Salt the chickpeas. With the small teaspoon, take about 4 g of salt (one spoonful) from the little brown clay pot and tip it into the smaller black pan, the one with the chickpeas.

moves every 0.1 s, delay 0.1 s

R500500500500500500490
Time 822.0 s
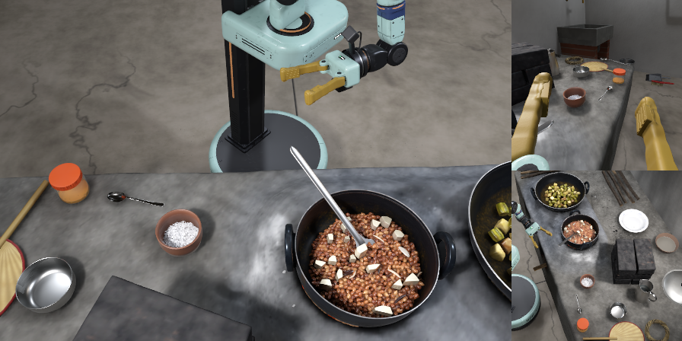C553 R519642414408507461463525590100e557591451

R497501497501501499500
R493503493502502498481
R484507486505503496500
R475512478508504494490
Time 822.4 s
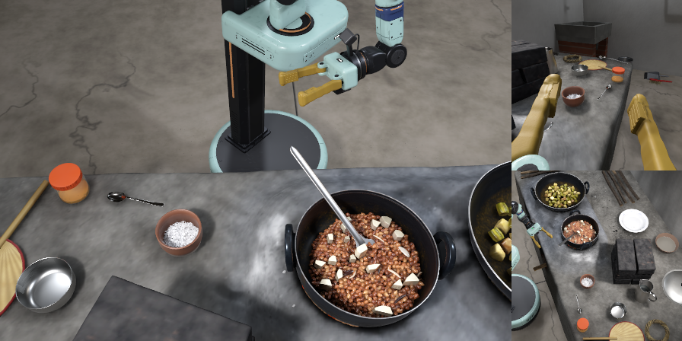C553 R515643411408511464467523591081e554591449

R467515471509504492500
R463517468510504491491
R460517468510503490500
R459518468509501490490
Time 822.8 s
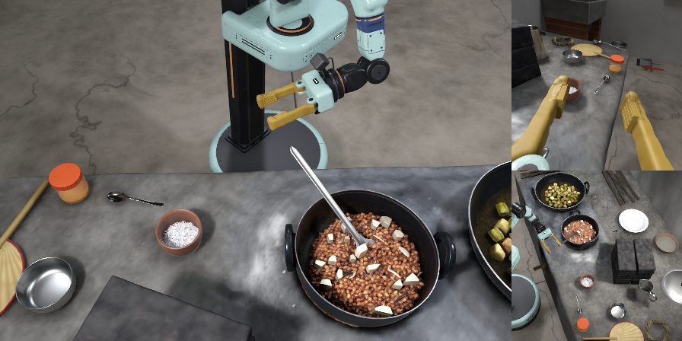C553 R502649400407525472475515596062e546591442

R459519469508499490500
R459520471508498490490
R458521472508497490500
R458523473508496490491
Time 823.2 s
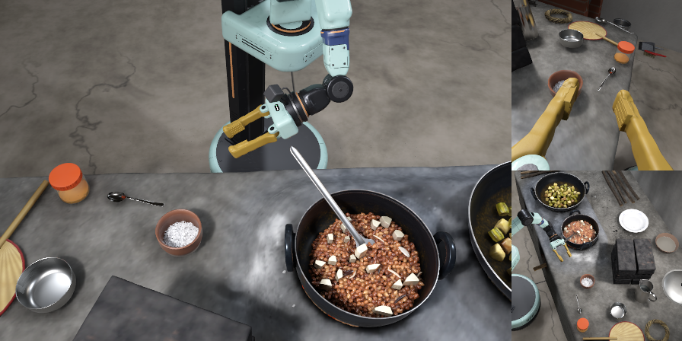C553 R482658387413543476476505597043e529594434

R458525475507494491500
R458526477506493491500
R458529479506492491500
R459531481505491491500
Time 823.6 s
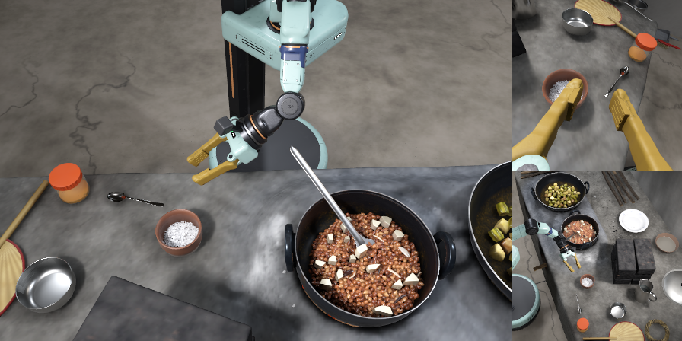C553 R464669377421557475469499595034e515602430

R463533483504490491500
R468534486503489491500
R477532489502489492500
R486528493501490494500
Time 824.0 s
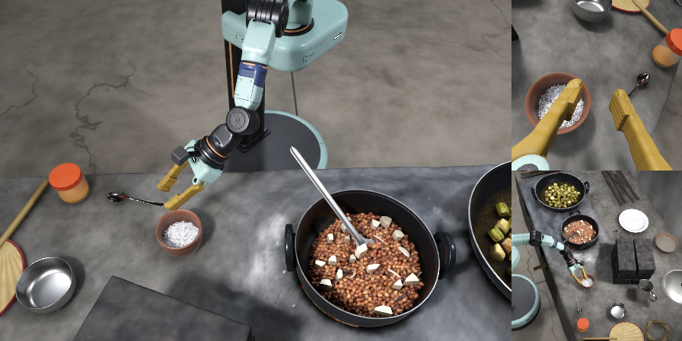C553 R451681372432566469457498590034e506611429

R493521495501492496500
R497514497501495497500
R499508499500497498500
hold
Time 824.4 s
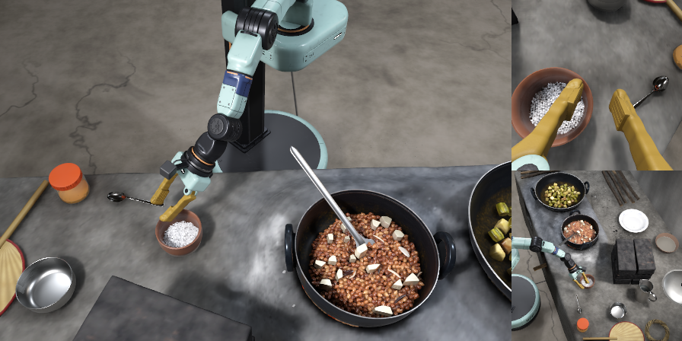C553 R448690371439570464449500586034e501618430

hold
hold
R501500500
R501503501
R502506502
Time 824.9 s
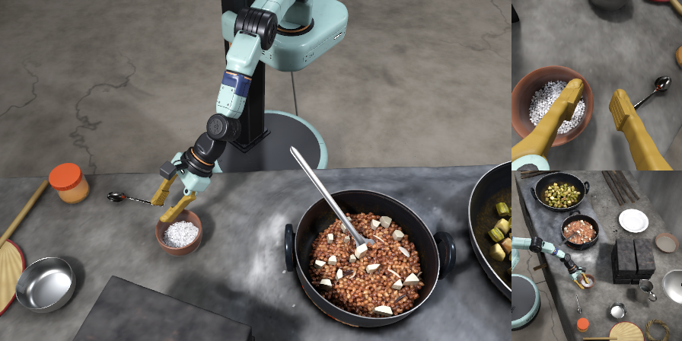C553 R449690370439570463448500586034e501618430

R502509503
R502511502
R501513501
R501513501
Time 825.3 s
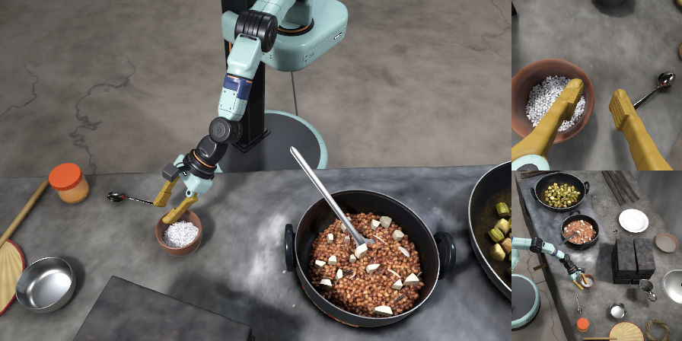C553 R449694371439570463448500586034e501622430

R500510500
R500506500
hold
hold
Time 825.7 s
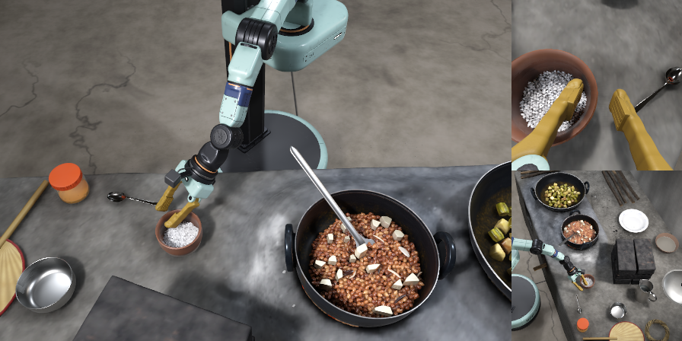C553 R449697371439570463448500586034e501624430

hold
R500500500500500500466
hold
hold
hold
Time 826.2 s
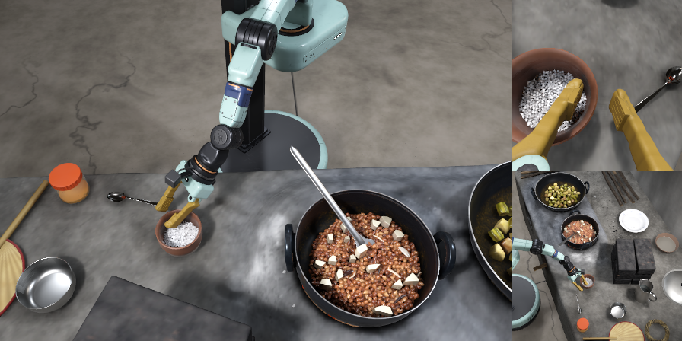C553 R449698372439570463448500586034e501624430

hold
hold
hold
hold
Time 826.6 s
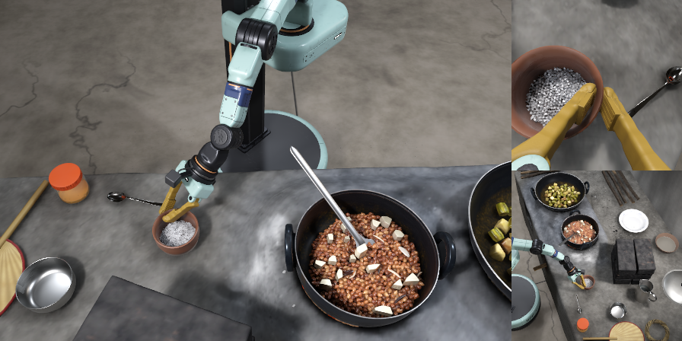C553 R449698372439570463448500586004e501624430

hold
R502499502
R504499504
R506499507
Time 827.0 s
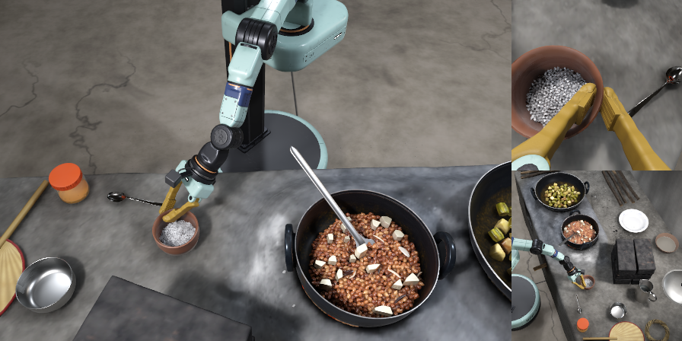C553 R450698372439570463448500586004e501624430

R508500509501500500500
R509500510
R509500510
R509500510
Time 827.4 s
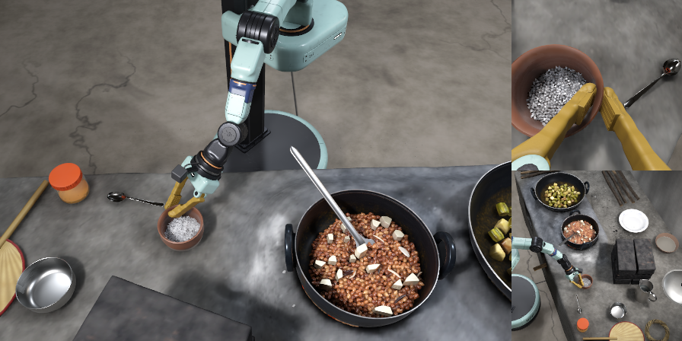C553 R453697375439570463448500586004e502618430

R508500508
R506501506
R503501504500500500528
hold
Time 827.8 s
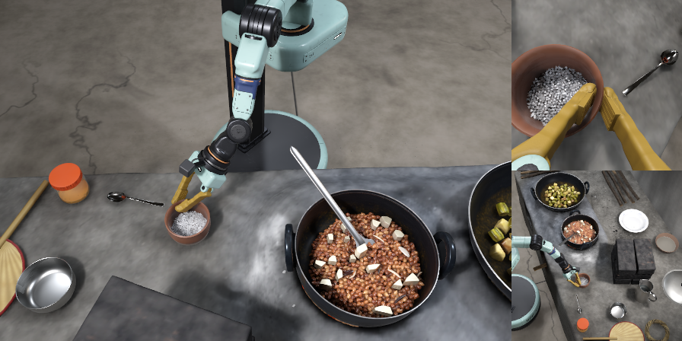C553 R456697378439570464449500586004e503616430

hold
hold
hold
hold
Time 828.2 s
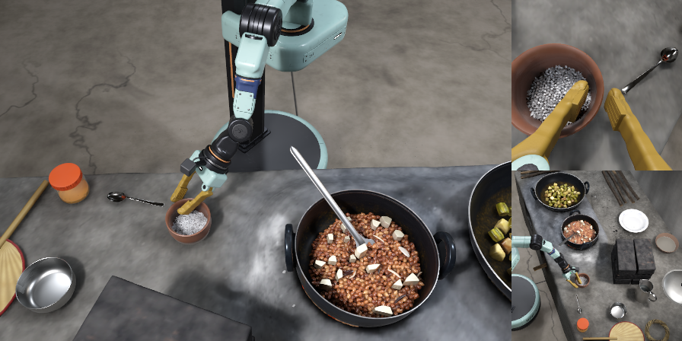C553 R456698379439570464449500586034e503616430

R500498500
R500496500
R500492500
R500487500
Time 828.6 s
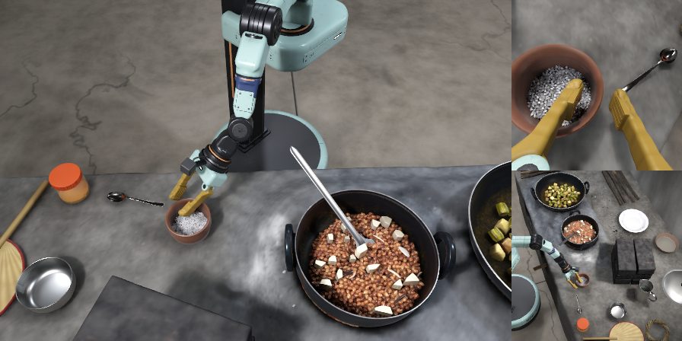C553 R456697379439570464448500586034e503614430

R500484500
R500482500
R500484500
R500488500
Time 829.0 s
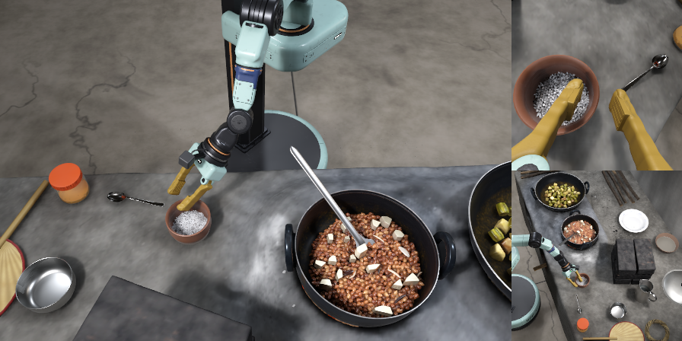C553 R456690379439571463448500586034e503608431

R500492499
R500497500
hold
hold
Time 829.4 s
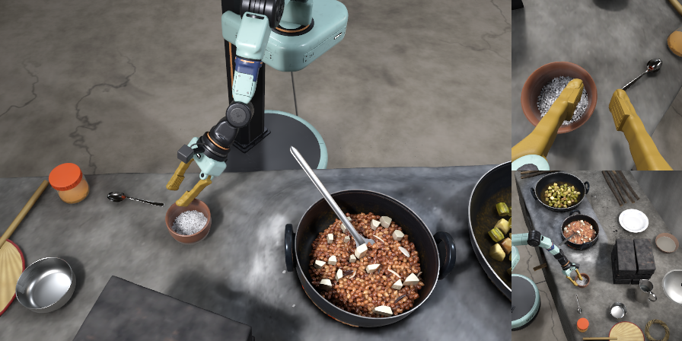C553 R456687379439571464448500586034e504607431

R495500501500501500490
R488499503500502500500
R479500506500504501500
R471501508499506502500
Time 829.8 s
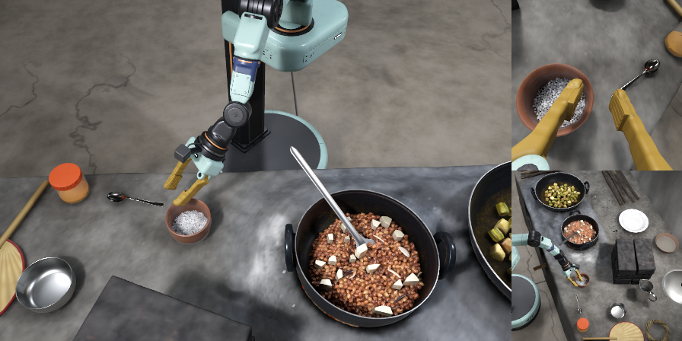C553 R453687379438571465450500587033e501608432

R466506511499508502500
R464512512500508501500
R468517512500507501500
R473519512500507501500
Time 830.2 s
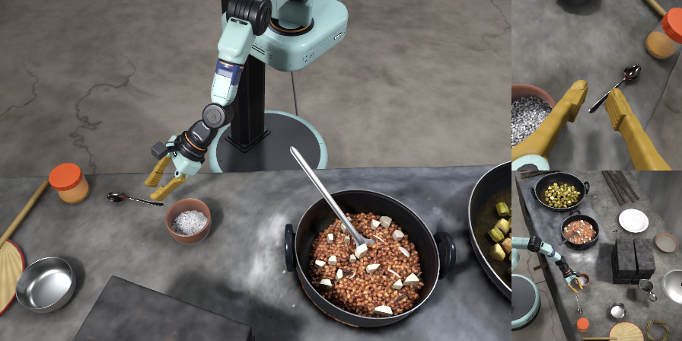C553 R439690384434569471460499592024e495615433

R481519510499506501500
R487517507499504501500
R493513503500503501500
R497508501
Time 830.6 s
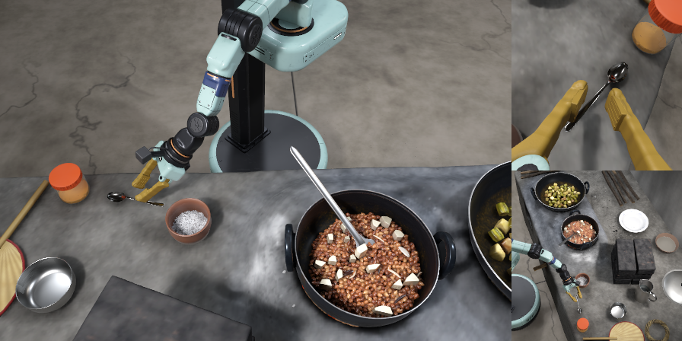C553 R431698388431568476467500594024e492625434

R500504500
hold
R500500500
hold
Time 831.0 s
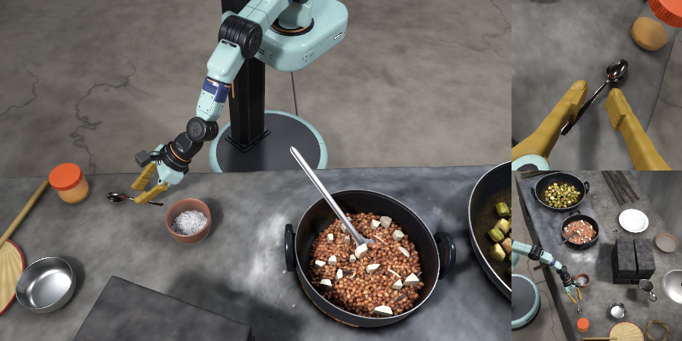C553 R431700388431568477468499595024e493626434

R500500500
R501502500
R501504501
R501505501500499500500
R501505501
R501505501
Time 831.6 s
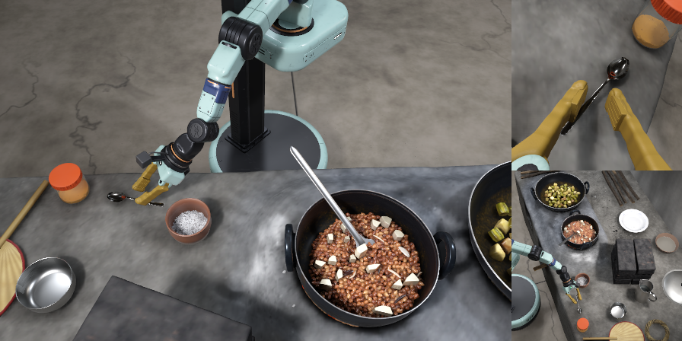C553 R431701388431568476467499594024e493627435

R501505500
R501505500500499500500
R501505501
R501505501
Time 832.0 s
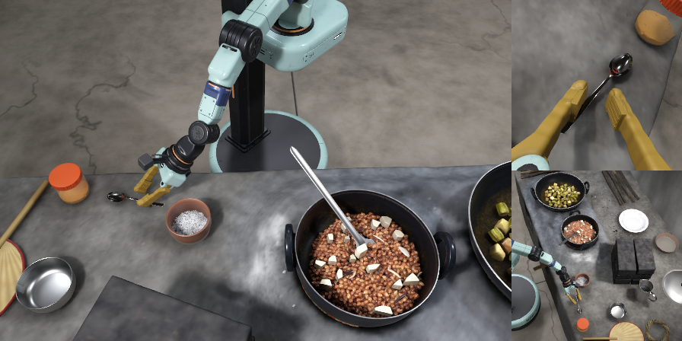C553 R432703389431568475466499594024e493629435

R501505500
R500498500
hold
R499498500
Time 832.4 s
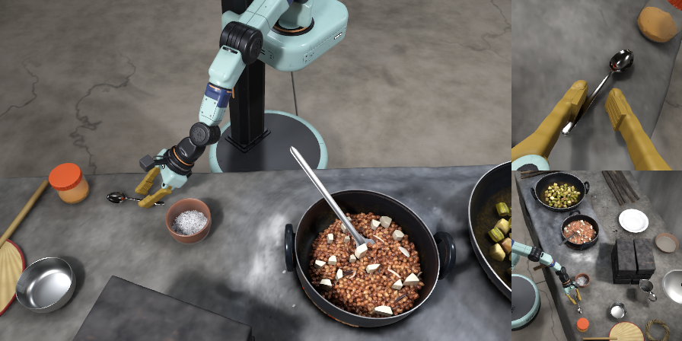C553 R432704389431568475466500594024e493629435

hold
hold
hold
R501499501
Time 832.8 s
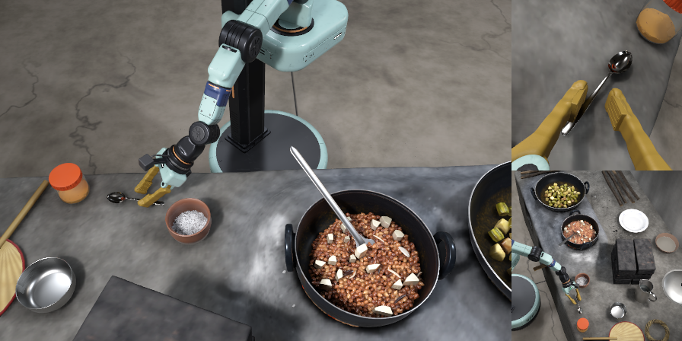C553 R432704389431568475466500594024e493629435

R501498504
R500498511498500504500
R500499516497500508500
R501499516496500510500
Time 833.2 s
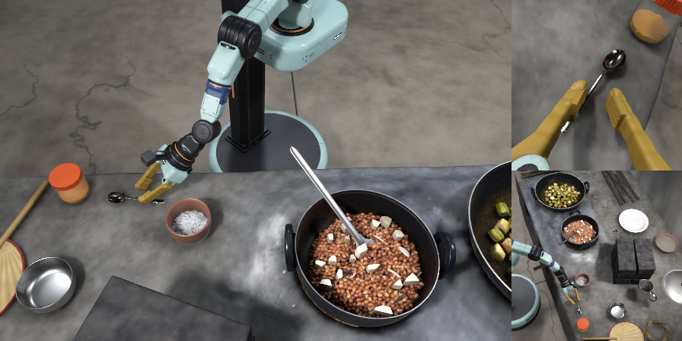C553 R432703392428565474466500594024e492626435

R500500515496500511500
R499500514496500511500
R498500514496500510497
R496500514497500510500
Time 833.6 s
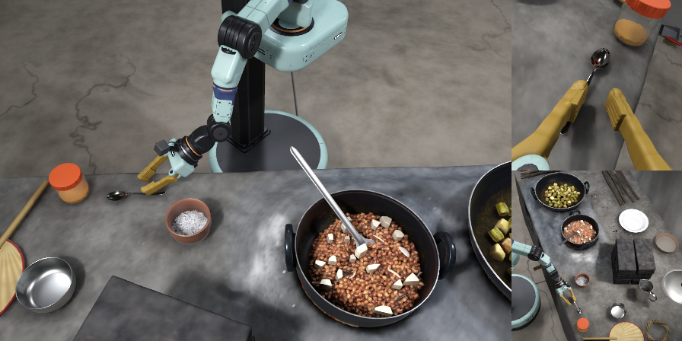C553 R432702398419550470465501594024e492627435

R495500512497500510500
R493500502498501507500
R490500492
R493500492500500500500
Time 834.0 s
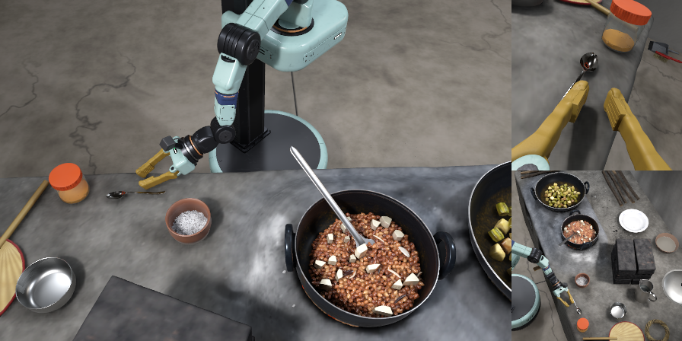C553 R429702400414540469466500594021e492631436

hold
R500499500
hold
hold
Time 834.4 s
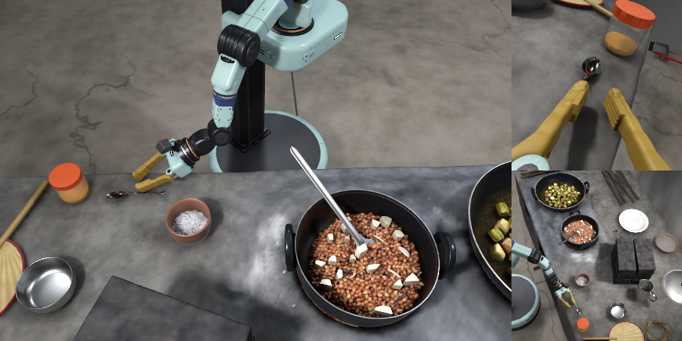C553 R428702399414541469466500594021e492633436

R500497500
R500494500
R502492498500501500500
R504492496500502500500
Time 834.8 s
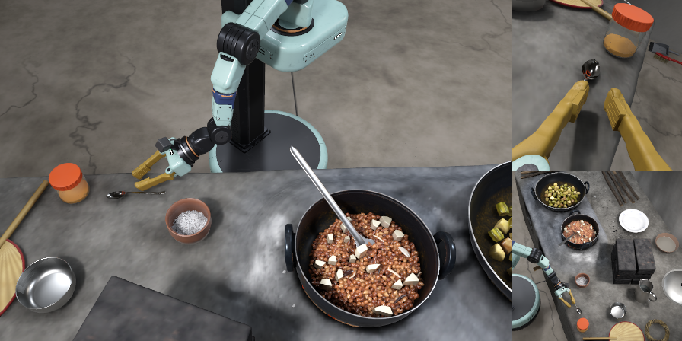C553 R428700399414541469466500594021e492630436

R506494493500502500500
R508497491500503501500
R509499490500503501500
R509500491500503500500
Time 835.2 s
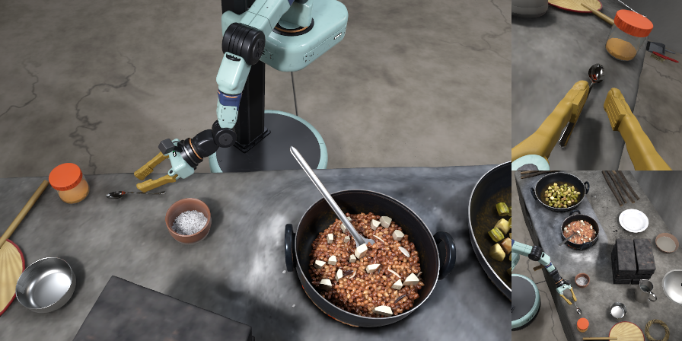C553 R431699396413540472469500595021e494630434

R507500493
R505500495500501500500
hold
hold
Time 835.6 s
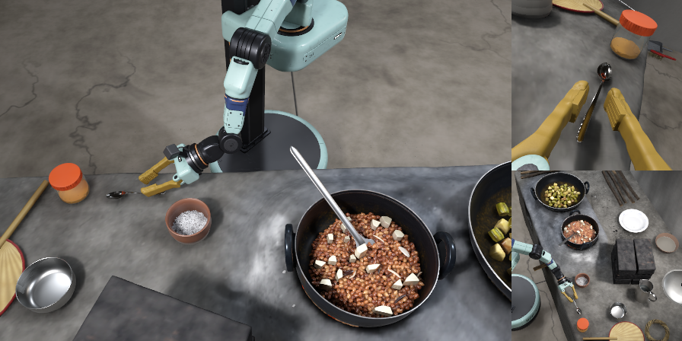C553 R434699393412540474472500596021e498632432

hold
R500501500
R500503500
R500505501
R500505501
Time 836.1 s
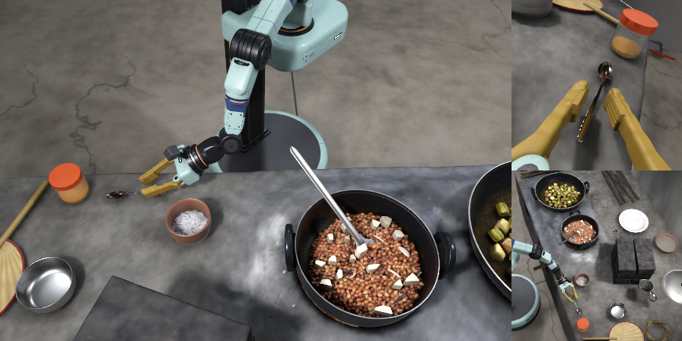C553 R434700393412540474472500596021e498633433

R500504500500499500500
R501504500
R501505500
R500505500
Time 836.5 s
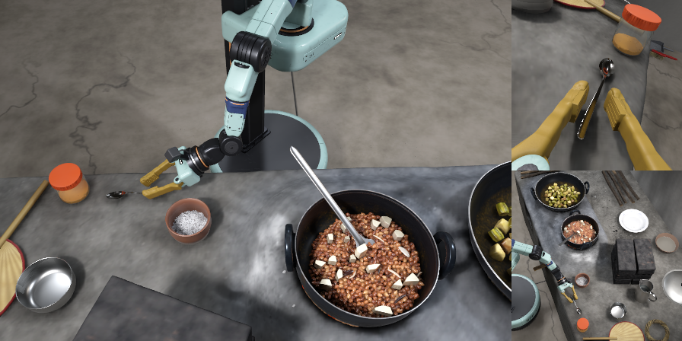C553 R434702393412540474471500596021e498635433

R500504500
R500503500
R500502500
R500502500
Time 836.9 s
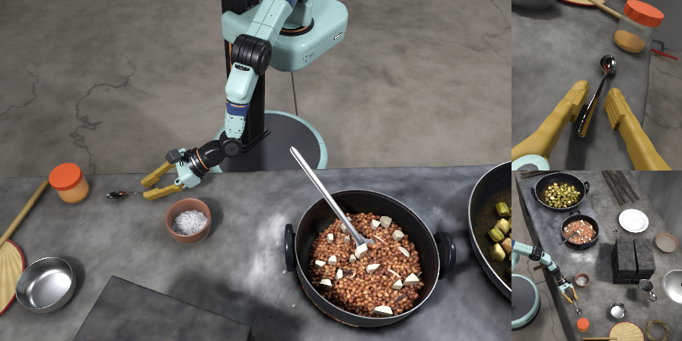C553 R434703393412540474471500596021e498636434

R500502500
R500502500
R500502500
R500502500
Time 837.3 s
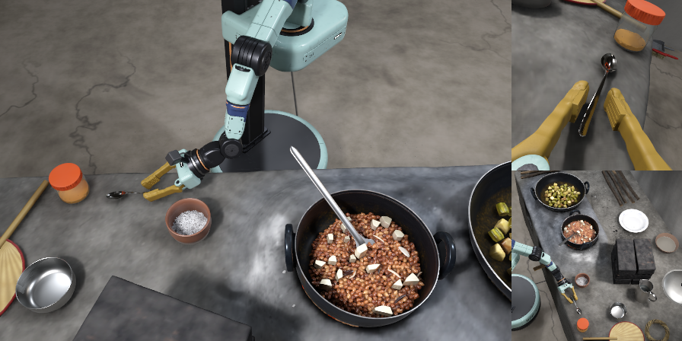C553 R434704393412540473471500596021e498637434

R500503500
R500500500
hold
hold
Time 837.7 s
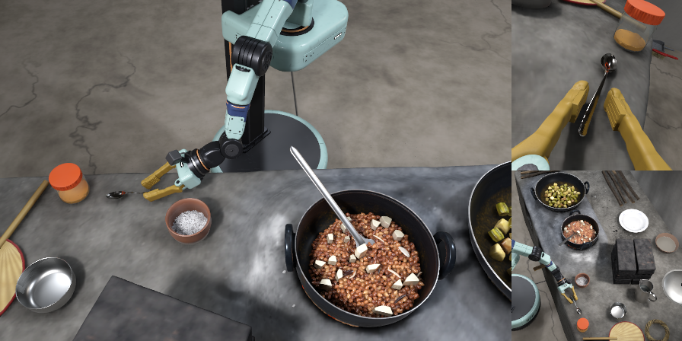C553 R434704393412540473471500596021e498637434

hold
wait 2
R500499501
R499498503
R497498507
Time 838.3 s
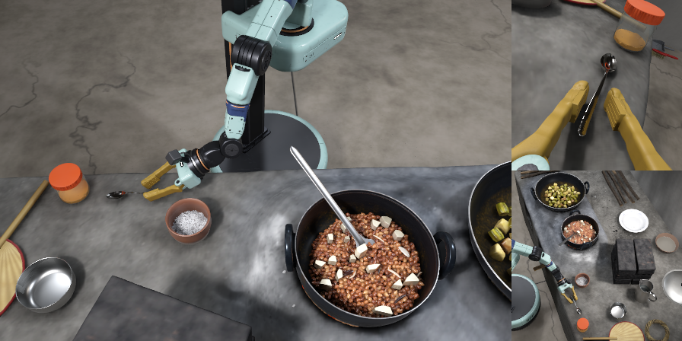C553 R434703394412540473471500596021e498637434

R495499511
R494500511
R494501508
R491500499
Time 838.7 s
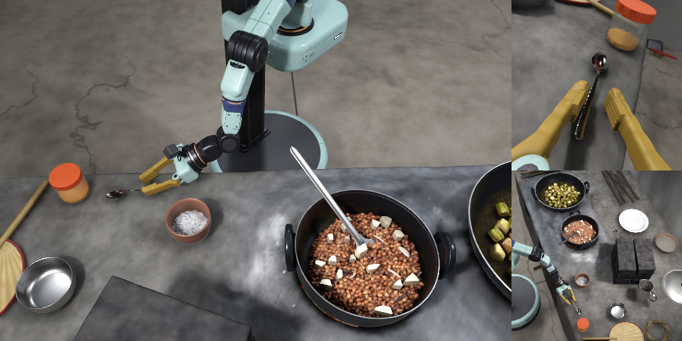C553 R432703398413540473471500596021e496635434

R489500492
R492500493
hold
hold
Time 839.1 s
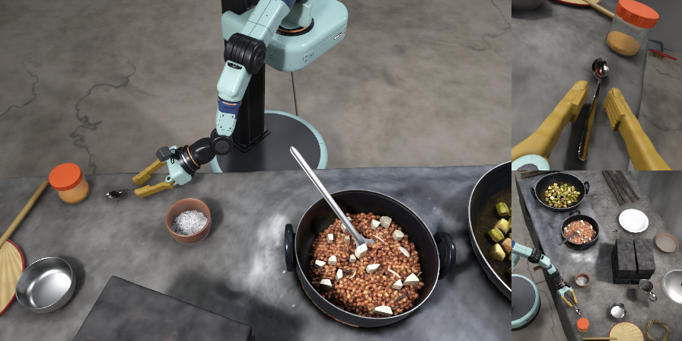C553 R428703396412540474471500596021e495637436

hold
R500499499499501500500
R501500498499503500500
R501501498
R501501498
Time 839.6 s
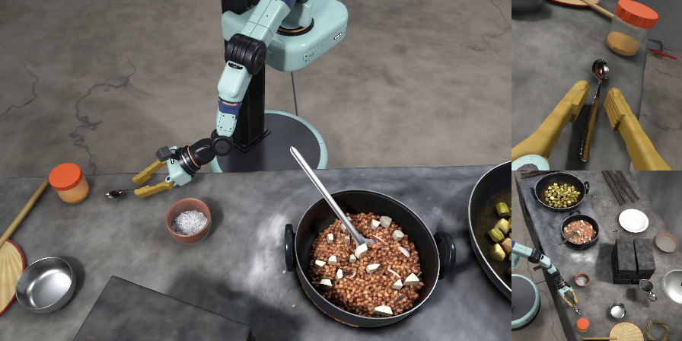C553 R429703395412540475473501596021e496638435

R500502499
R500502500
R500502500
R500503500
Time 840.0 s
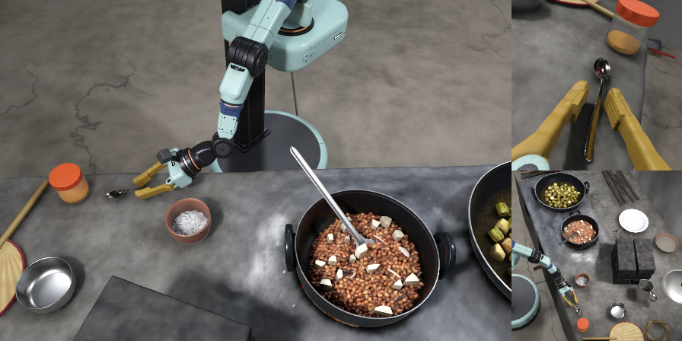C553 R429704395412540475473500596021e496639436

R500500500500500500497
hold
hold
R500500500500500499509
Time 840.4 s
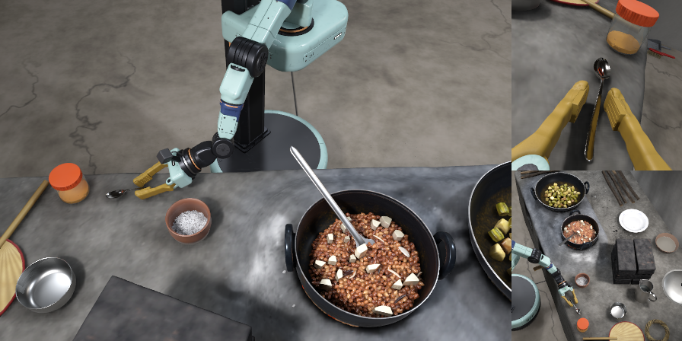C553 R429704395412540476474500596019e496639436

hold
hold
R500500500500500500482
hold
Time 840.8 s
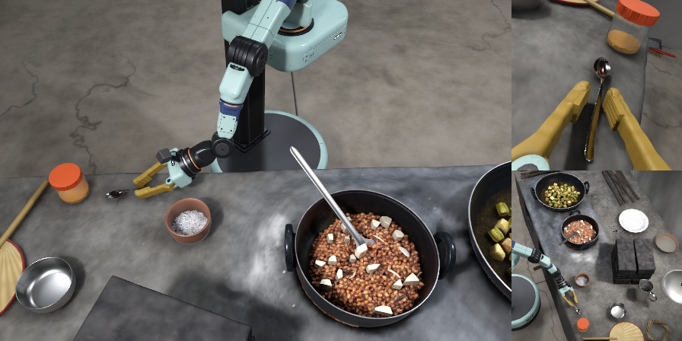C553 R429704395412541476473501596020e496639436

hold
hold
hold
hold
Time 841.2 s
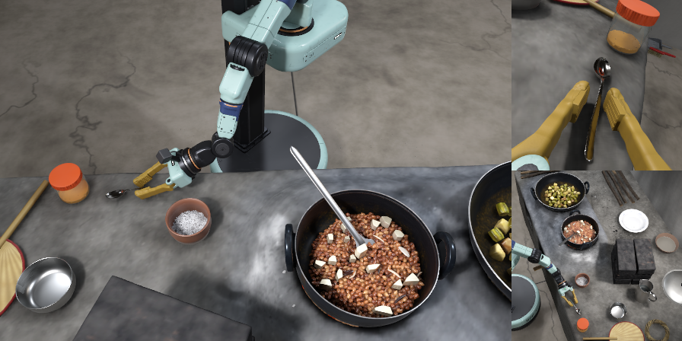C553 R429704395412541476473501596014e496639436

hold
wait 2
R500497500
R500493500
R500487501
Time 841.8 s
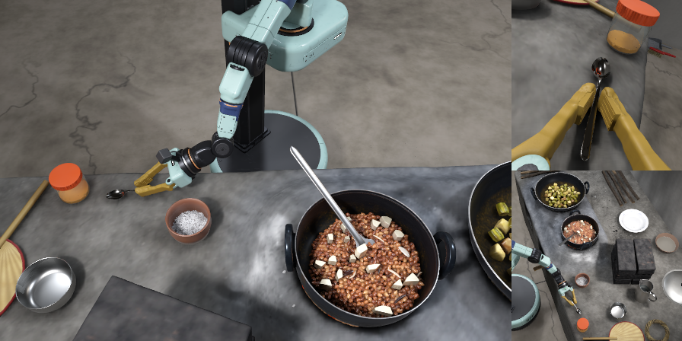C553 R429703395412541476473501596005e496637435

R500482500
R500480500
R500481500
R500485500
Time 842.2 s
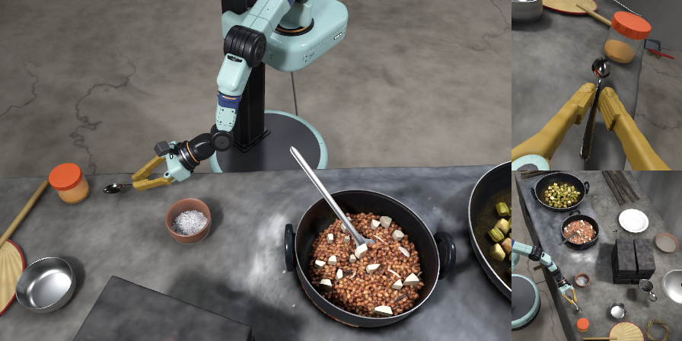C553 R429696395412541475473501596005e495628433

R499491500
R500496500
hold
R500499500
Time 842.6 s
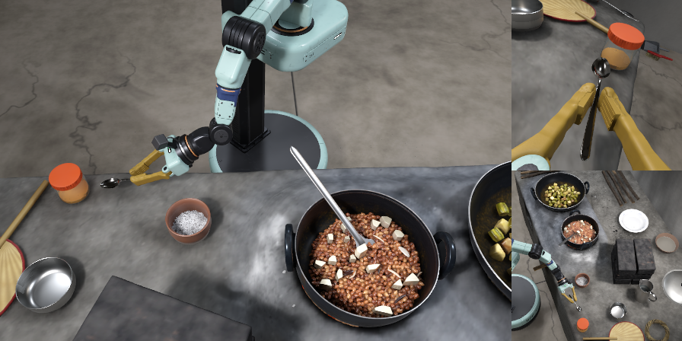C553 R429692395412541476473501596005e495625433

hold
hold
R504498498502500499500
R509495495504499497500
R517491491508497494500
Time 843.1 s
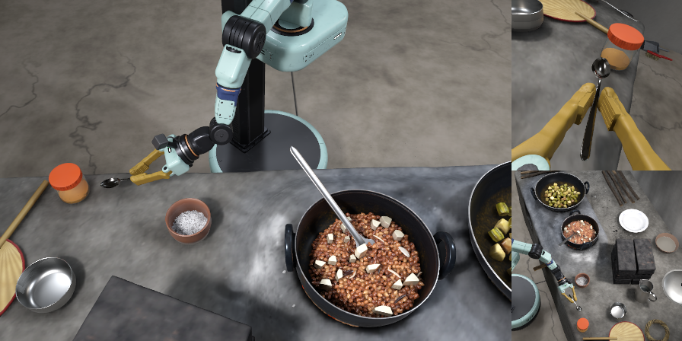C553 R430692394412542476473499596005e495623433

R524487487510495492500
R531483485512492490500
R534481485512491489500
R536480486511489489500
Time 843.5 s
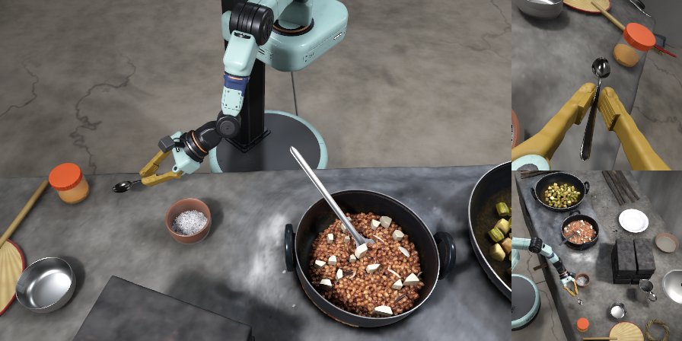C553 R440686389421556476464489593005e501610431

R537480487510488489500
R537482489509487488500
R536484491508486488500
R535487492507485489500
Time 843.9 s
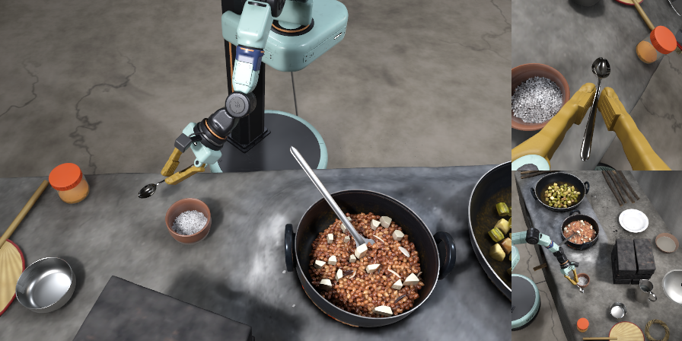C553 R454679384433569473449484585005e505600433

R533491493506485490500
R527498495505486490500
R522504497504487490500
R515509498504489492500
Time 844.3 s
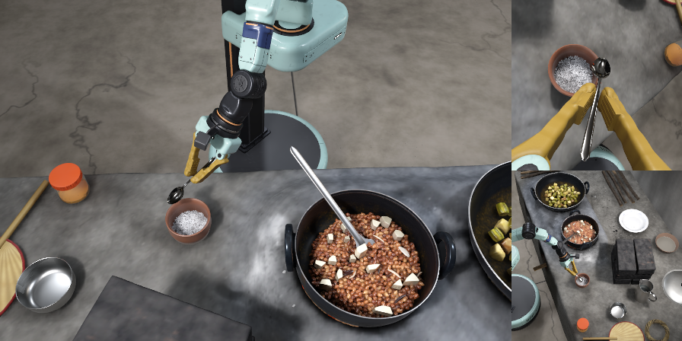C553 R469675381453582467429487569005e508592437

R509511499503491494500
R504510500501494496500
R501507501500496498500
hold
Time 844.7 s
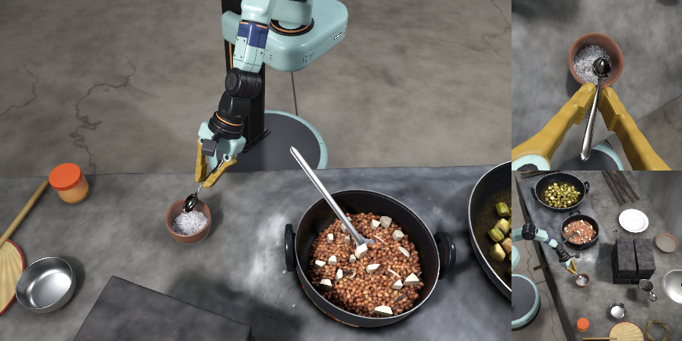C553 R472679381463586465421490560005e506593436

R500501500
hold
hold
R500500500502500499500
R500500499503500498500
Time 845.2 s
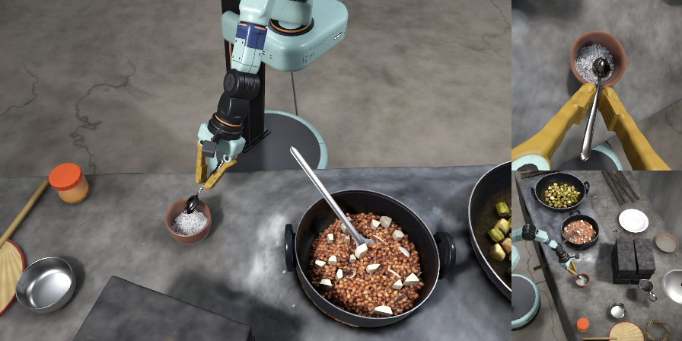C553 R472680381464586464420491559005e506593436

R500502498505500496500
R499503497507501494500
R500507495510501492500
R502510494511500490500
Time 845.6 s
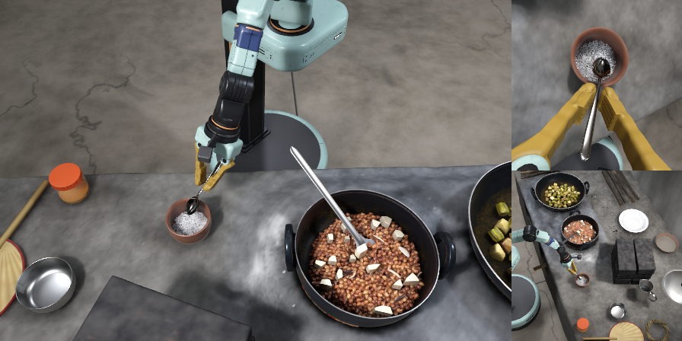C553 R472681380470591473420491559005e504599434

R503513495509499491500
R502514495507499493500
R500514496506500495500
R499511497504500496500
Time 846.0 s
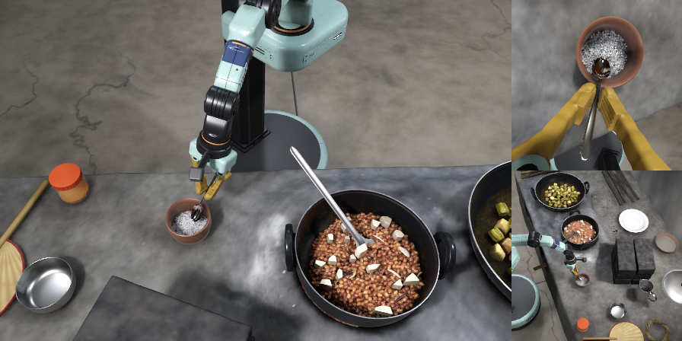C553 R473686378481597484418493557005e502609431

R499508498501500499500
R499505498498500502500
R498505498494500505500
R497505497492500507500
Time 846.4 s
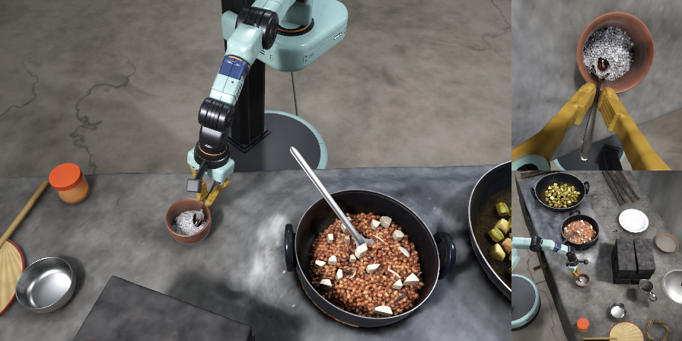C553 R472690377482597486418493557005e501615430

R497504497492500507500
R496503496493500506500
R494502494
R492500493498500501500
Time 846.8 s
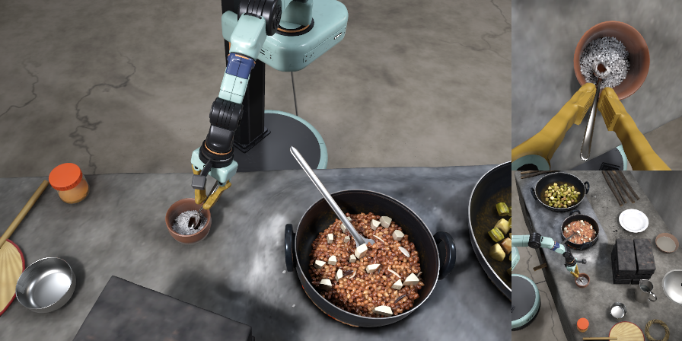C553 R471692376473593476419492558005e502611431

R493499496498500502500
R496499500496500504500
R499497504495500505500
R502496507496500504500
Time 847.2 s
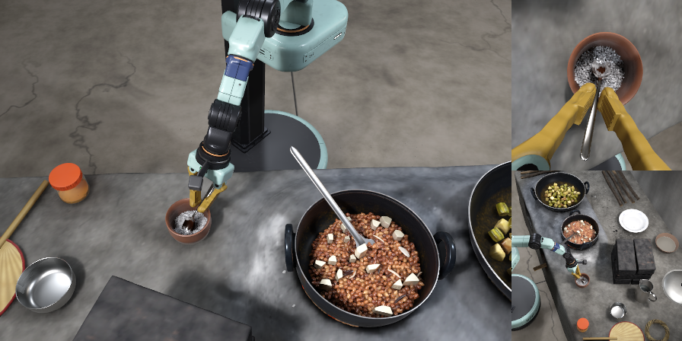C553 R468691375470591472419491558005e502609431

R504495511500500500500
R503494513505500495500
R501494512510501492500
R501496509513500489500
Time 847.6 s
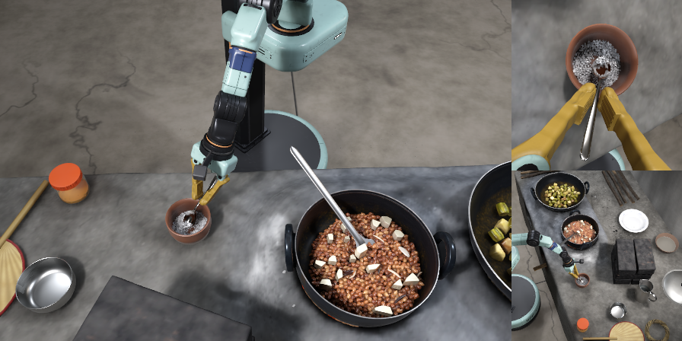C553 R469689378470591472419491558005e502605432

R501500503512500490500
R499503499508500492500
R498505499501500498500
R498505499496500504500
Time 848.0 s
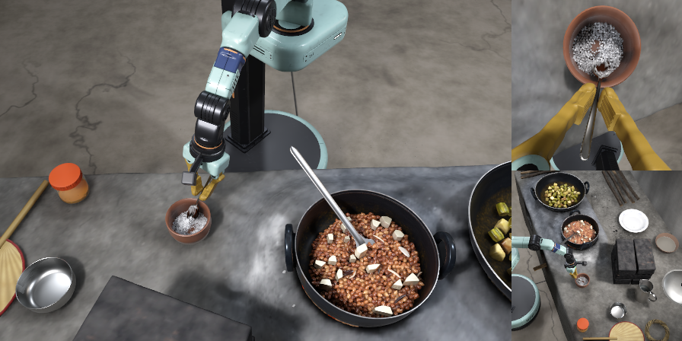C553 R469689380484598487418494557005e499614431

R498504497494500506500
R498503495494500505500
R497502494495500504500
R497501494496499503500
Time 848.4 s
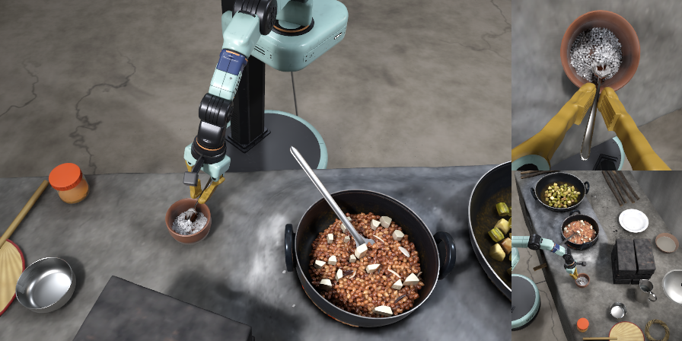C553 R468691379477595480419492558005e500610432

R497501494497499502500
R497502494497500503500
R497502494496501503500
R497503495496500503500
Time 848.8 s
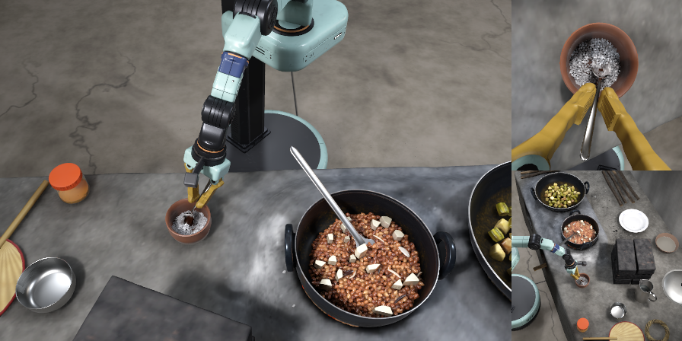C553 R467692376473593475419492558005e501611431

R497503496496500504500
R498503496495500505500
R499503496495500505500
R499503497495500504500
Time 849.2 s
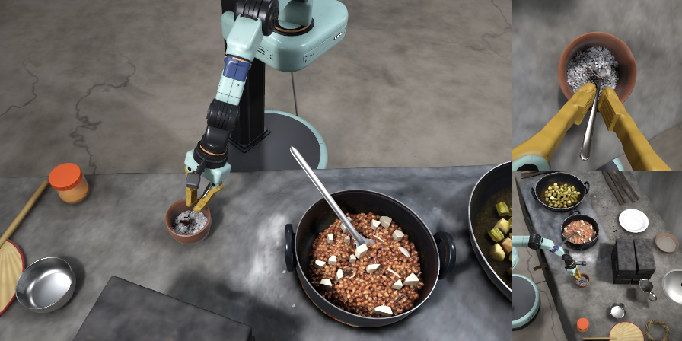C553 R466693375467589469420491559005e501610431

R499502498495500504500
R500501499495500504500
R501499500496500503500
R501498501496500503500
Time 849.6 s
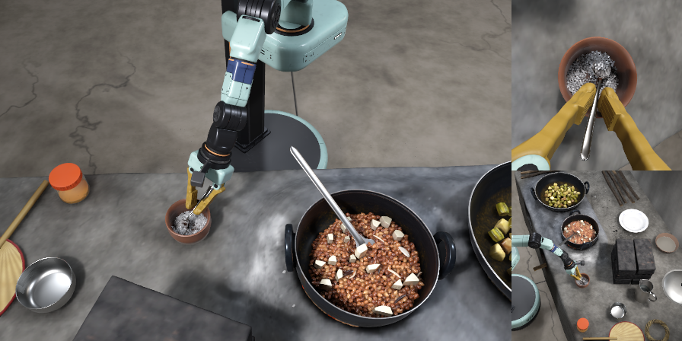C553 R466693374462585463420490559005e502609431

R501497502496500503500
R502497501497500503500
R501499500498500502500
R500500500
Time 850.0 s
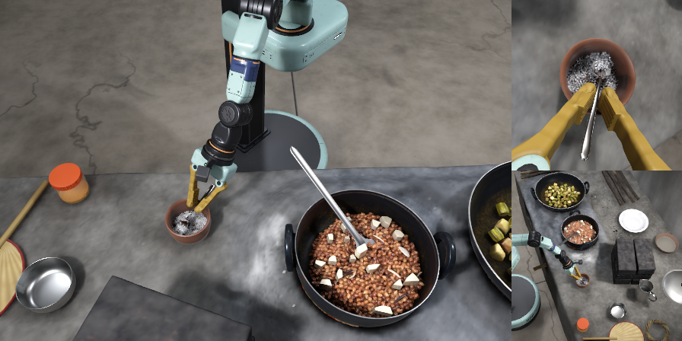C553 R466692374459581459420489560005e503607431

hold
hold
hold
R500499501499500501500
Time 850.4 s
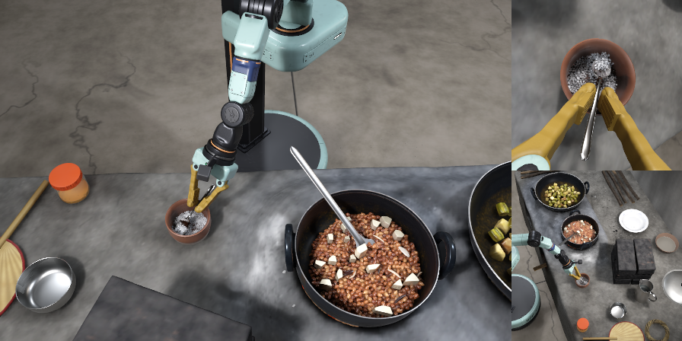C553 R466692374459581459420490560005e503607431

R501498502497500503500
R501498502496500504500
R502498502495500504500
R501497502493500506500
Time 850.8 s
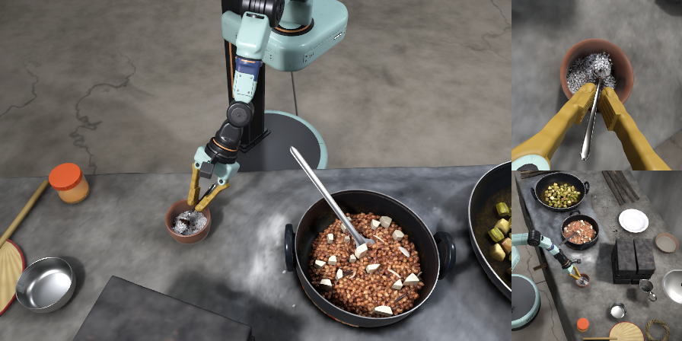C553 R467692375455577455421489560005e504606431

R502497502491500508500
R503497502489500509500
R503497502487500510500
R503497502488500510500
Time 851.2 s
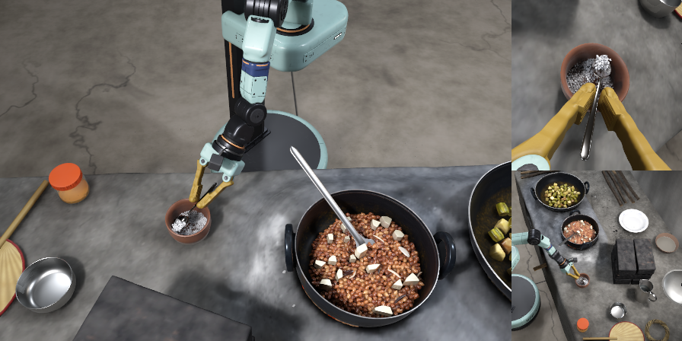C553 R468691376447565445422488562005e506608430

R503498502490500508500
R501499501494500505500
hold
hold
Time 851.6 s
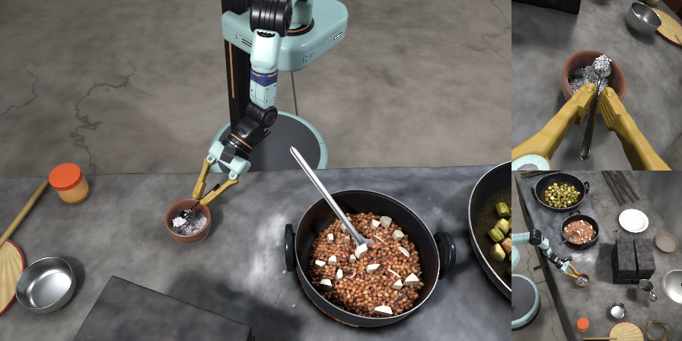C553 R468690376441552438423488563005e508611429

hold
hold
hold
R500497500
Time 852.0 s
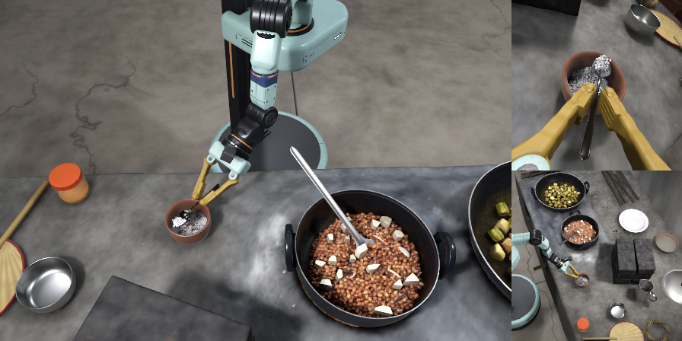C553 R468690376441552438423487563005e508611429

R500493500
R501487501
R501482501
R502475501
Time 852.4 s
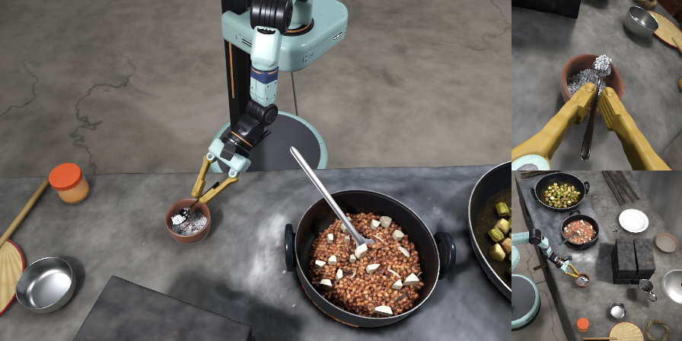C553 R469687377441552438423488563005e508608429

R503469500499500501500
R507464499498500502500
R510461499
R516460497499499501500
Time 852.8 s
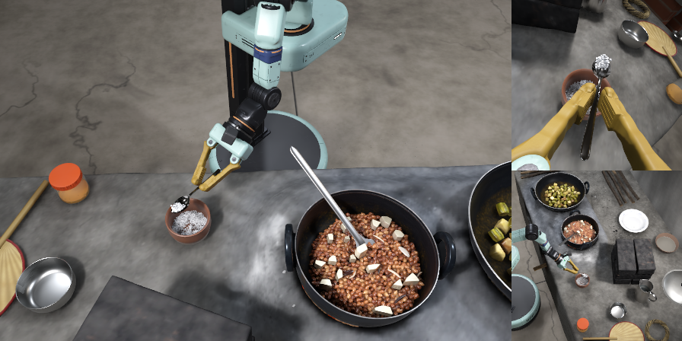C553 R471672377440551438423487563005e511594434

R523462494498498501500
R531468492
R536474490499499502500
R540482489499498502500
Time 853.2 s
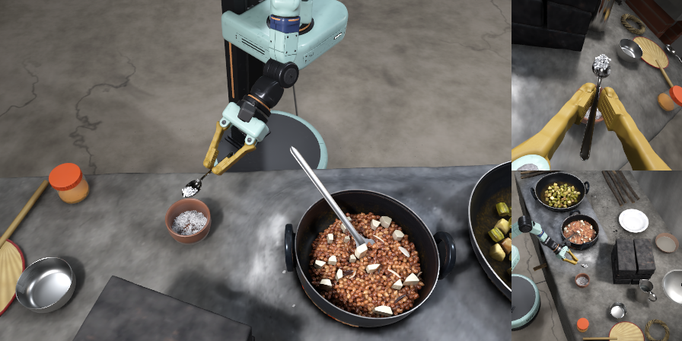C553 R482658374441549436422488562005e520585440

R543488488498498501500
R544493488
R545497488499498500500
R545501489
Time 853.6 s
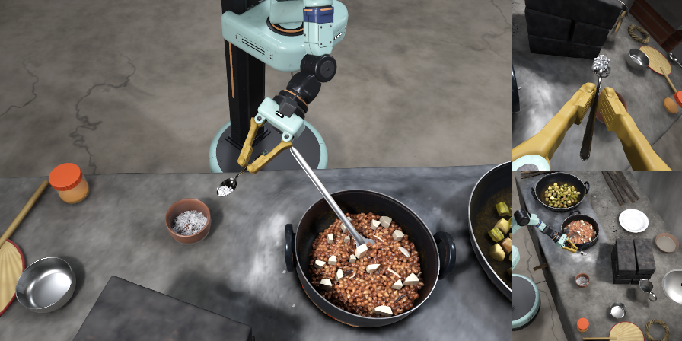C553 R500653370441547434422487561005e530586440

R545503489500498500500
R544506488
R544509488500498500500
R543512489499498498500
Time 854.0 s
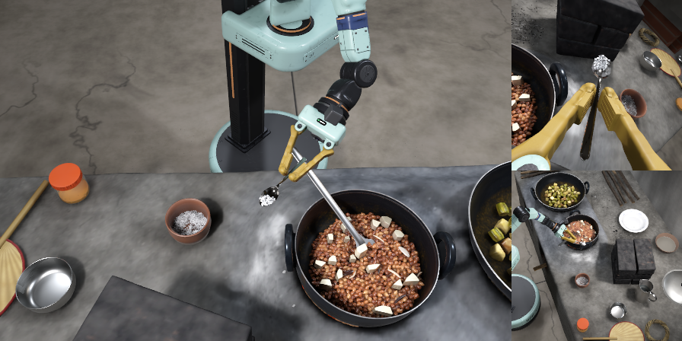C553 R518655365442547433421487560005e540593438

R542514490498498496500
R538515491496498493500
R534515492495499490500
R528515493494500487500
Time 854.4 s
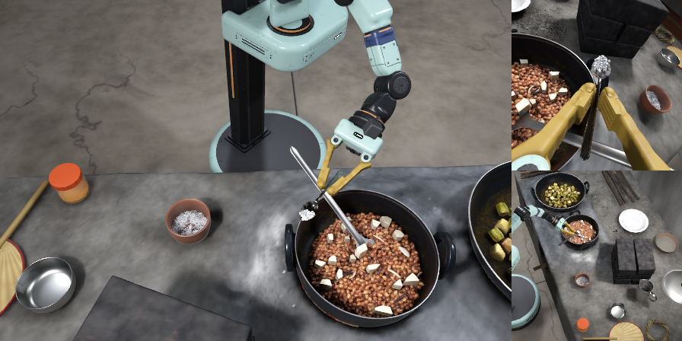C553 R535661361447548430419495558005e548602437

R523513494493500485500
R517511495492501484500
R512509497492501483500
R507506498493502483500
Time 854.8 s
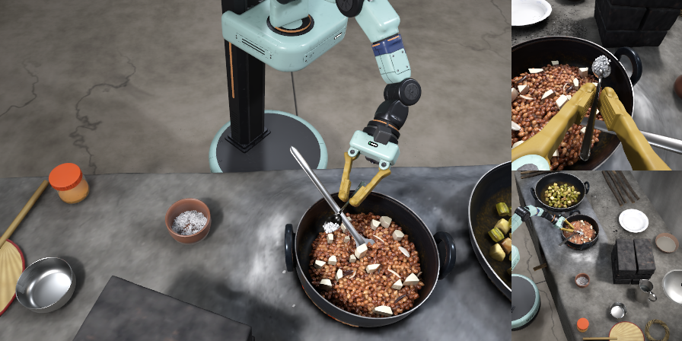C553 R544665359455550426421515559005e549604437

R504502499493502483500
R501500500493502484500
R499500500493503484500
R499499500493504484500
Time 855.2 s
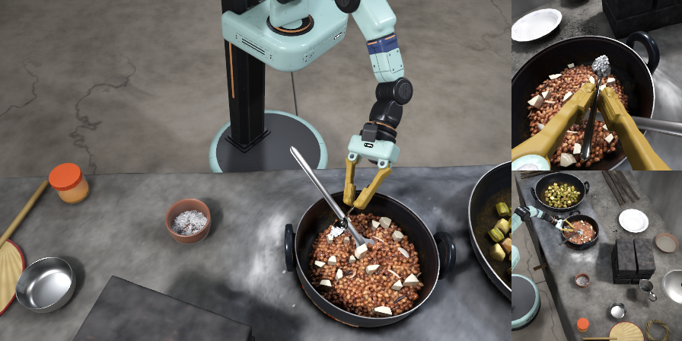C553 R546667358466552421430543558005e547601437

R499498500492504484500
R499498500492504484500
R499499500493504483500
R499499500493504483500
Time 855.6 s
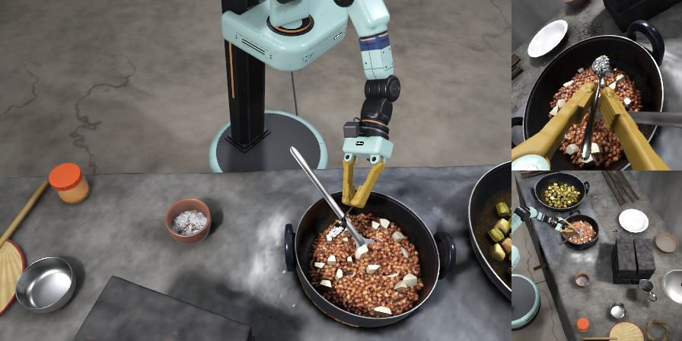C553 R546666358474550417446564555005e545598437

R499499500493505484500
R499499500493505484500
R500499500492505484500
R500499500492505484500
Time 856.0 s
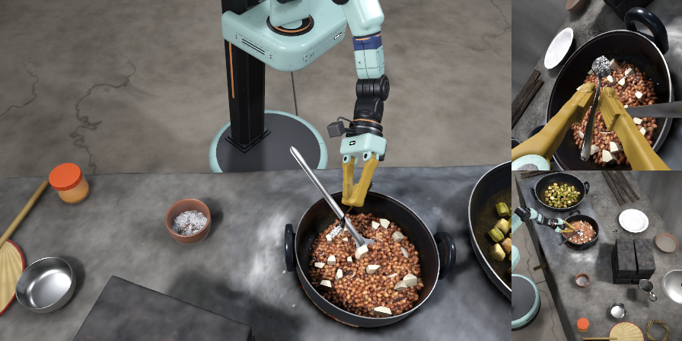C553 R545666358480546413466580550005e544598436

R499499500493506484500
R499499500493506484500
R499499500493505485500
R500499500494505487500
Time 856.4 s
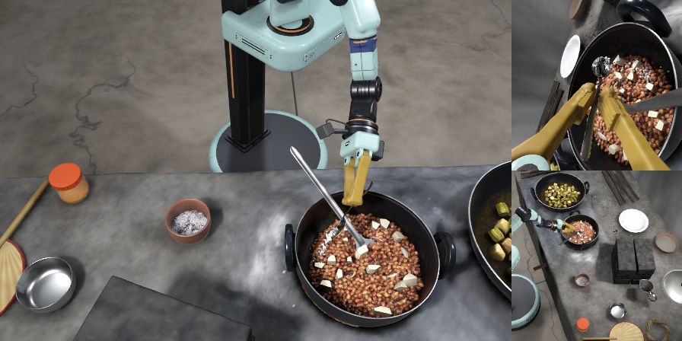C553 R545665358483540410490590542005e543599436

R500499500496504490500
R500500500498502494500
R499500500499501498500
hold
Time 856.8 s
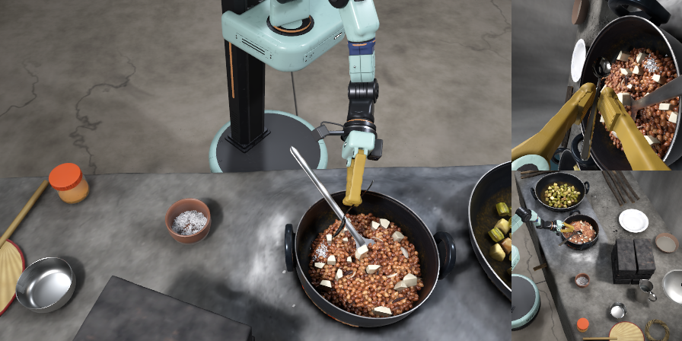C553 R545665358484538409503593538005e544599436

hold
hold
hold
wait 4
R495496499500500502500
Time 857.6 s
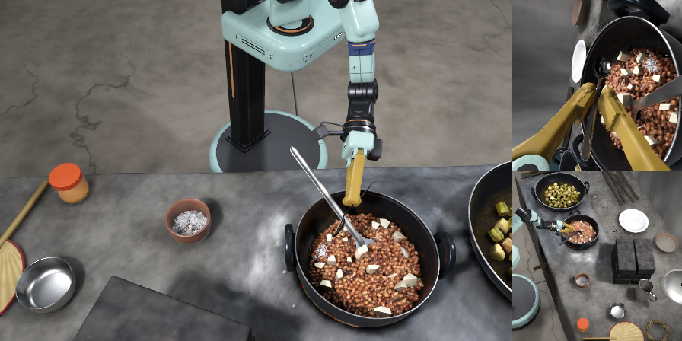C553 R545665358483538409503593538005e544599436

R488491498500501504500
R476484496501502508500
R465480496502504511500
R455480497504505513500
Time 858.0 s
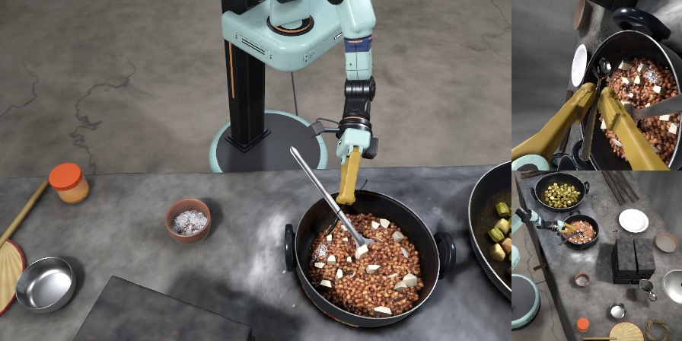C553 R538661357479537410496592539005e539595436

R449484499506506513500
R446490502508507513500
R445496505509508512500
R445502508510508511500
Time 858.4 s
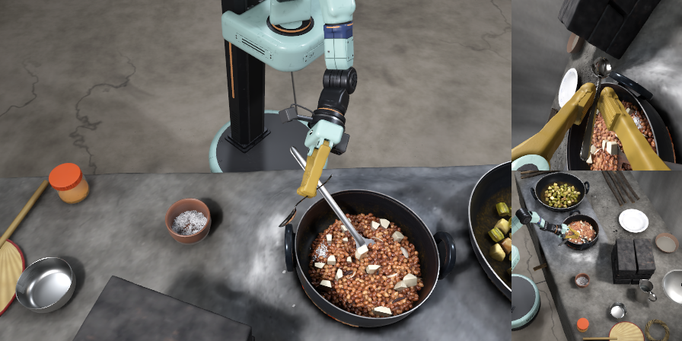C553 R517655357465541416483586549005e530590437

R445506509510508510500
R446510511510508510500
R447513514511507509500
R449516516512507509500
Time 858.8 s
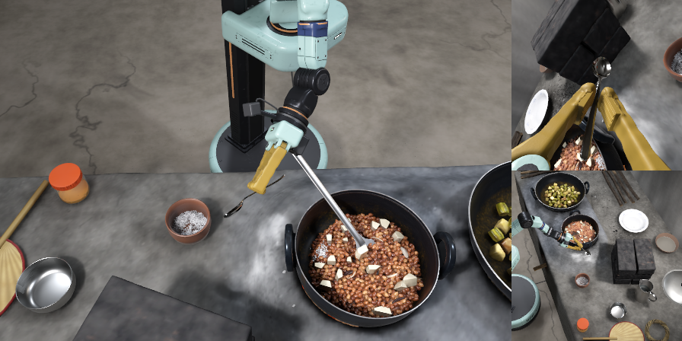C553 R494658362450546427478575563005e522590436

R450519517512507510500
R451521519512507510500
R452522520512506509500
R454524522512506509500
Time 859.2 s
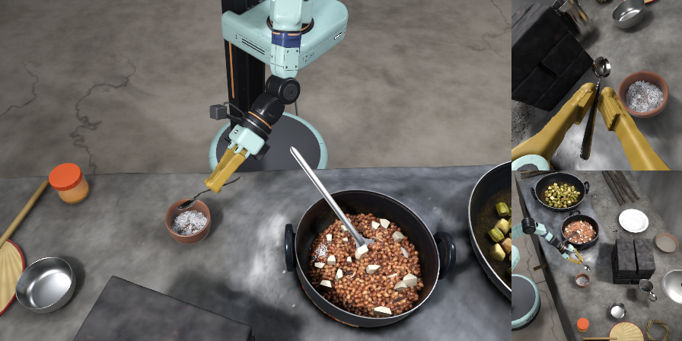C553 R473665369438551440475559576005e513595434

R455525522512506509500
R456525523512506509500
R457526524513506509500
R458527524513505510500
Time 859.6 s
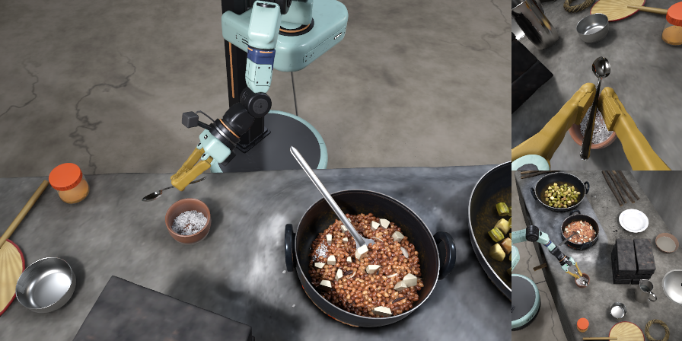C553 R456674377428551453475544586005e507601432

R459528524513505510500
R463528524512504509500
R468528523511503509500
R474526519510502509500
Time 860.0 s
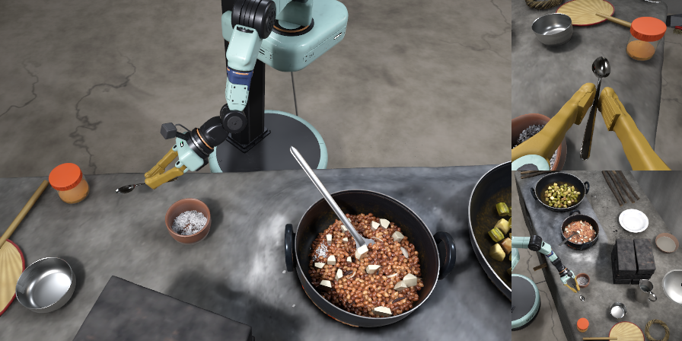C553 R439686387419549467476524594005e499614432

R480524515510501508500
R486521511509500507500
R491519507507499505500
R496516503505498504500
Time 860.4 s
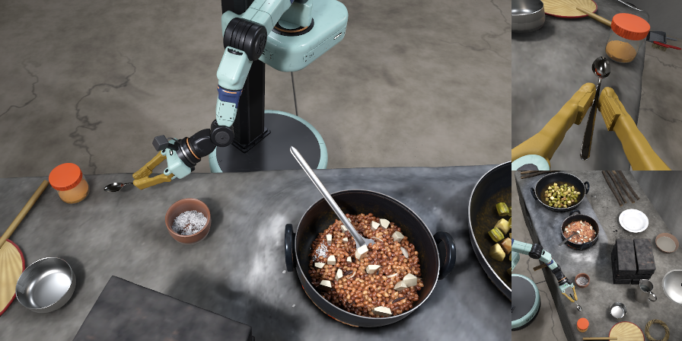C553 R429697394413543476476506597005e495630434

R499514501504498503500
R500512500
R501509500
R501506500500500500500
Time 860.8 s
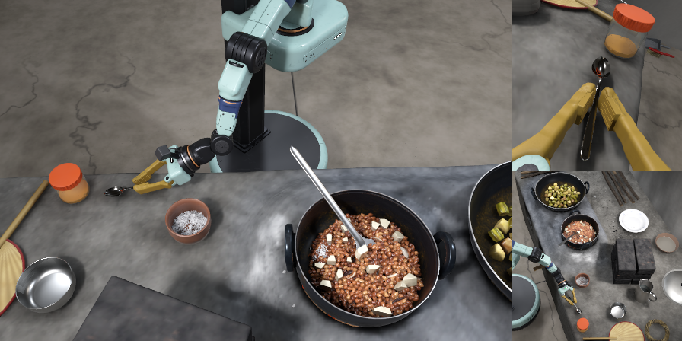C553 R428702395412541476474501597005e496637435

R500504500
hold
hold
hold
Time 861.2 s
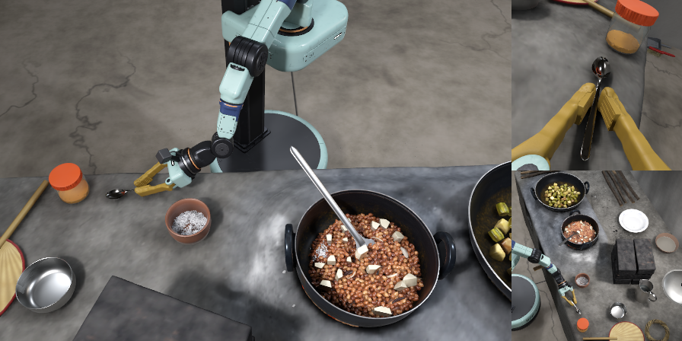C553 R429704395412541476474501597005e496639436

hold
hold
R500500500500500500518
hold
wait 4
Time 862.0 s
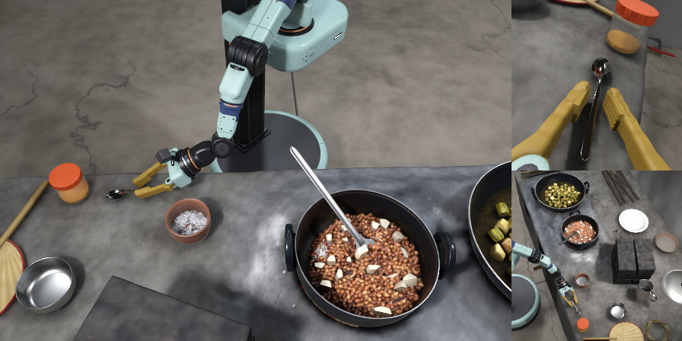C553 R429704395412541476474501597024e496639436

R500498500
R500494500
R500487500500500499500
R501477500501500497500
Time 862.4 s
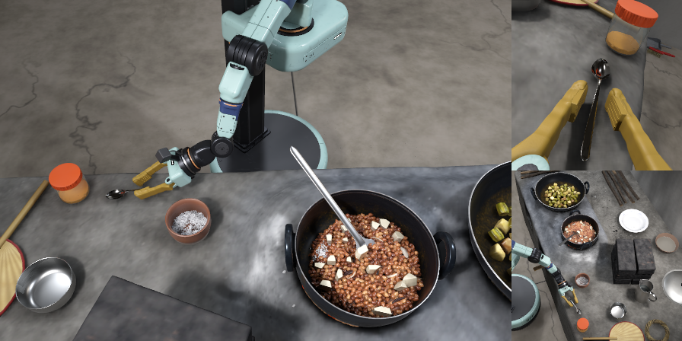C553 R429703395412541476474500597024e496637435

R501468500502500494536
R500461500503500490500
R500461501504500486500
R501467502504501485500
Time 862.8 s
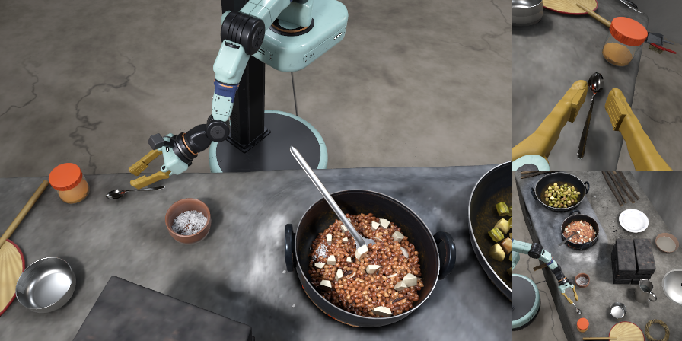C553 R429690395416549477474500596024e494620434

R501475501504500487500
R501484499503500491500
R500491499501500495500
hold
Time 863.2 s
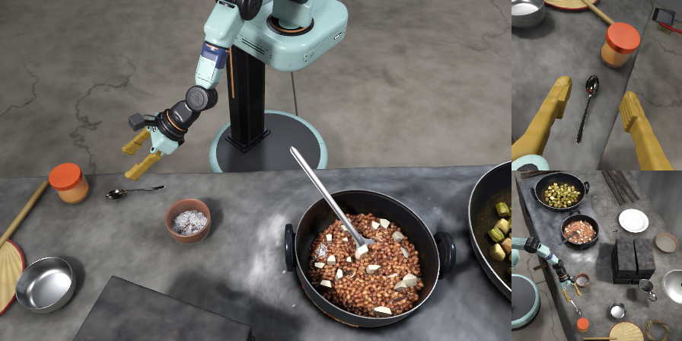C553 R429679395427565480474500597060e493604437

R500499500
hold
hold
hold
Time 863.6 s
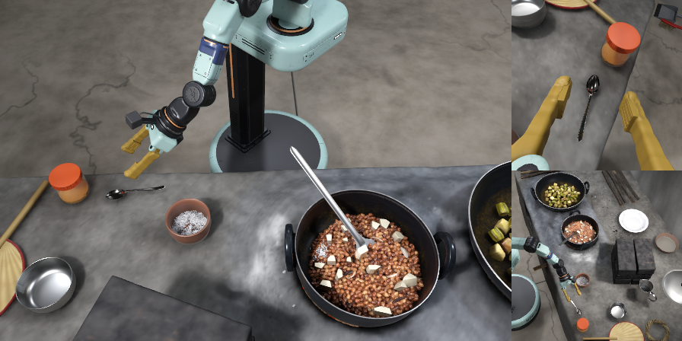C553 R429678395427566480474501597060e493604438

hold
hold
hold
hold
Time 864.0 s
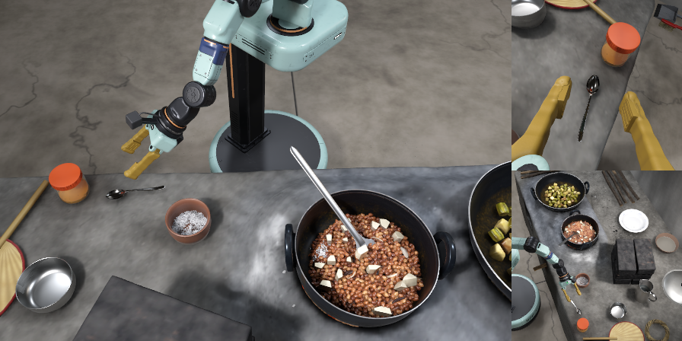C553 R429678395427566480474501597060e493604437

hold
hold
hold
hold
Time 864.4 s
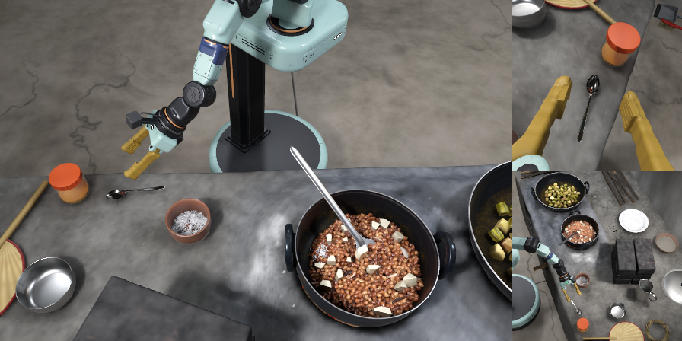C553 R429678395427566480474501597060e493604437

done
